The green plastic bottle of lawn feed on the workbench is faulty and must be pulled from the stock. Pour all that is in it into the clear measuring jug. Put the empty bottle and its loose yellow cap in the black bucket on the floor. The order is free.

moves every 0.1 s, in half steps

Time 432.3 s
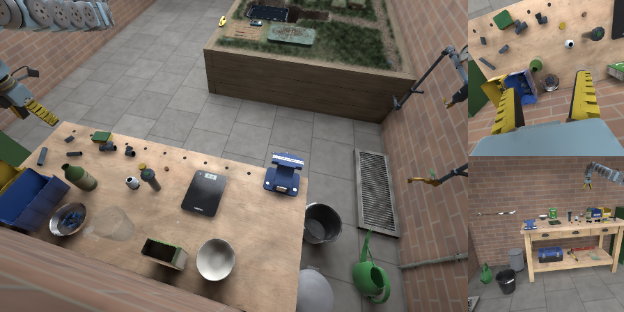C555 R340622377500600500596500473092e346565433

hold
B500502498
B500508494
B500517488
B500526482
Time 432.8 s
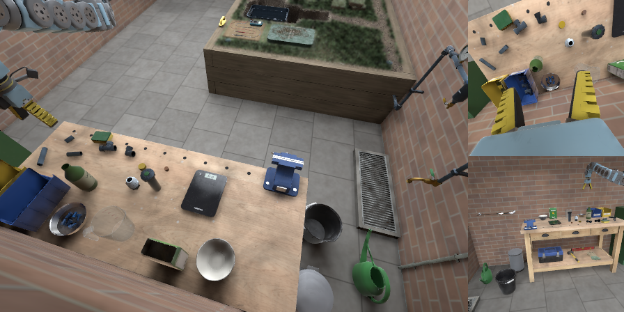C555 R340622376500600500596500471092e347565432

B499534476
B498541471
B498548466
B497554462
B494559458
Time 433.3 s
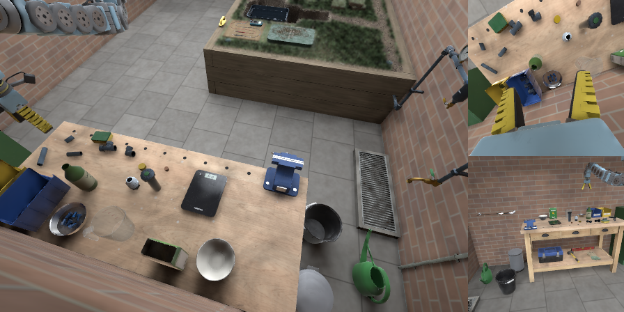C555 R340622371500600500591500459092e353565426

B491562456
B489565454
B486567452
B483568451
B482566452
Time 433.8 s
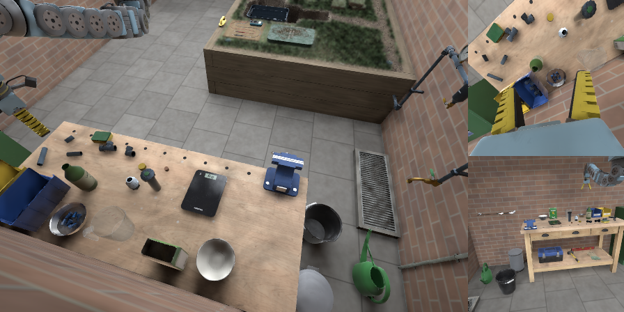C555 R340622370500600500582500443092e363565421

B480563453
B478560455
B477556458
B477551461
B478545465
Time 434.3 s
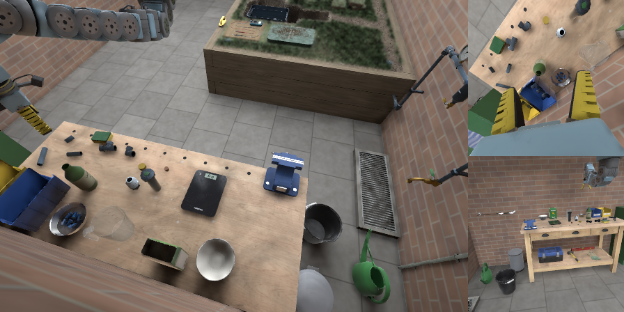C555 R343622374500600500572500431092e373565420

B480538469
B483531474
B486524479
B490517485
B494510492
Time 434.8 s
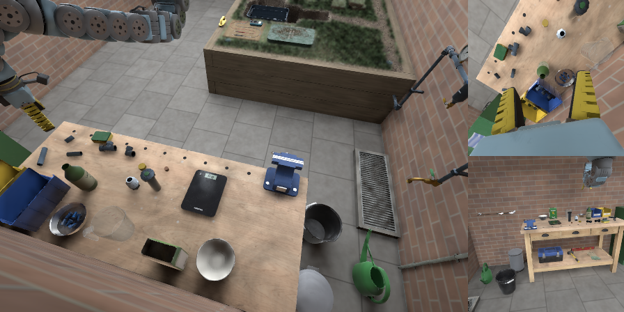C555 R344622378500600500566500425092e379565421

hold
hold
hold
hold
hold
R501516503501502498500
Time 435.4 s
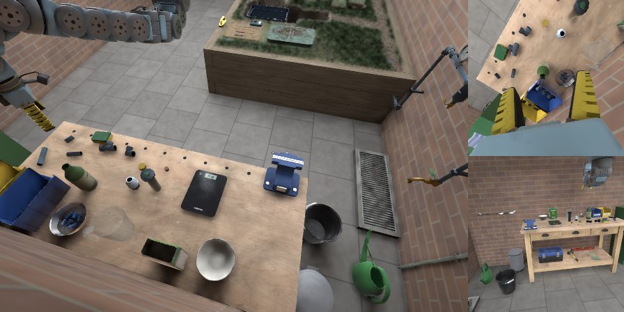C555 R344622378500600500566500425092e380565421

R500534504501508498500
R498556508504518497500
R495570511504526495500
R490572515505532494500
R486560515503536493500
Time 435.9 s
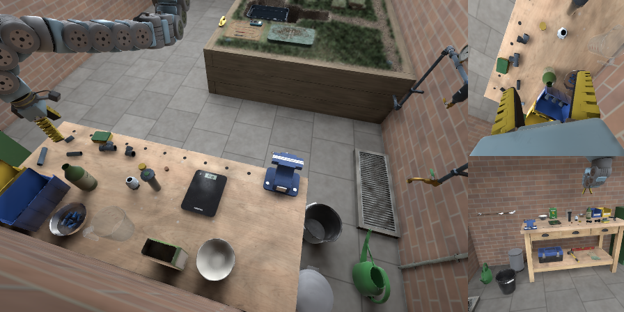C555 R343639381505600503548500412092e378576421

R481544511501538494500
R479538512501538494500
R480536513501536494500
R479534512501536494500
R480530510502538492500
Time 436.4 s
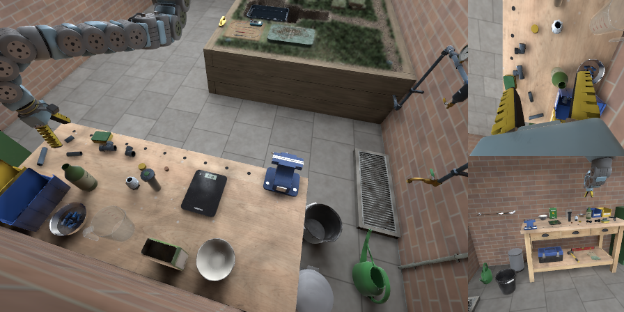C555 R338649384512599502514500401092e369581424

R476528513500538491500
R477528511499536493500
R477530511498536490500
R477532511498536490500
R476534513496536489500
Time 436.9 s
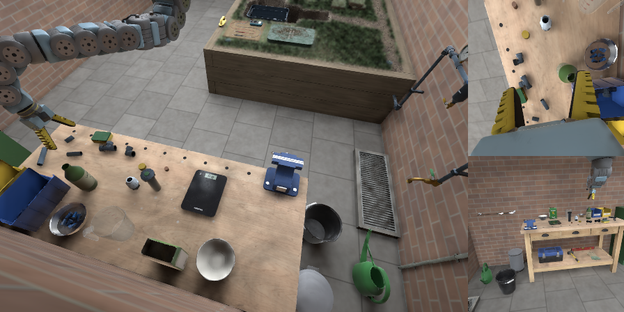C555 R331657387521598496479500402092e359586429

R480536513496536489500
R478536514496536489500
R481534511493536488500
R480534510491536487500
R481534511491534487500e481542531
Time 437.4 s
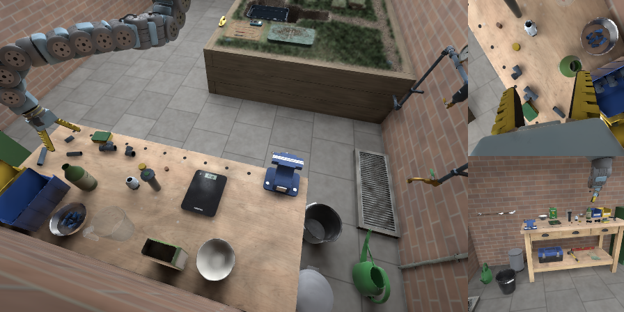C555 R326667390529594482447500415092e350591437

R481536511491534487500e482544532
R481536511489534486500e483532534
R479530507486532487500
R485532508485532486500
R485530508482532487500e497542539
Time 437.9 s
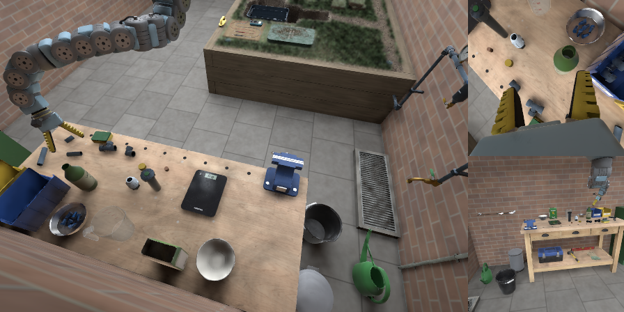C555 R321676393533586461423501436092e344599446

R486526506481530489500e511556537
R488530510481530489500e503534539
R487524505479530488500
R488520503477528489500
R490520502476528490500
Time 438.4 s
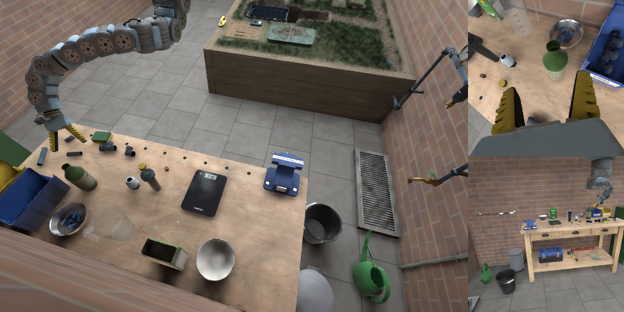C555 R317683394528572437409500459092e344608457

R488520501476528490500
R492520498477526493500e490514535
R493524501480524495500e494516530
R493522501486520497500
R497520501492512498500
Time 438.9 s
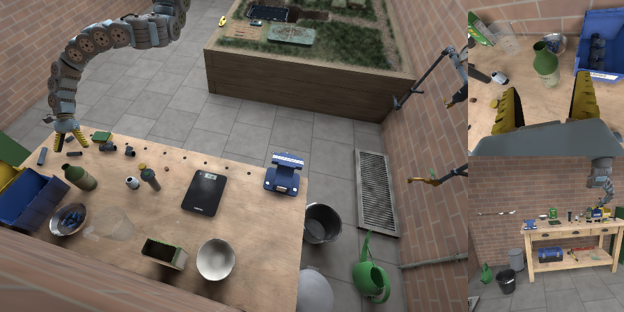C555 R315689394516558420402500480092e342612466

R496510498496506500500
hold
hold
hold
R503506490
R506514478500502500500
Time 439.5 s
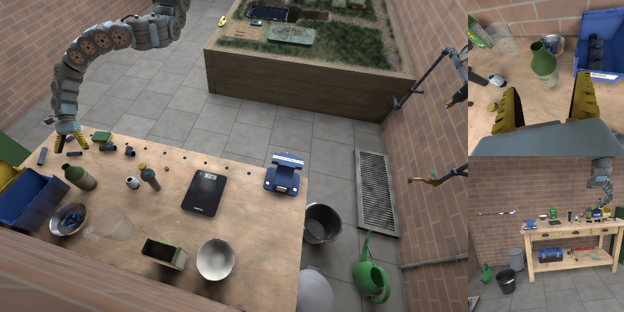C555 R315691393515557419402500482092e342614465

R509526464500504500500
R510536452500504500500
R511542450500504500500
R509546453500506500500
R506544456
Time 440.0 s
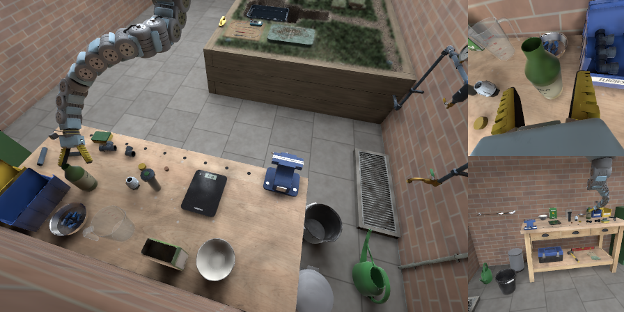C555 R318702380513557419401501485092e346625456

R506542456499504502500
R506538461499504502500
R502534463500506500500
R502528468
R503520470
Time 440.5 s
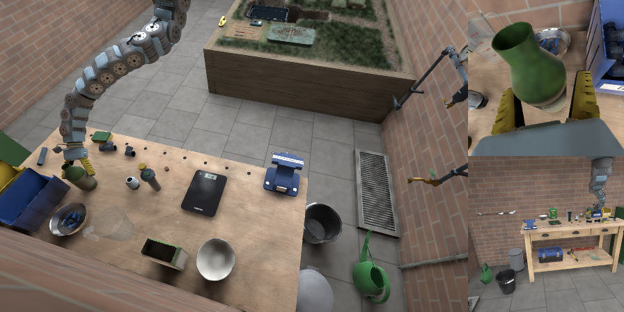C555 R319712370511557419401501488092e349638450

R501514480499502502500
R499508488
R499502493
hold
hold
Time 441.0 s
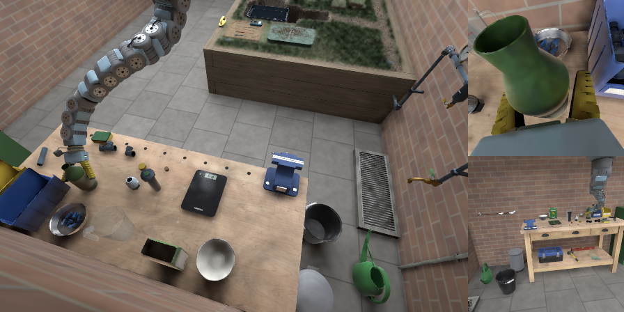C555 R320713368510557419401500488092e349642449

R500500500500502500477
hold
hold
hold
hold
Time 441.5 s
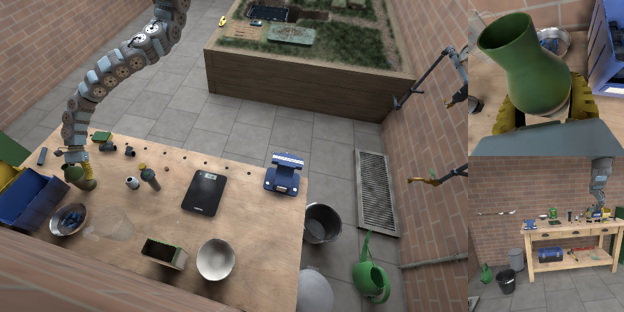C555 R320713368509557418401501489071e350642448

hold
R500498500500500500492
hold
R498498499
hold
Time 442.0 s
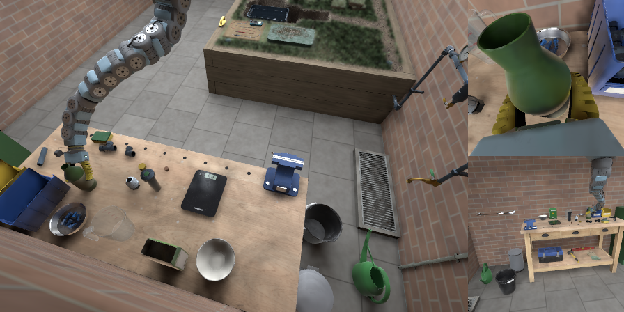C555 R320713368509557418401501489071e350642448

hold
hold
hold
hold
R500488500
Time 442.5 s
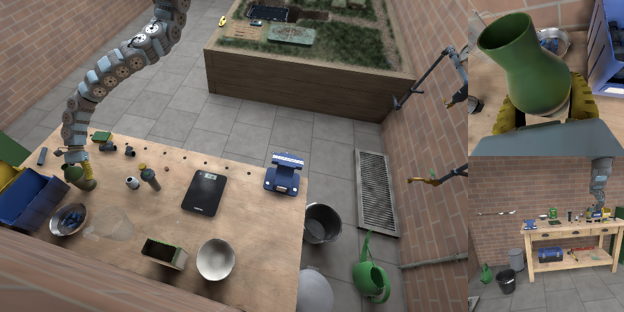C555 R320713368509557418401501489071e350642448

R500478500
R503462495502496501500
R510448494502492501500e496448489
R525434485500484500500e499442488
R543432476500476500500e495440482
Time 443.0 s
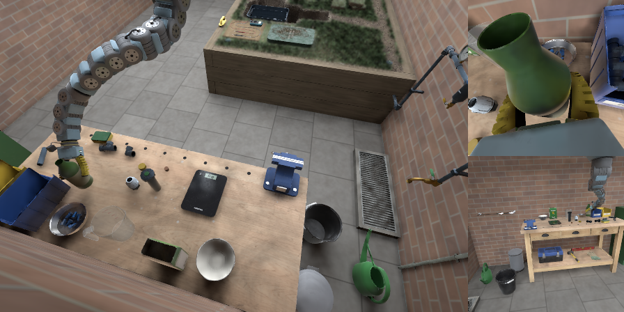C555 R323700365515557420402500481071e349630446

R559438466500472500500
R568444462500472500500
R568462462500478500500
R560478469500484500500
R544486477498490499500
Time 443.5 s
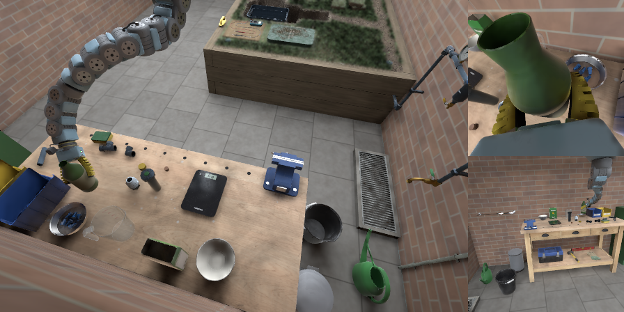C555 R341690356531558424407500462071e352618439

R525490485
R512496494501498498500
R504498497
hold
hold
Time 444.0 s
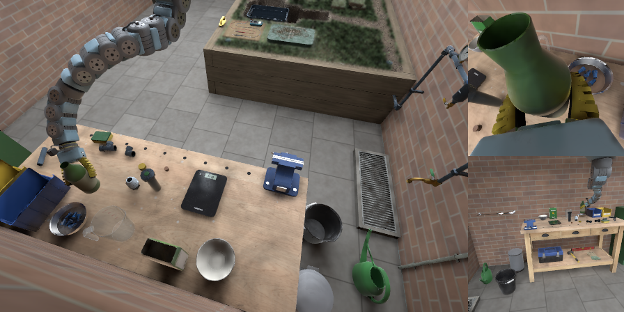C555 R343689355532557425408501461071e353617437

hold
hold
hold
R501500498
hold
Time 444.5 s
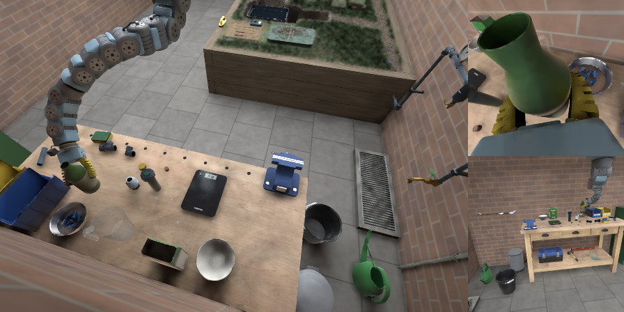C555 R343689355532557425408501461071e353617437

hold
hold
R498494486499504502500
R496492467498510504500
R497486443499516506500
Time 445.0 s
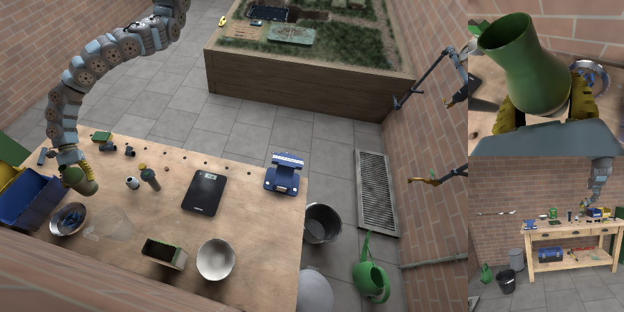C555 R342688350527557423406499466071e354617435

R497482423497522510500
R499478411495526520500
R506480410496526527500
R514480420499526530500
R521482434500522533500
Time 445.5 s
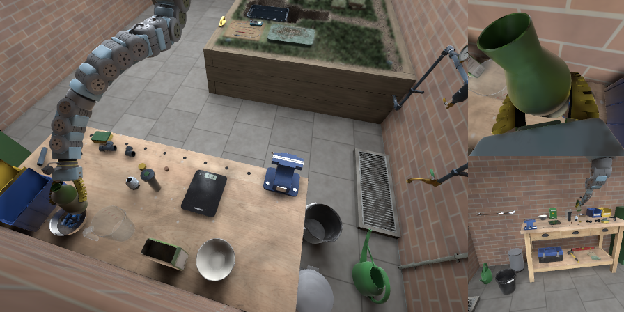C555 R344684328498558418403478486071e369616422

R525488452501520534500
R529494467505518536500
R537498478509514537500
R539500488511512537500
R535504497512508535500
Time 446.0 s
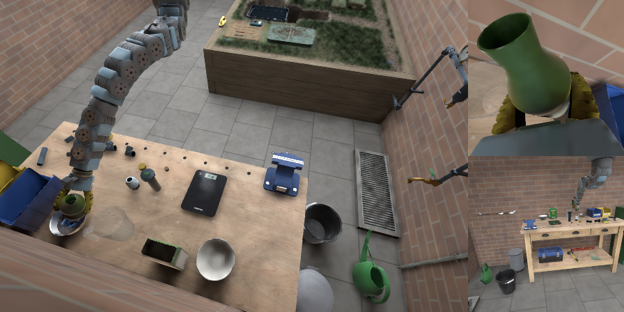C555 R353683321469557424415448495071e392614413

R525504499515502534500
R504504495513492533500
R487502489511484532500
R485510490511482532500
R487512489508482533500
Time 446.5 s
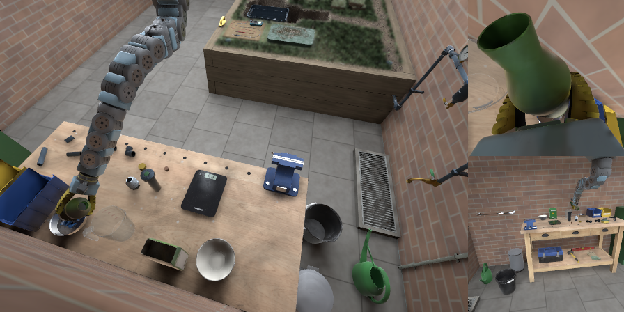C555 R353685319460554426436426480071e398617410

R492512489508484535500
R490510488508486535500
R491508487507486532500
R494506490507488528500
R495502491504490524500
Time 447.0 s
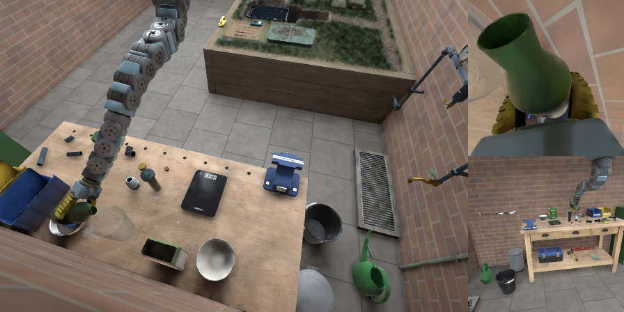C555 R351688317454547424463413468071e398627410

R495498491505492522500
R498500495504494520500
R498498495503494517500
R503498495502494514500
R498494495503496512500
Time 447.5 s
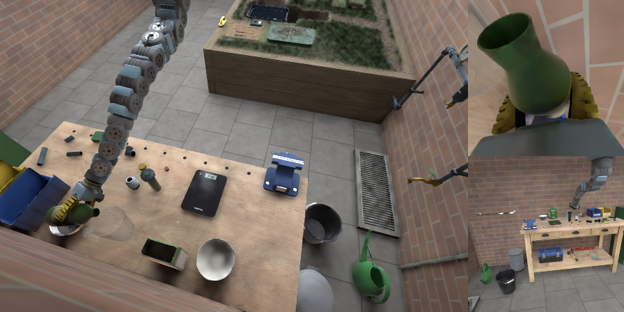C555 R350688315452541423480409464071e399631410

R498494495503496512500
R500494496501496512500
R499496497502498510500
R500494496502498510500
R500494496500498509500
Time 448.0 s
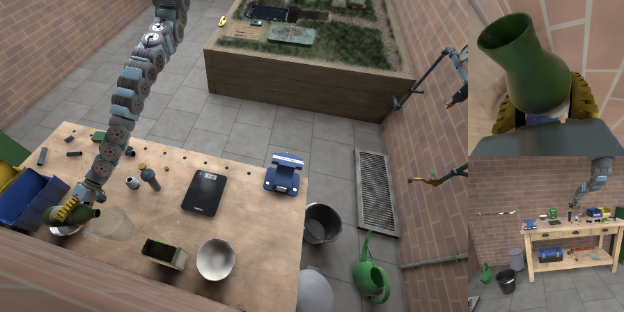C555 R350687314450538422490408461071e399633411

R501496498501498507500
R499496497503498508500
R500494496502498510500
R501496498500498509500
R501498498501498507500
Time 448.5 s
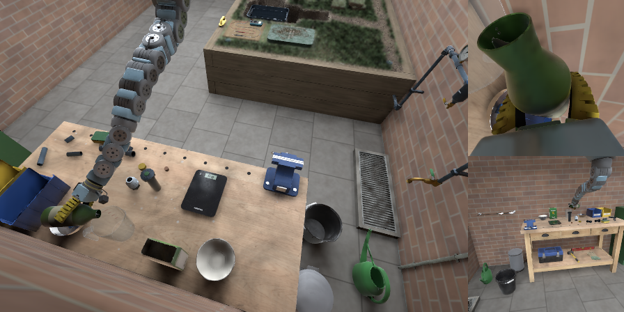C555 R350686314448535422498408460071e400635411

R501496498503498508500
R502496496503498508500
R504496497503498508500
R501496498501498507500
R502494496500498509500
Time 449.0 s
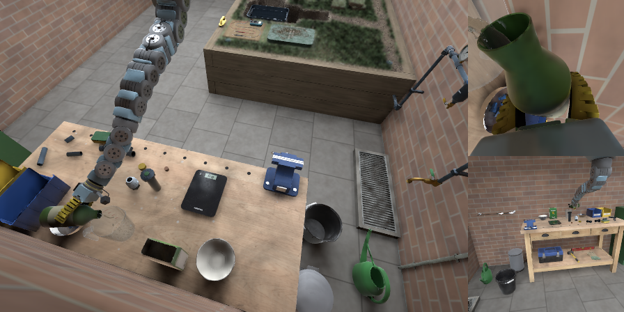C555 R351685313447533421506409459071e401636411

R501494498502498510500
R503494499503498508500
R501492498503500508500
R502492496501500507500
R504494497500498509500
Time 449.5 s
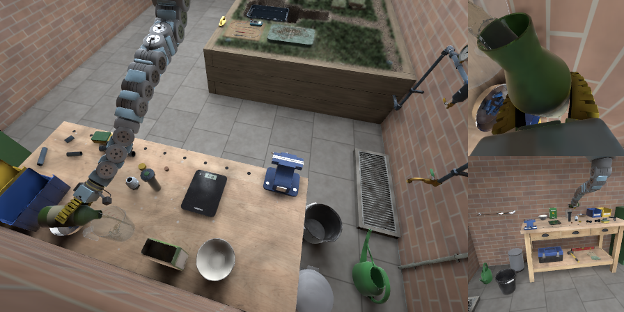C555 R351684313446530421513411457071e402636411

R503494499502498510500
R503494499503500508500
R504494497501500507500
R505496498501498507500
R505496498502498510500
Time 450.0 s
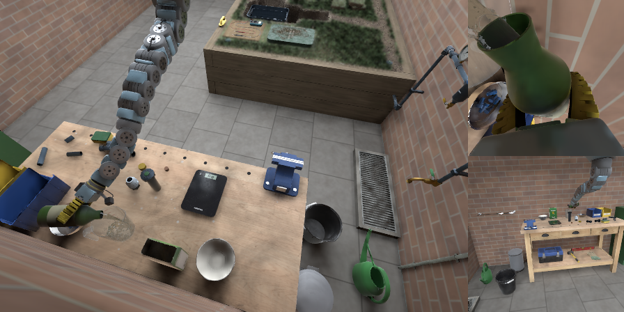C555 R352682312445526421521413456071e404637411

R504492497504498511500
R505492498504498511500
R508490497503498512500
R510490498503500517500
R510488498504500520500
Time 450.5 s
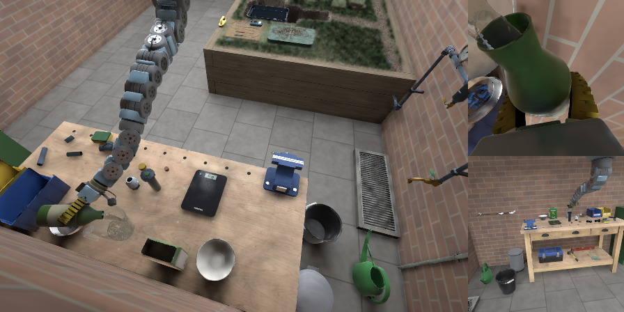C555 R354680312442521421533418453071e406637410

R514486498505498522500
R515484496504498524500
R517480497505500527500
R521480499506500529500
R521482499506500529500
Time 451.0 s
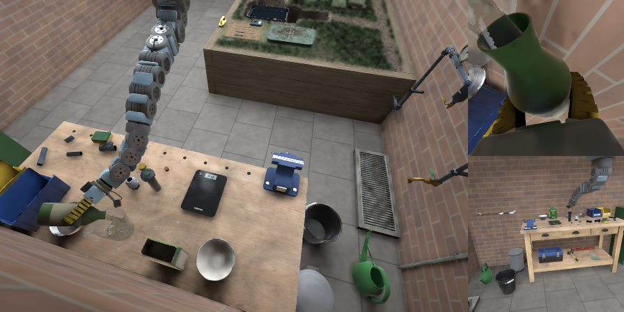C555 R359675311439511421553432450071e411639410

R520484501507500528500
R515488501505502522500
R510490498502502514500
R506498501501500507500
hold
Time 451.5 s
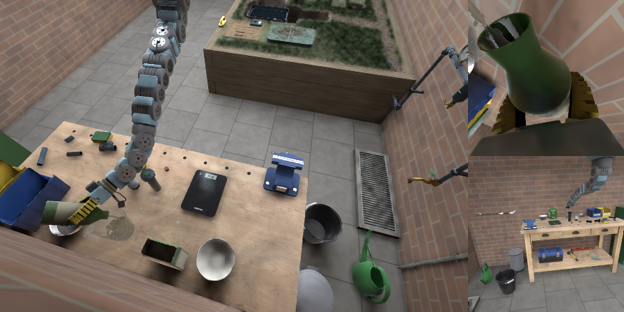C555 R362673311438504422562442447071e415642410

hold
R500498500
hold
hold
hold
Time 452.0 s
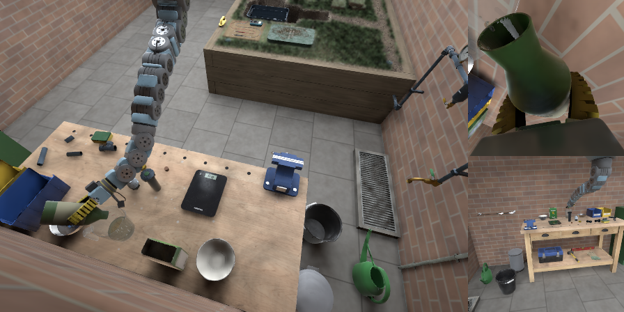C555 R362673311438504422562442448071e415642410

hold
hold
hold
hold
hold
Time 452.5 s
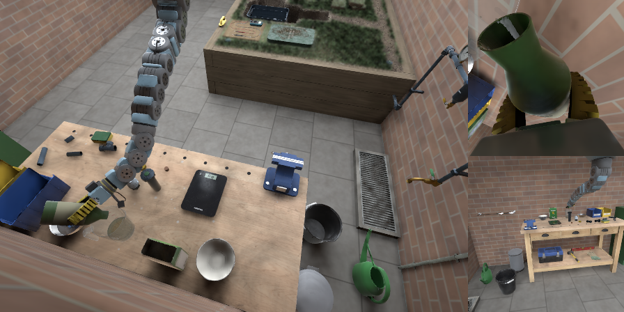C555 R362673311438504422562442448071e415642410

hold
hold
hold
hold
hold
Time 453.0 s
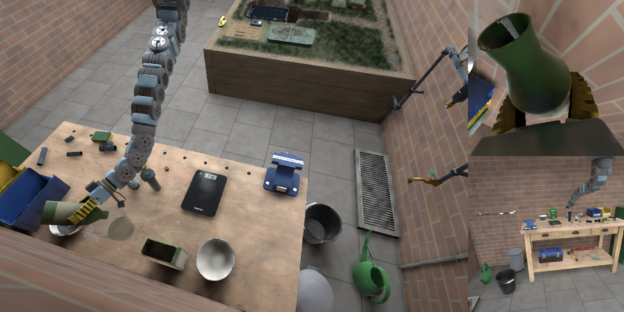C555 R362673311438504422562442448071e415642410

hold
hold
hold
hold
hold
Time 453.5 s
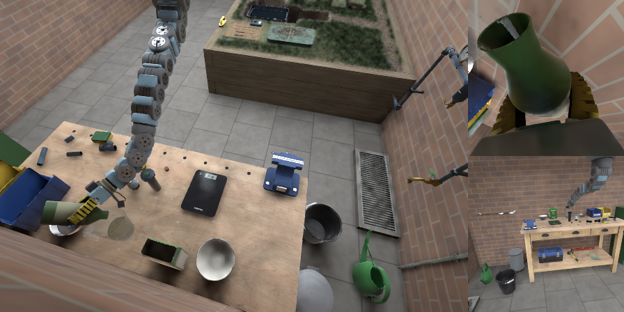C555 R362673311438504422562442448071e415642410

hold
hold
hold
hold
hold
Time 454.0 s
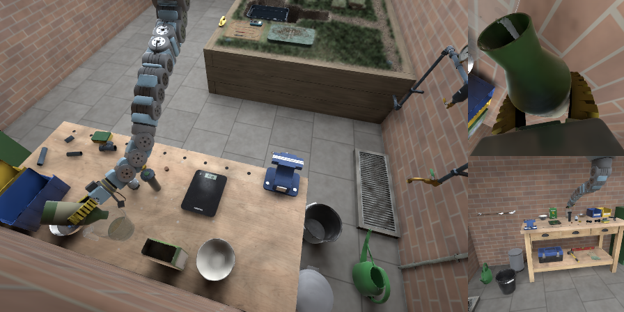C555 R362673311438504422562442448071e415642410

hold
hold
hold
hold
hold
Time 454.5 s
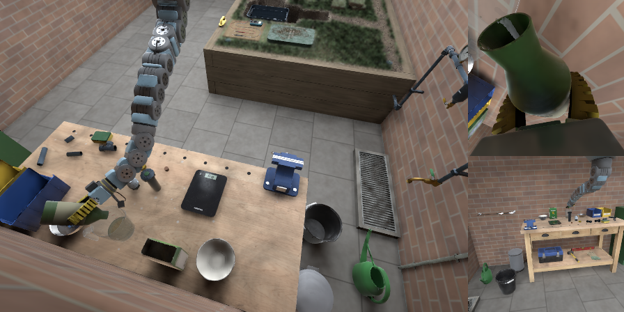C555 R362673311438504422562442448071e415642410

hold
hold
hold
hold
hold
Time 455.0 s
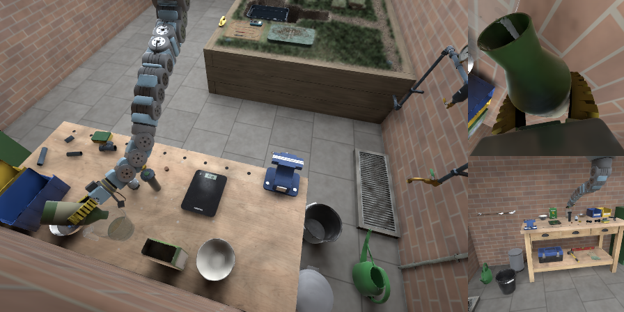C555 R362673311438504422562442448071e415642410

hold
R496502503497502496500
R491504505494504490500
R485506508491506482500
R480504513485508475500
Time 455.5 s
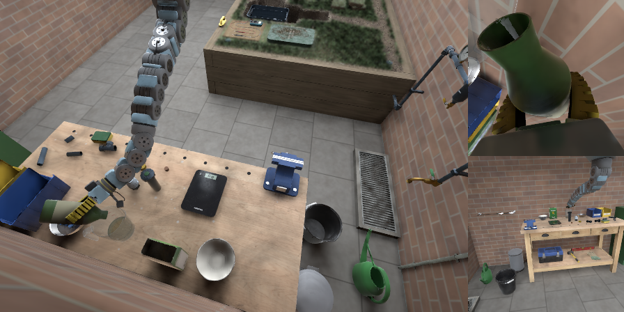C555 R360674313436506424554433449071e414642410

R478502514483510472500
R478504518482512469500
R479504521481514471500
R480498519481514471500
R484498519481512471500
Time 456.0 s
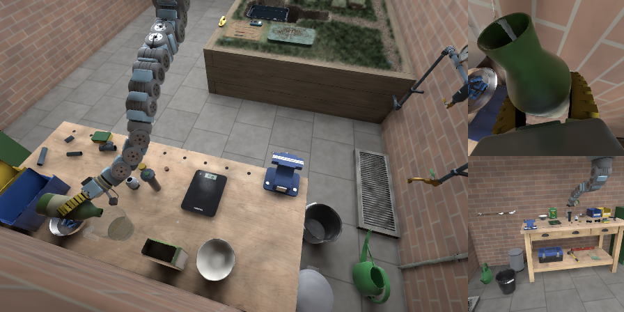C555 R354674318430511430527413459071e413635409

R484494519481514471500
R489496519478514472500
R494500517478514472500
R498500517478516472500
R504496515477516473500
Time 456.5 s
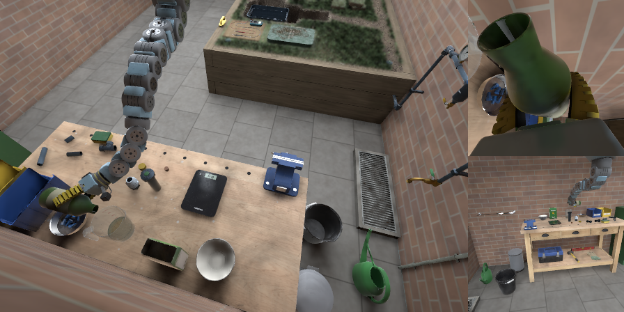C555 R352673322425517436497403477071e413627407

R508498515477516473500
R511502514479516474500
R514504513478516476500
R516502512476516475500
R519502511476516475500
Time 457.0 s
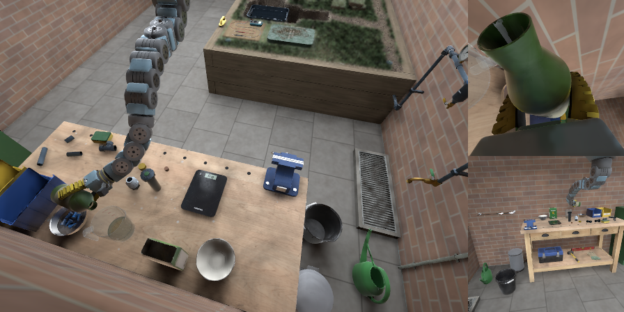C555 R356674326421523443472404501071e418623406

R519500511476516477500
R520500510476518477500
R520500510476518477500
R524500510475518479500
R526500510475518479500
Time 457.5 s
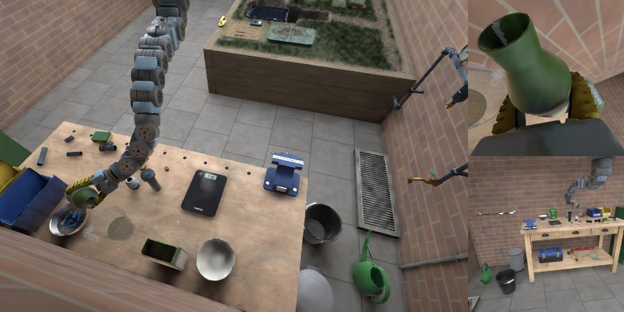C555 R362674329418527450454416529071e424620404

R527498509475520479500
R525496508476520480500
R530498508476518480500
R530496506474518481500
R532494507474520481500
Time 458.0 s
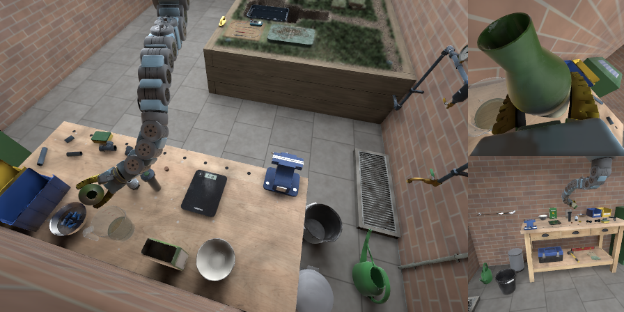C555 R369673331415533458447436556071e432617403

R532494507474520481500
R533490505473520482500
R534490508475522483500
R537490507475522483500
R539488506474522485500
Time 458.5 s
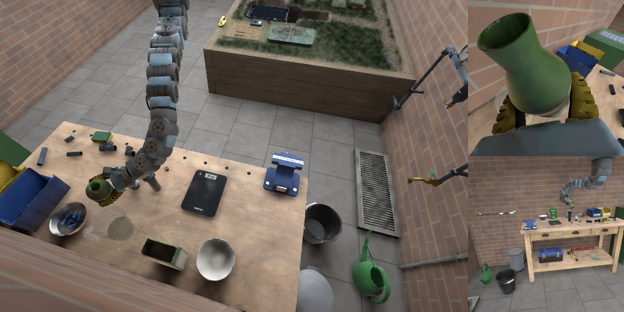C555 R379671333414538466452463579071e440615403

R541488507474522485500
R545486504474522485500
R548484501474520485500
R551486505477518489500
R543488508484514492500
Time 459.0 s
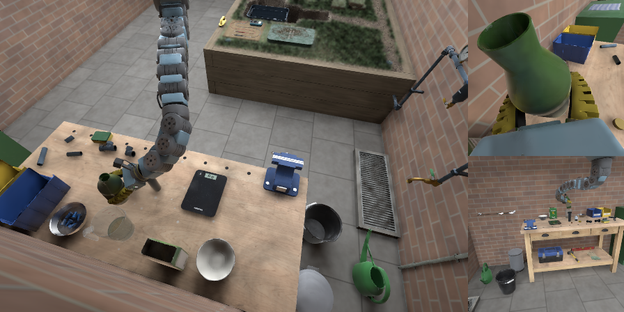C555 R392667334414542472465489593071e450614403

R533492505491510496500
R519494502495506497500
hold
hold
hold
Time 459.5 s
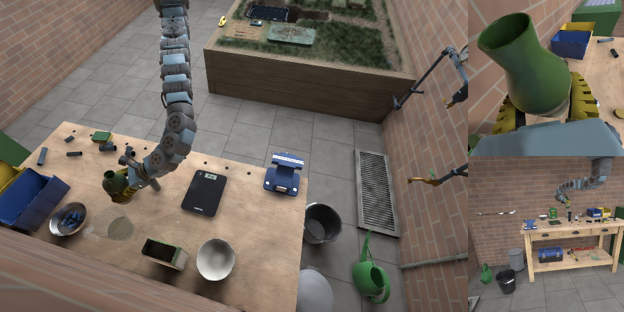C555 R395666335413543474468492594071e454614404

hold
hold
B499501502
B496506508
B491514518
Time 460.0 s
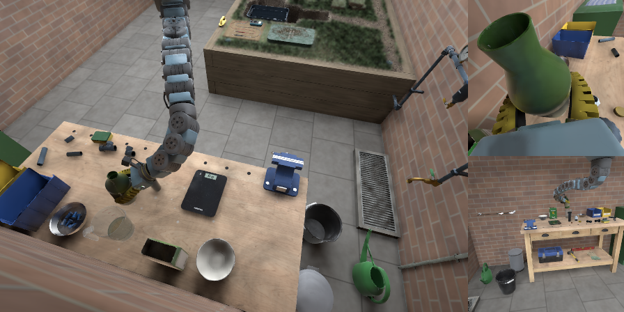C555 R400666334414543473466492594071e456614403

B486523527
B481530536
B478537543
B476544550
B475550556
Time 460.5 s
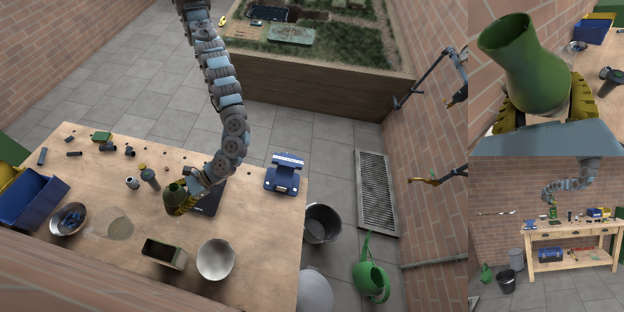C555 R457666322419543459452492587071e496614400

B475556560
B476560563
B478563566
B481565567
B485566566
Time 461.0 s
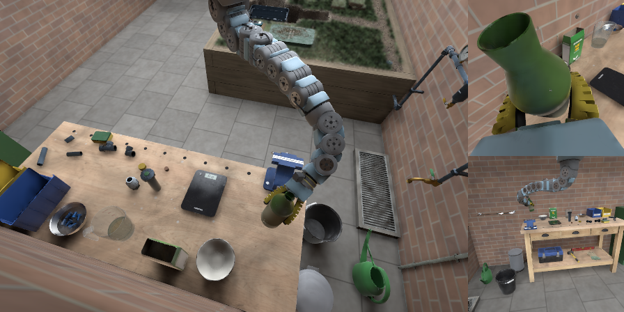C555 R546666314432543441432492573071e564614400

B488564563
B492561560
B496556556
R497500496 B498549550
B500542543
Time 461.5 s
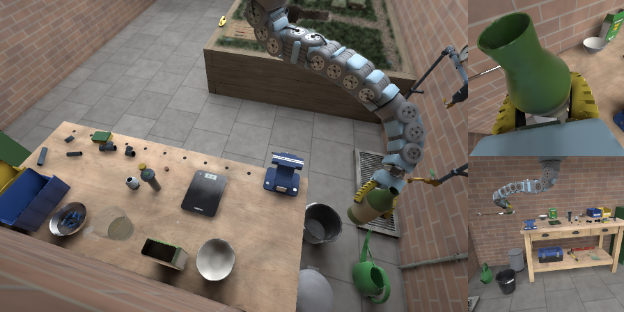C555 R622666318446543428418492557071e623614407

B502535536
R498500499500498500500 B502527528
B501518519
B501508509
hold
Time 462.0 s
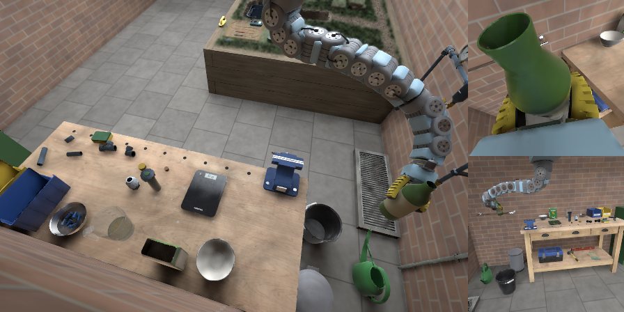C555 R647666321452543423414492550071e646614411

hold
hold
hold
hold
hold
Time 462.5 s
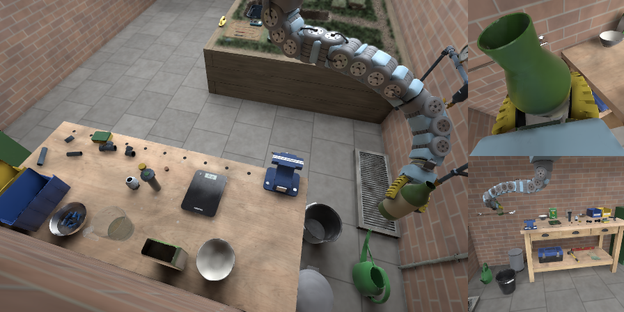C555 R646666321452543423414492550071e645613411

R500502500
R502508501
R504518500501496498500
R508530502502494496500
R510542503502492496500
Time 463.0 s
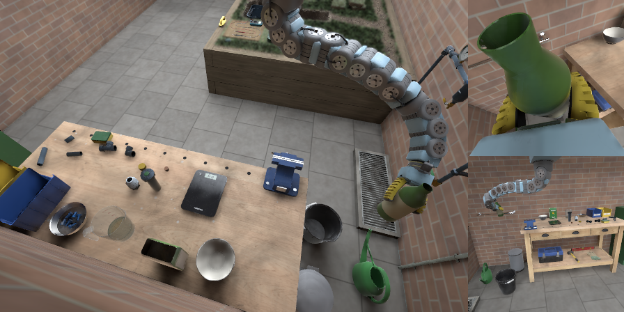C555 R648671321455544422412493547071e645616411

R515554505503490495500
R517564506503488495500
R516574508503488493500
R517580511504486491500
R521584512504484491500e492546512
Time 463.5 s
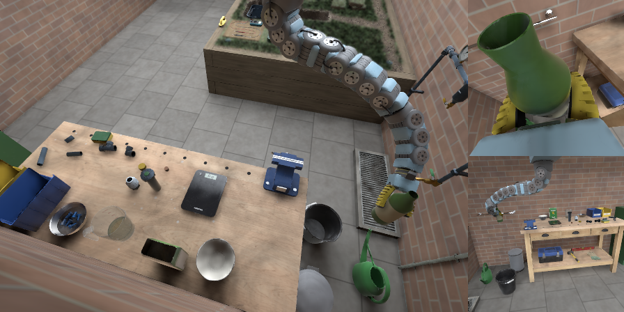C555 R652690324466548419407497537071e644627413

R521588517504482491500e495552515
R519592520506482492500e489554519
R516590521507482490500e488552516
R519590525507482490500e486554520
R515590529506482492500e485560522
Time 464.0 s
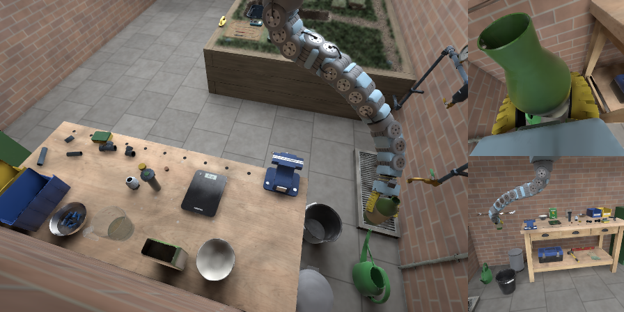C555 R657715330483555418403503523071e640643418

R515588529506482492500e481560522
R514582531509482491500e480558524
R510574529508484493500e479556525
R510558525505486494500e479552525
R506548521504490495500e477550524
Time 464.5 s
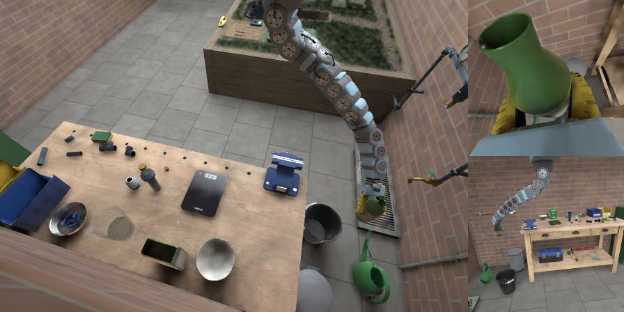C555 R660735337497560420401508510071e635659424

R503534517503492495500e476546522
R506526512502492496500e473544520
R503524512501494498500e472548516
R503526512502494496500e469548514
R503540521504492495500e464550514
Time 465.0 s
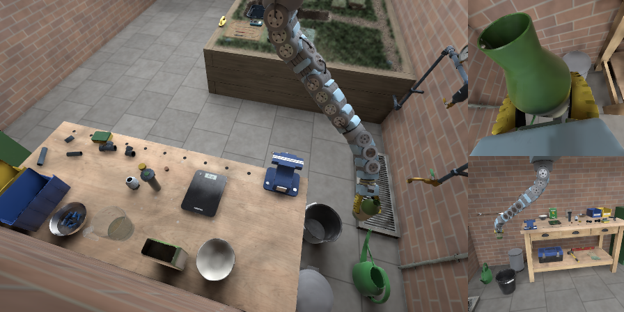C555 R661742341504562422401511504071e628672429

R504542524504490495500e463546511
R500538522504492497500e467540508
R504532520504492497500e475530506
R503544526506490496500e474530507
R501572547508484493500
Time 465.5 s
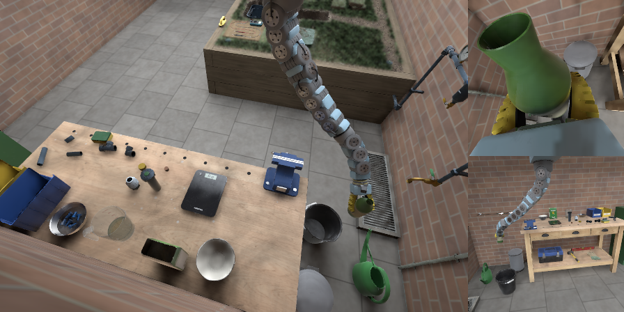C555 R662754348512566426401514496071e620682431

R502596570512478490500
R502600583514476489500
R499586580515478492500
R494570568514482494500
R495552556510484494500
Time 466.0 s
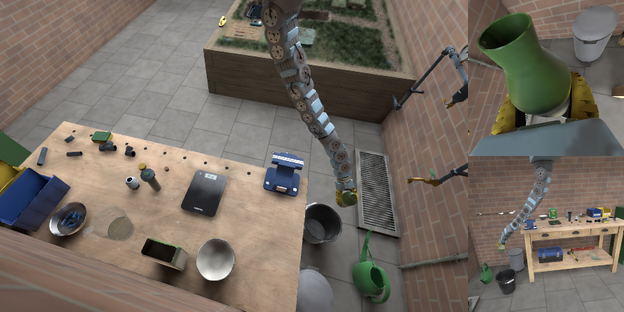C555 R661777369530572438405523480071e610694439

R495538542507488495500
R497532539508492497500
R499522530505494498500
R499514520504494497500
R496510513
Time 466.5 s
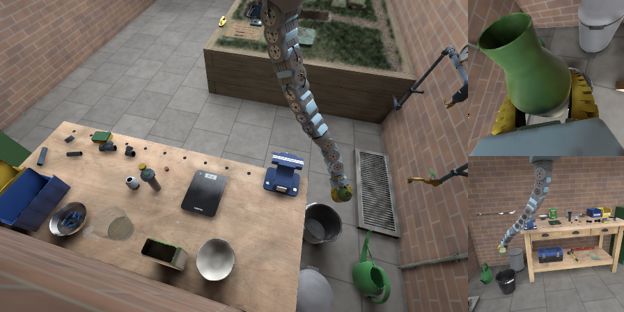C555 R659784377536574443407526475071e604699443

R498506508503498499500
R501504507
hold
hold
hold
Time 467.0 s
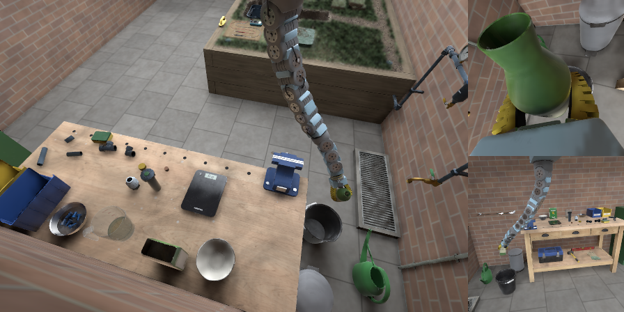C555 R660784378536575444407526475071e603699443

hold
hold
hold
R497502501
hold
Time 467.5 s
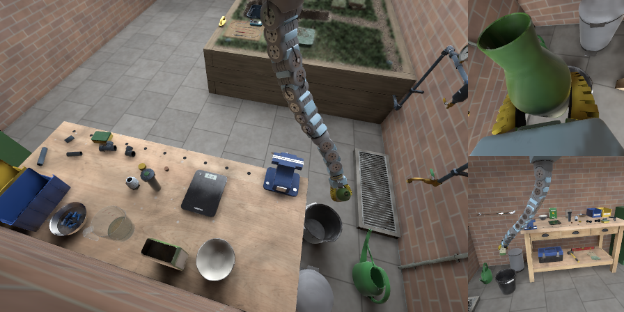C555 R659785378536575444407526475071e603699443

hold
hold
hold
R500504500e501504503
R500510500e501510503
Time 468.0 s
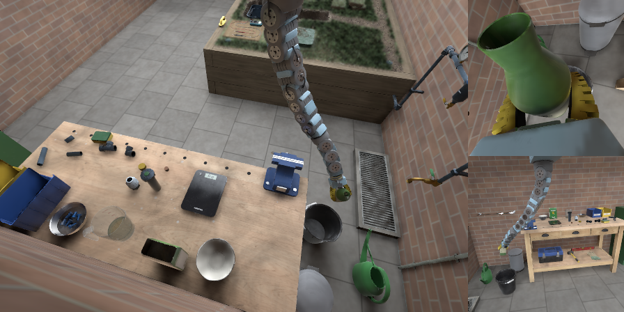C555 R659785378537575445407526474071e603700443

R502514501e501518503
R500522500e499524502
R501530503e499532502
R500536500e500536500
R502544501e505536498
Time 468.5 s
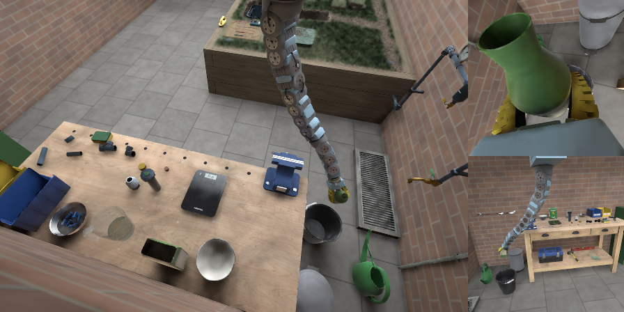C555 R659793378536575444407526475071e603707444

R502548501e512534494
R503548499e520528490
R502544496e515530492
R503542499e505538498
R498542499e501540498
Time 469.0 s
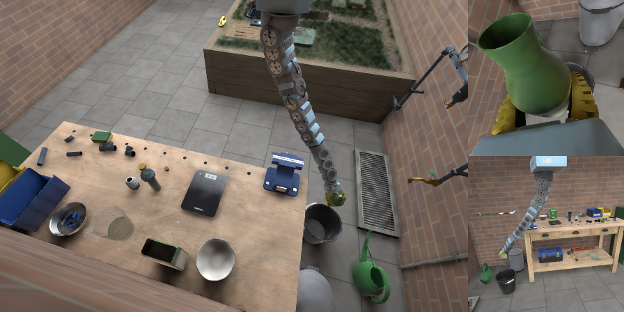C555 R659806378536575445407526475071e606716442

R500542500e501540498
R501538498e496542503
R500540500e496544503
R500542500e500542500
R500544500e503540499
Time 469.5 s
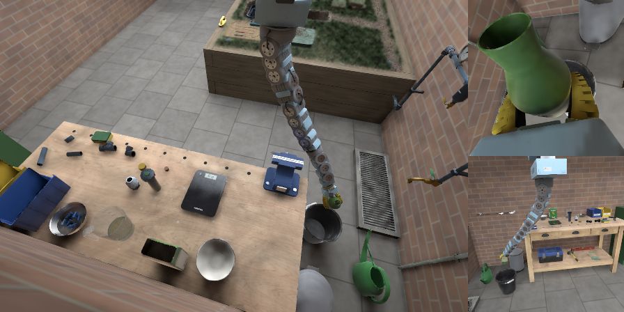C555 R659818378536575444407526475071e606728442

R500540500e500542500
R500538500e497542501
R500542500e504538497
R500542500e501540498
R503540499e500540500
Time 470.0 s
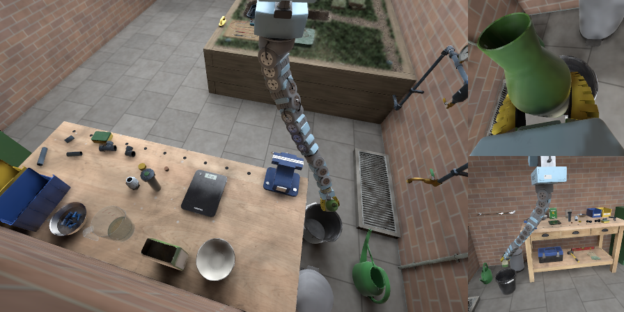C555 R659829378536575444407526475071e606739442

R500542500e503540499
R500542500e500542500
R500540500e496544503
R498542499e500542500
R500540500e500542500
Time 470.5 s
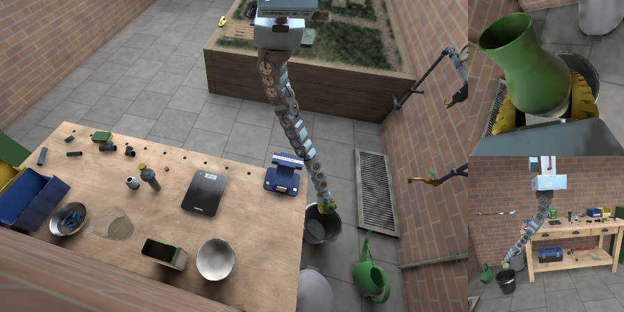C555 R659840378536575444407526475071e606751442

R503538499e497542501
R500540500e500542500
R500544500e504538497
R500544500e504540497
R501542498e500542500
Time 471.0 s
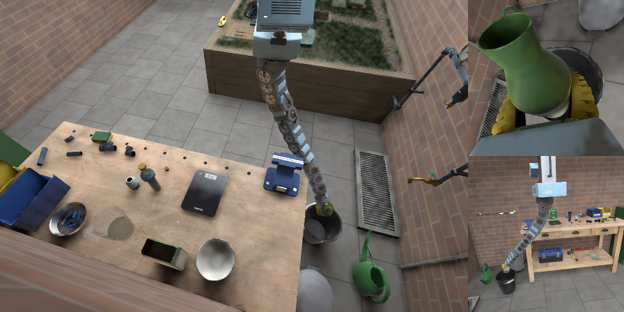C555 R659852378536575444407526475071e606762442

R500542500e497544501
R500540500e496544503
R500542500e500542500
R500542500e500542500
R500540500e499542502
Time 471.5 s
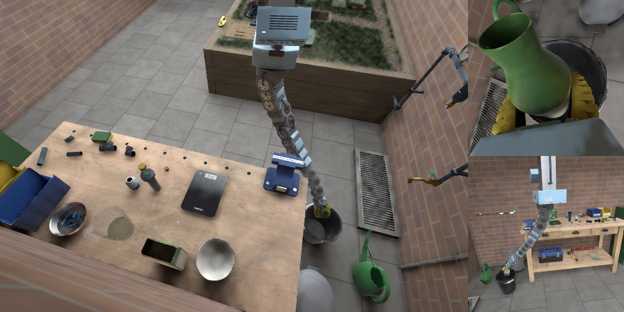C555 R659863378536575444407526475071e606774442

R500540500e502540501
R500540500e500542500
R502540501e498542499
R500540500e497542501
R500536500e489548504
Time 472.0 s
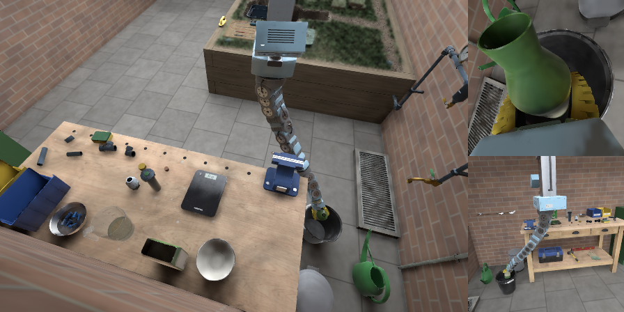C555 R659874378536575444407526474071e606785443

R502530501e481552511
R498522499e488540507
R500514500e495520502
R500508500e498508499
Re500502500
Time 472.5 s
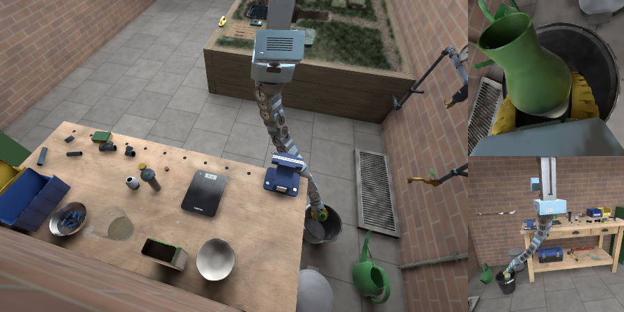C555 R659879378536575444407526475071e603794444

hold
hold
hold
hold
R500502500500500500517
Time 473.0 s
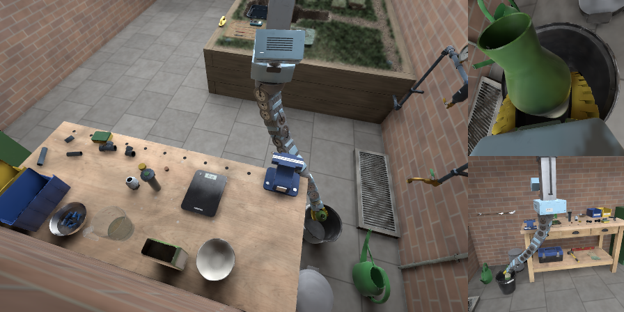C555 R659879378536575444407526475073e603794444

hold
hold
hold
R499492502
R499478502498504499500
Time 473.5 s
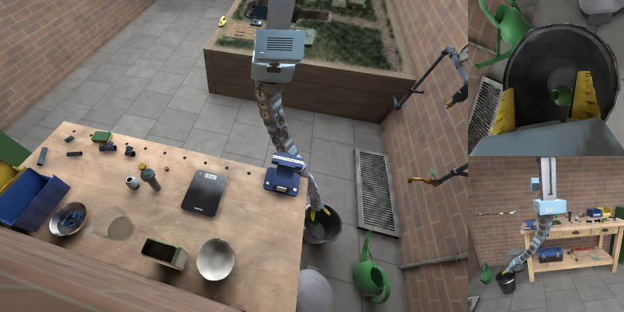C555 R659877378536575444407526475092e603794444

R496464505495508497500
R500444509493510497500
R498430508491514496500e494502562
R499416506488516497500
R505400509485518495500
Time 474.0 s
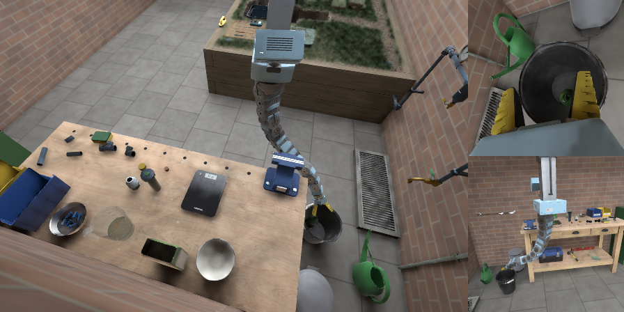C555 R659859381531569435405528484092e601795459

R512394517482520496500
R517396519479520497500
R525398521477518498500
R540398524474516499497e529486541
R550404529473512500500
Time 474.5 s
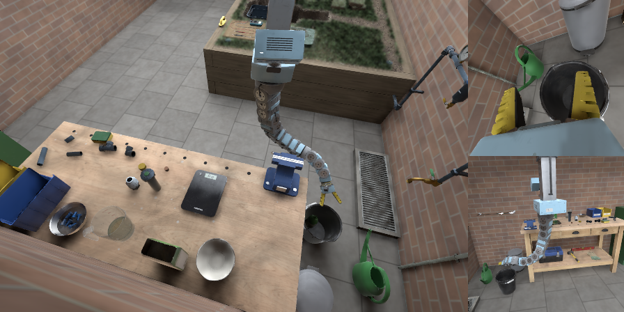C555 R665832387522555419404528493089e606791474

R560408531473508500496
R565414536473504500500
R568420539475502501497
R572424544479498503500
R571428546482494505496
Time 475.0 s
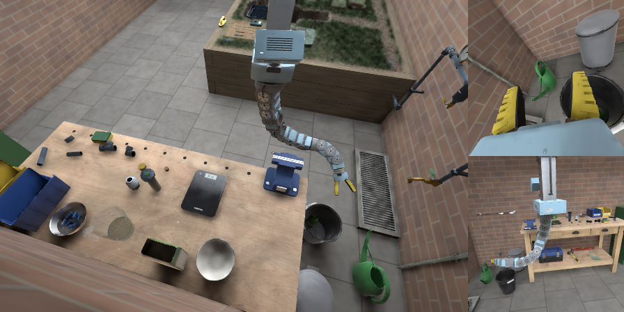C555 R683810397520536409404525489080e618785482

R568430548485488504500
R565428549488486503497
R561426549489484504500e523476527
R558424550491482505496e516478528
R549424555493478505500
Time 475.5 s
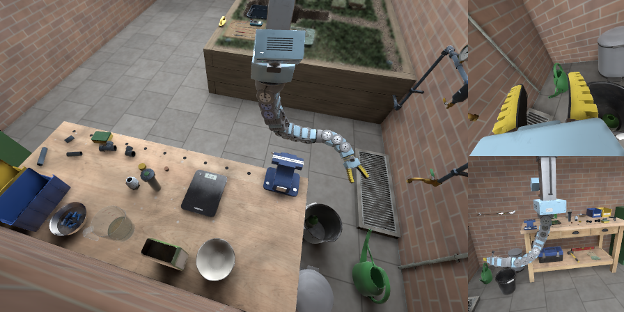C555 R700789411533529410406519472073e626778490

R544422557495478506496
R537418556497476507500
R536414555497474505496
R526414552499474506500
R520412554499474506500e502442546
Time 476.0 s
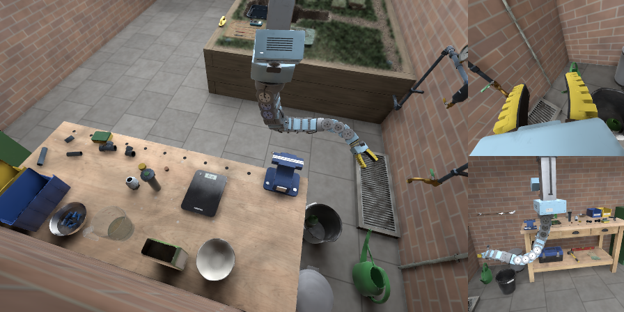C555 R709766427551530420414513450066e627766502

R518408555499474506500e502436546
R512406553501474507500e502424546
R507406550500472509500e500420540
R504406546500472509500
R501408547500474509500
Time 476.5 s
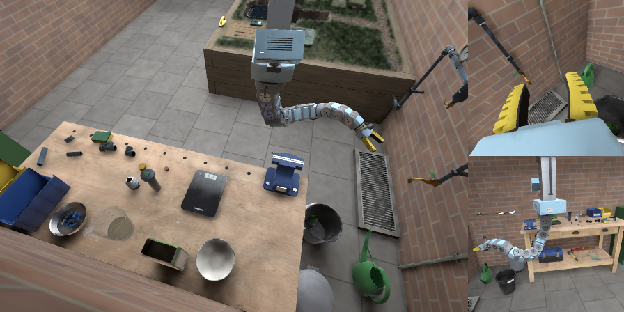C555 R712740441568536435429507430066e627744514

R500406547503474508500
R497402547503474508500
R493398541500476509500
R494400539500478509500
R494396535500478509500e545456489
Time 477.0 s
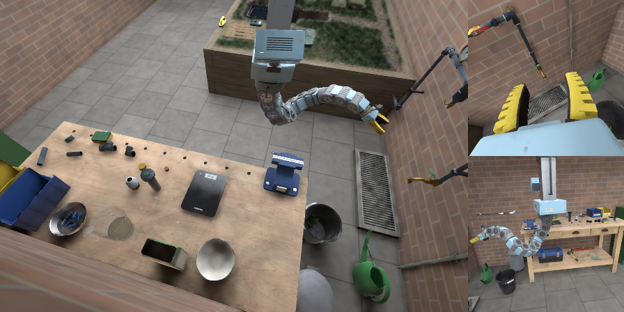C555 R710714453577542453447503415066e628719520

R495398529498482508500
R497388525497482505500
R500408513499488502500
R501442503499496502500
R500472500
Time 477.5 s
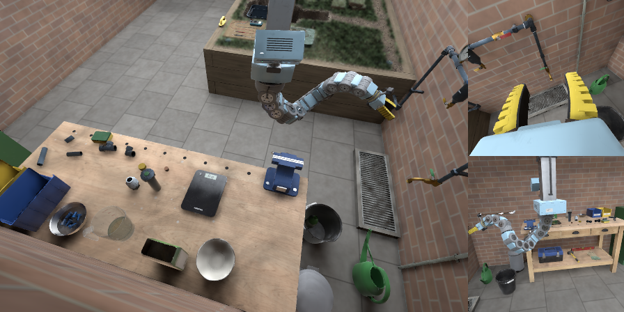C555 R710692457580544460456500410066e637705517

R500488500
hold
hold
hold
B500498498
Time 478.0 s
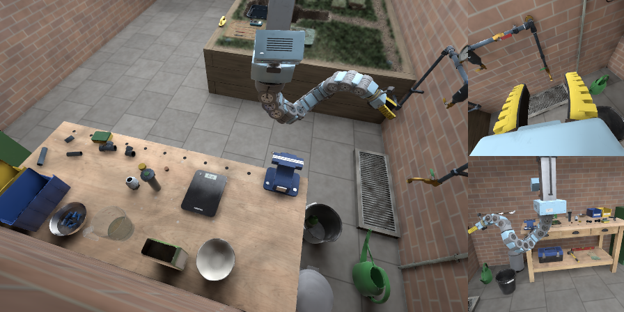C555 R709691457580544460456500410066e637704516

B499494494
B498489488
B498483481
B498478476
B497473471
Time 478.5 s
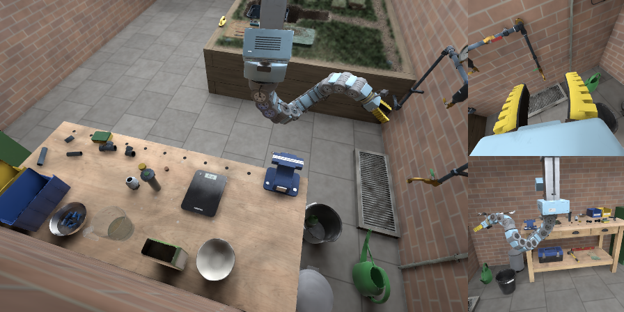C555 R697691449578544455450500413066e630704514

B497468465
B498462460
B499457456
B500453452
B502448447
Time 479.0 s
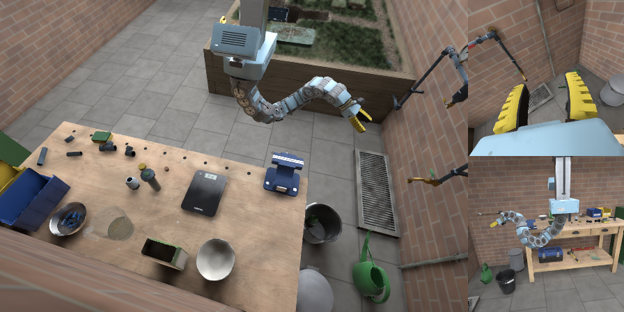C555 R661691431569544443436500423066e607704506

B504443444
B507439441
B510437438
B513435436
B518433435
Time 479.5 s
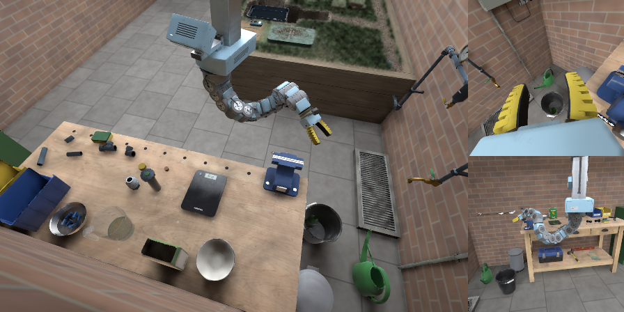C555 R601691411554544428420500440066e568704497

B522432433
B525432433
B528433433
B532436433
B535439433
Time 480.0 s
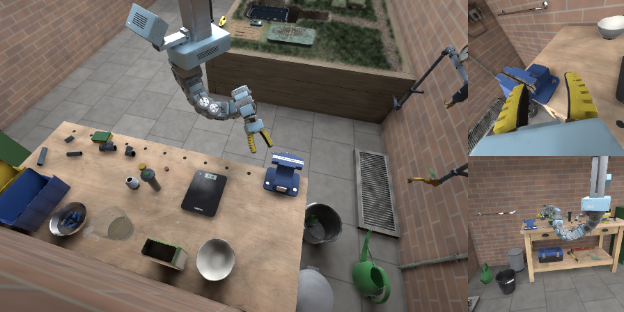C555 R527691396534544417407500462066e517704489

B536442435
B538446437
B539451439
B539455442
B537460446
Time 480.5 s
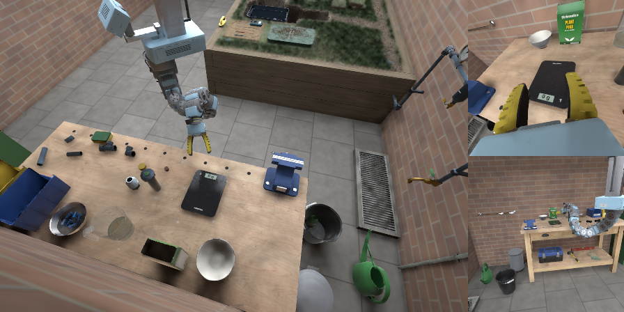C555 R456691392514544411401500485066e468704485

B536465450
B534470453
B531474458
B528479463
B525483468
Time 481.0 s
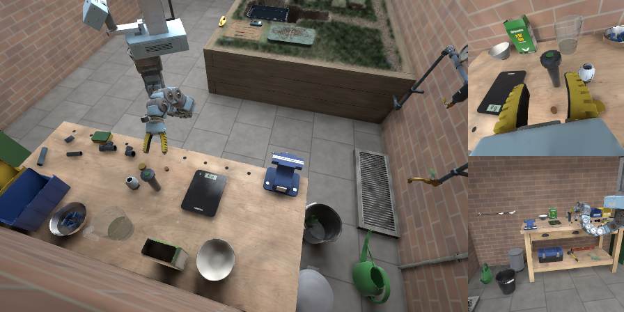C555 R407692393499544410400500501066e432704484

B521486473
B516489478
B512492484
B508496490
hold
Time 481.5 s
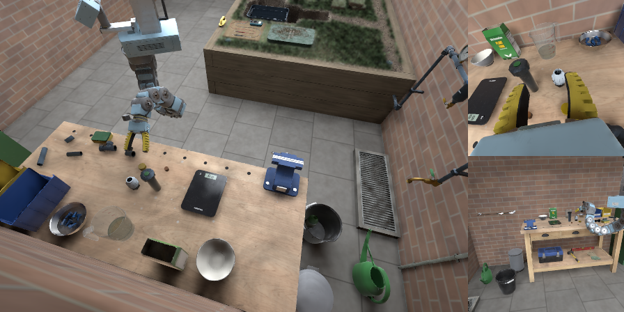C555 R388691395493544411400500508066e416704485

hold
hold
hold
R498500499
hold
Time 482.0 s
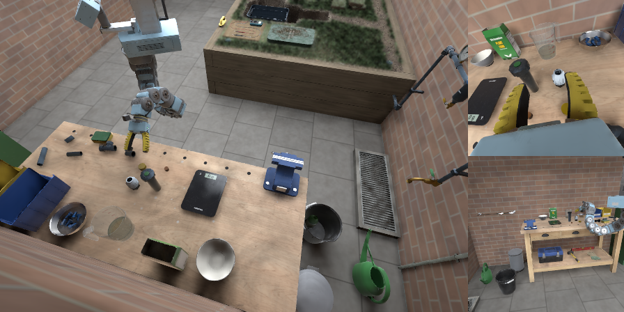C555 R389691395493544411400500508066e416704485

hold
hold
R496510509e504508502
R493522519503502499500
R487540536507506499500
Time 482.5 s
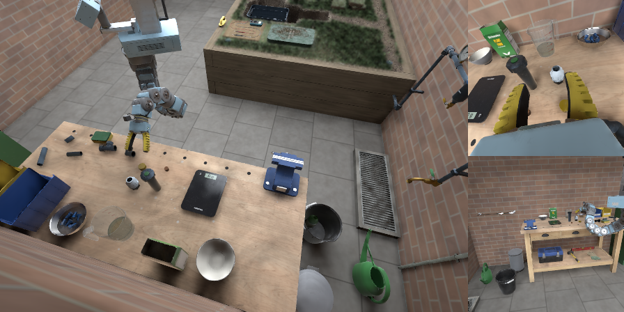C555 R387695398492546411400500509066e417706486

R483556545509508500500
R480570541514512498500
R479574530519516498500
R482556509516514499500
R490534493512508499500
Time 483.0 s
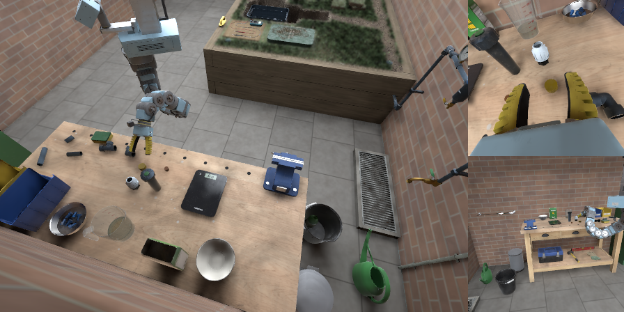C555 R382711405484556419402500519066e420713491

R495516491
hold
hold
hold
hold
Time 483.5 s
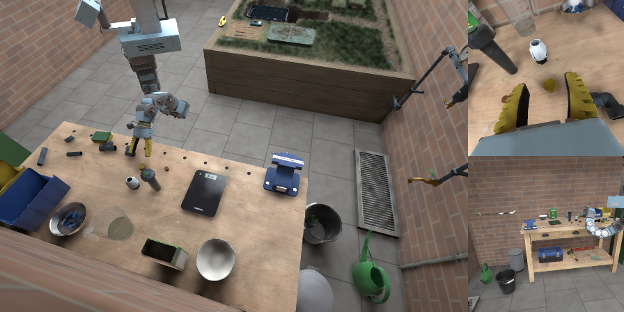C555 R382712404484557420402500520066e419713489

hold
hold
R503500499
hold
hold
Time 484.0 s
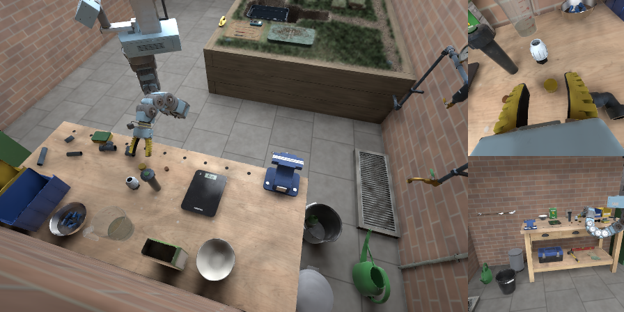C555 R382712404484557420402500520066e420713489

hold
R499506497
R496514494
R494526488
R495536482
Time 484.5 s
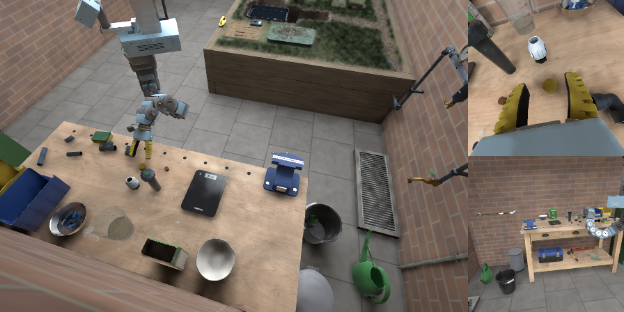C555 R382717402484558420402500520066e419715489

R496540480
R496540480
R494536481
R495532482
R496526485
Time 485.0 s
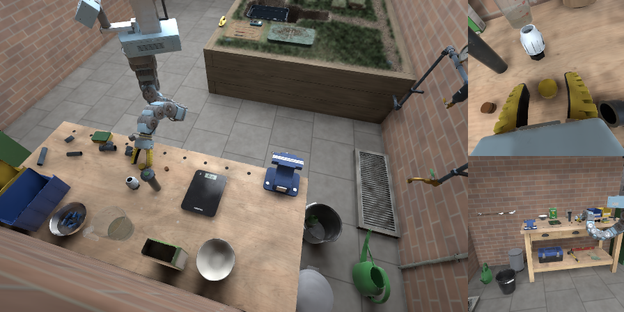C555 R380726397484557420402500520066e415722489

R498522490
R499514493
R498508495
Re495518487
hold
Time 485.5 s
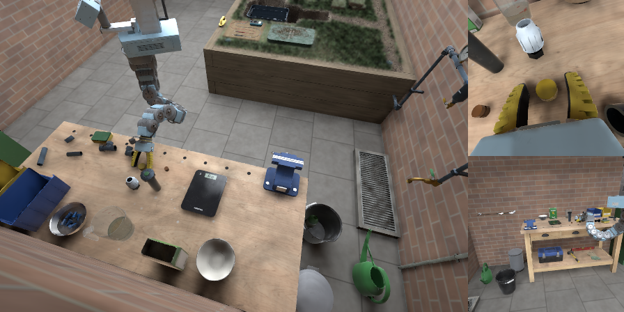C555 R380729395484557420402500520066e413726488

hold
R502500501501500498466
R500500500
hold
hold
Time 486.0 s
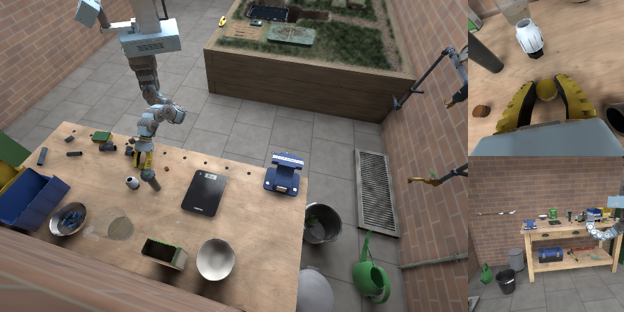C555 R380729395484558420402500520036e413726487

hold
hold
hold
hold
R500486500
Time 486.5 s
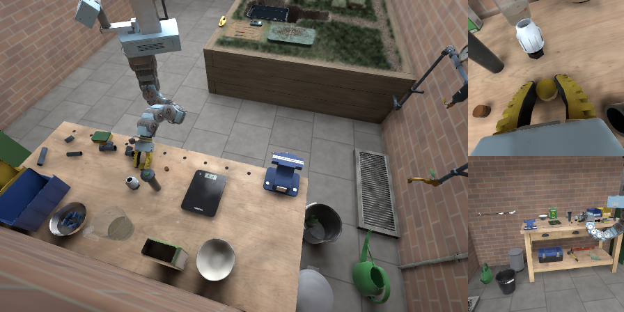C555 R380729395484558420402500520036e413726487

R499470502
R498444508497504501500
R497424516495512502500
R491414531493522501500e531462491
R485414544492530503500
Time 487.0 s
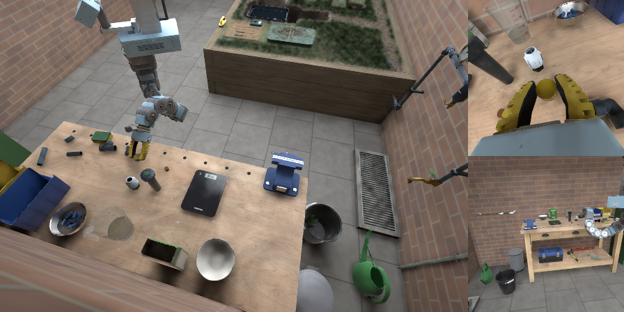C555 R379710401474554420405500531036e417717485

R481430557491532505500
R480448564491528505500
R485470555495520502500
R490484535497510501500
R494494517
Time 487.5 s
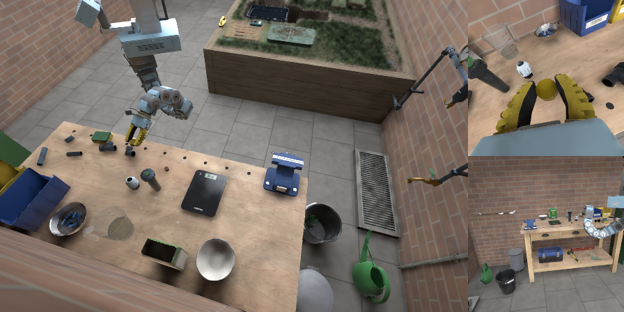C555 R375700414460549422411501546036e426713490

hold
R500502500502502501500
hold
R500500500
R499500502 B498501503
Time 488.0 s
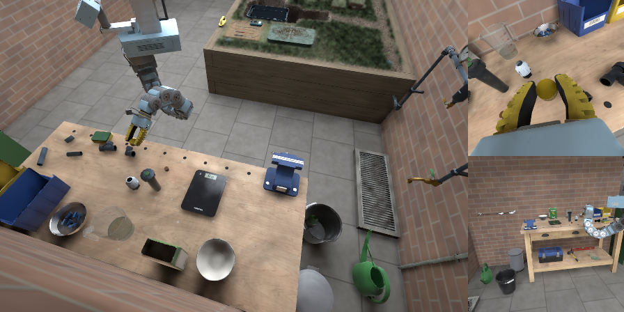C555 R375700414459549423412500547036e426713490

B494503510
B490505517
B486508523
B483511530
B479514536
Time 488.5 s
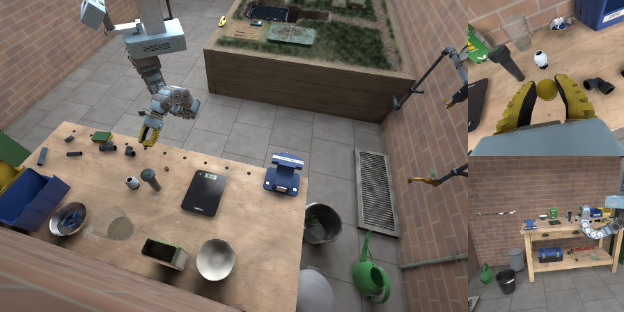C555 R395700411466549420408500540036e438713491

B475516542
B471520548
B468525554
B466529558
B463533563
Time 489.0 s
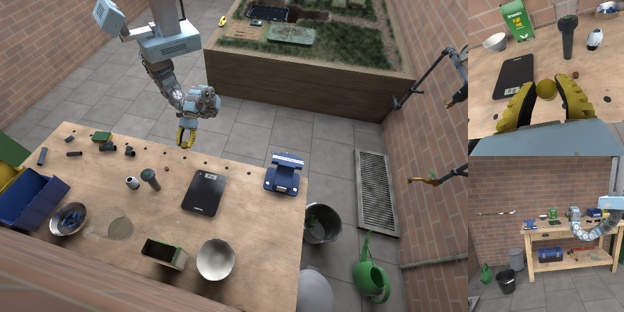C555 R446700409482549415402500521036e470713496

B461538567
B461543571
B461548574
B461553577
B463558579
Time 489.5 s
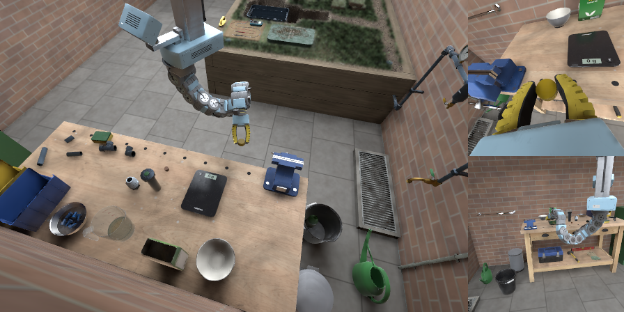C555 R519700415507549413400500492036e516713505

B465562580
B468565581
B473567582
B477568582
B481569581
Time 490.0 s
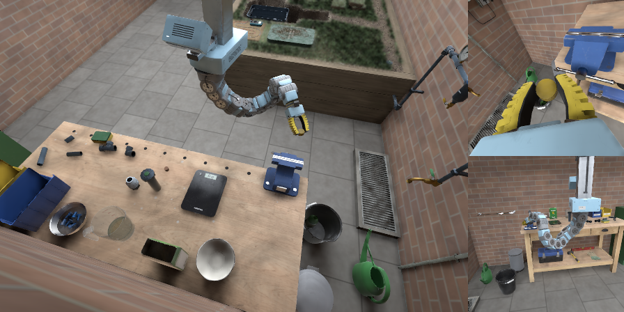C555 R594700432533549419407500462036e564713519

B486568579
B491566577
B495564576
B499561573
B503556569
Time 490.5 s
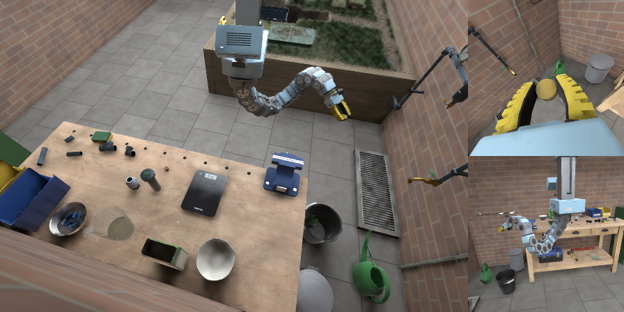C555 R654700459555549432422500437036e601713534

B505551565
B506546560
B508541555
B509536550
B509531545
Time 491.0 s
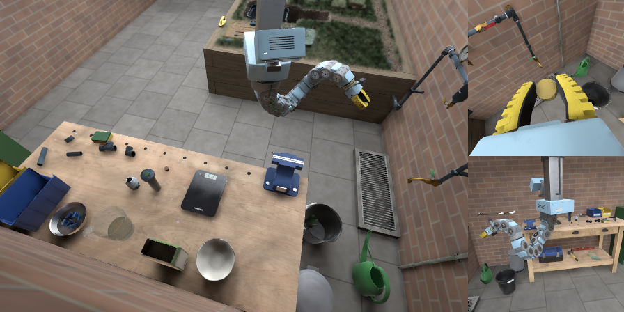C555 R688700482568549446437500422036e622713546

B509526539
B508521533
B507517527
B505512520
B502505513
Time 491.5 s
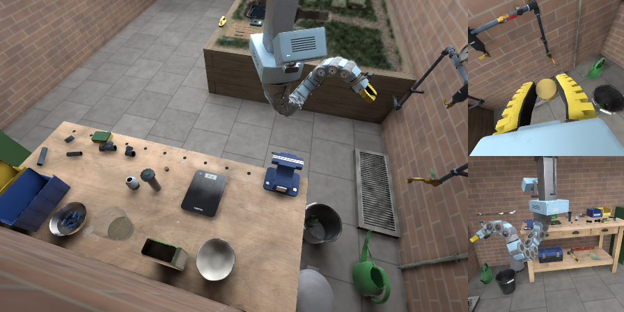C555 R702700495574549453446500416036e630713552

B500501506
hold
hold
hold
hold
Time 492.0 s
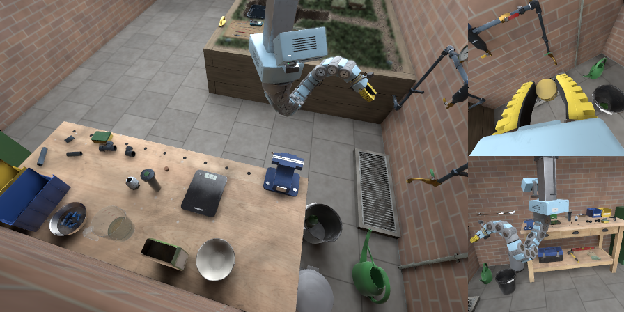C555 R701700496574549454447500415036e629713553

hold
hold
R502512487498502499500
R503528470498506499500
R503548448496514498500
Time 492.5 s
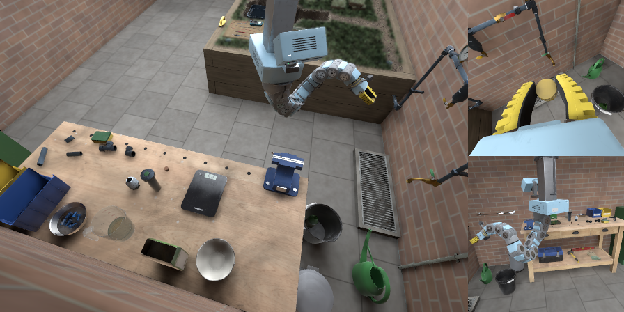C555 R702704492572548451444500417036e630715551

R502564432494520495500
R500572422492522494500
R496576420492522494500
R495574420490524493500e496588449
R493578423491524496500e498592445
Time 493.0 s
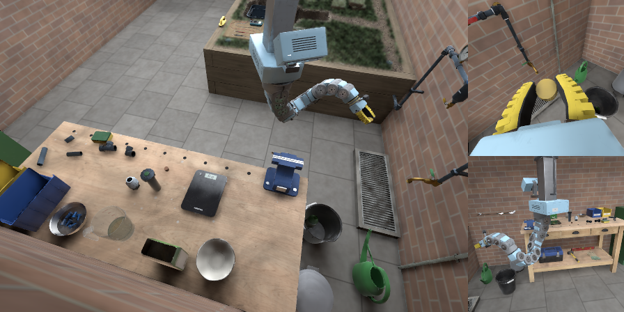C555 R702725471562540433427497431036e629737540

R490580424493522497500
R487580425493522497500
R484582428493522497500
R481580429493520497500e486572446
R479582428495518497500e485570444
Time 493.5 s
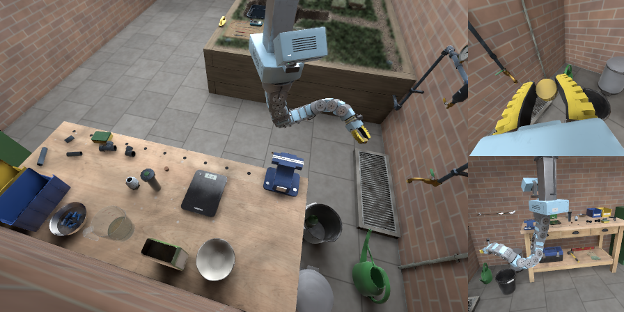C555 R698747450548533419415495448036e626758525

R479584430496518500500e486562446
R477584433496518500500e484558450
R474584434496518500500e482554451
R473586436497516501500e483550452
R472586438499514502500e482546454
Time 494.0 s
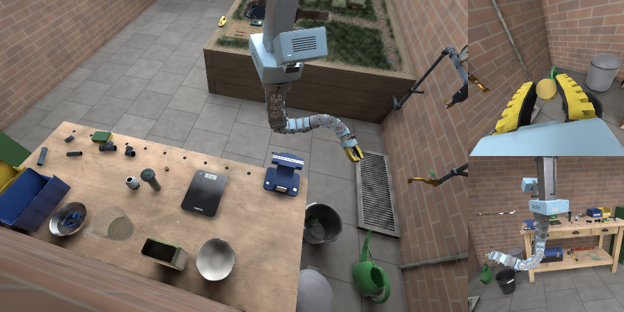C555 R691771432534530411407493463036e622775511

R472586440499514502500e480544455
R471588441499512502500e482540455
R470588443501510503500e481538457
R468586442504510502500e483534458
R467586444504508502500e482532460
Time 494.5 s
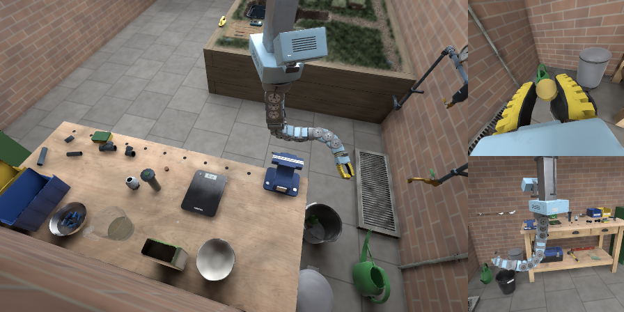C555 R683795415523530407404492474036e617786498

R466588446505508504500e482530460
R465590448506506505500
R463590449507504503500
R462590450510502503500
R464592451510502503500
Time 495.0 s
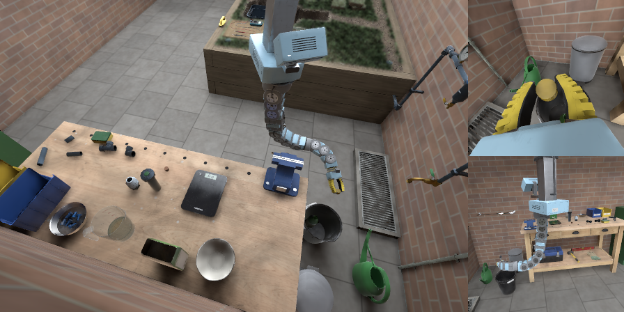C555 R673820400517536408403490478036e612794488

R464592451511500505500
R465592452513496506500e475520455
R464592456515494505500e472520453
R462592455516492503500
R465594457518490504500
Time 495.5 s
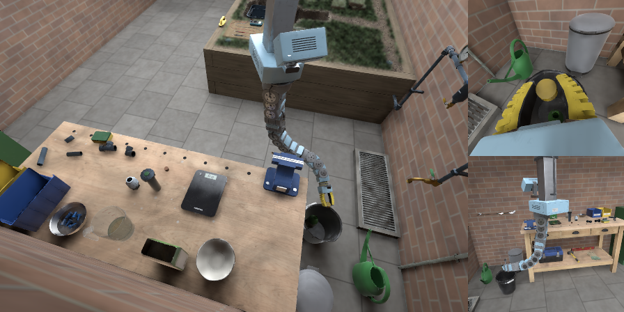C555 R662846387517547413404488474036e606800475

R465594457520486505500
R469594458521482508500
R470592461522478509500
R479588465523474507500
R484582472522472509500
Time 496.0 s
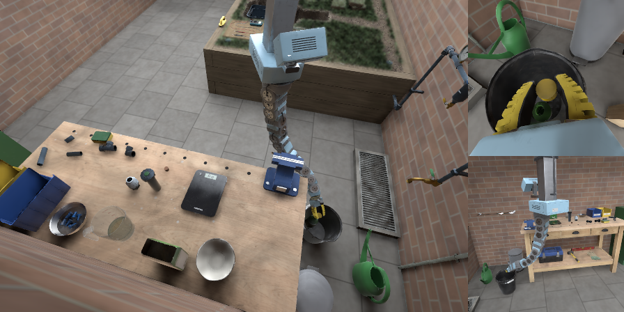C555 R654872376527564428411487456036e601802459

R491572482520472510500
R500556487517472506500
R503540493513478504500
R506524496509486504500
R507510499504492502500
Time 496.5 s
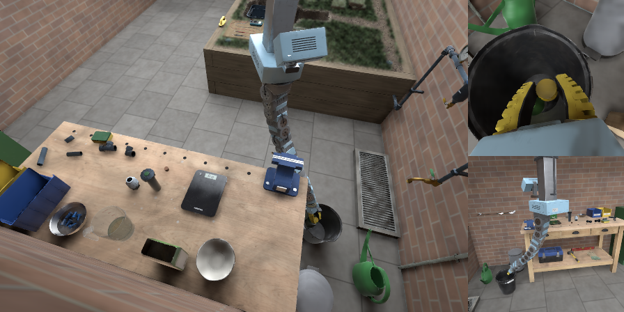C555 R653883374535573441421488439036e601800446

hold
hold
R500502500
R503500499
hold
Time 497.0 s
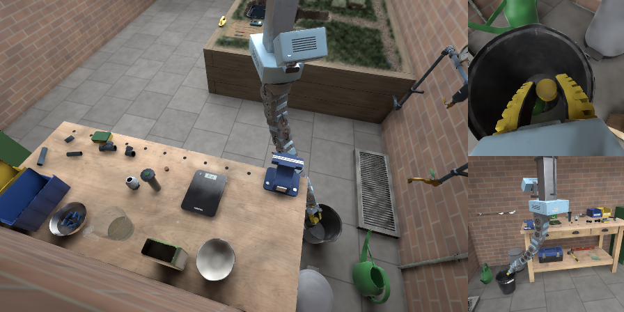C555 R653883374536573441422488438036e601799445

R500500500500500500535
R500500500
hold
hold
hold
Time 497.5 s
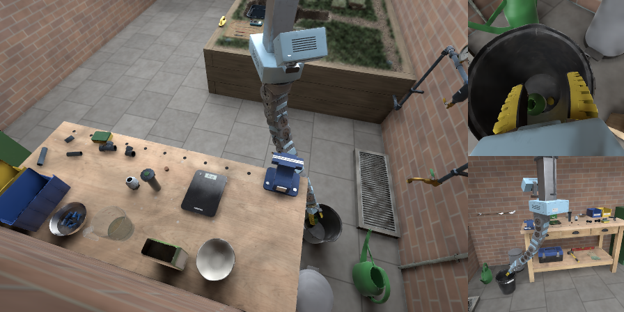C555 R653883374535573441422488438070e601799445

hold
R500498500
R500486500500502500500
R500470500496504498500
R503444499492512494500
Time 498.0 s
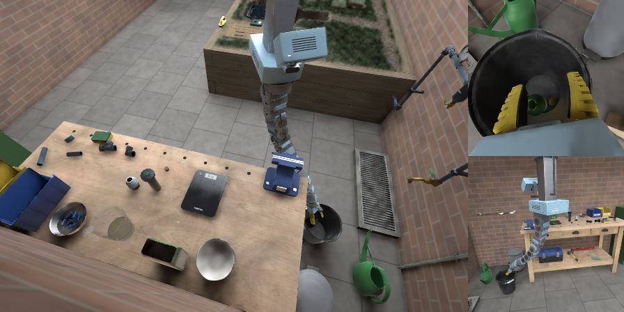C555 R653879374535571439420488441070e600800448

R503418493486520493500e493506556
R503410490482524491500e497502552
R505410485479524492500e507496541
R505434485483518494500
R507458490488512497500
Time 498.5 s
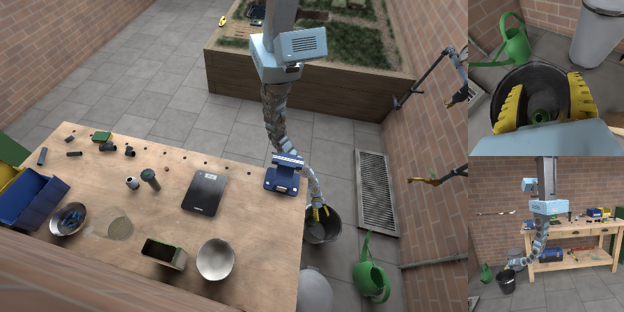C555 R654859371527560425410487458070e601800459

R503478495
R502490496
hold
hold
hold
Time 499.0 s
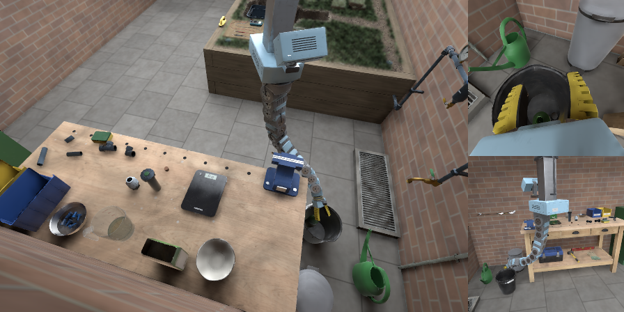C555 R655857370526559423410486459070e602799460

hold
hold
R499500497
hold
hold
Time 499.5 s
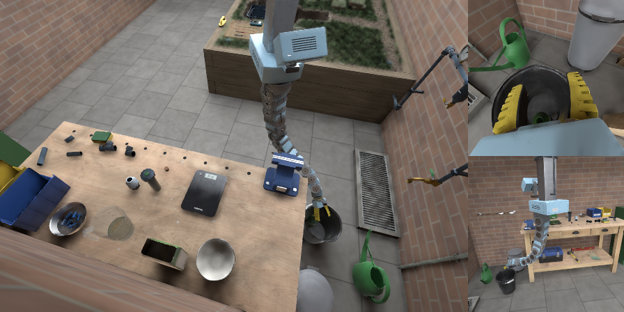C555 R655857370526559423410486459070e602799459

hold
hold
hold
hold
hold
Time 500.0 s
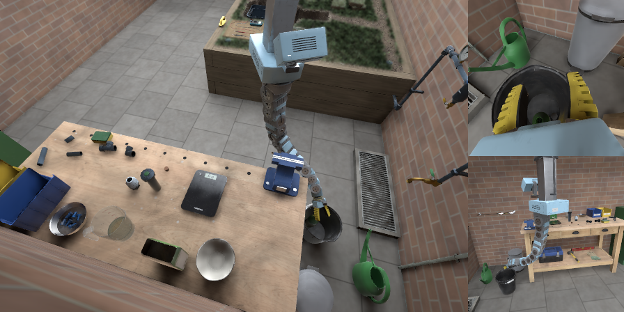C555 R655857370526559423410486459070e602799459

hold
hold
hold
hold
hold
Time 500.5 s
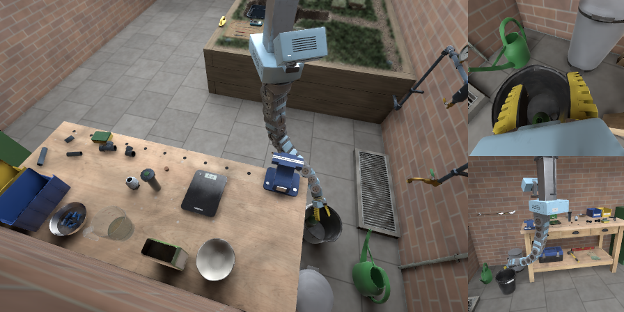C555 R655857370526559423410486459070e602799459

hold
hold
hold
hold
hold
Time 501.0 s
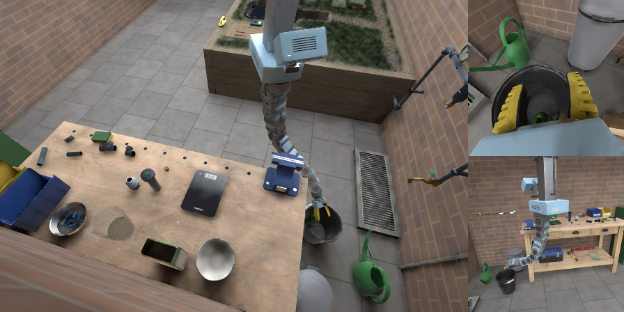C555 R655857370526559423410486459070e602799459

done
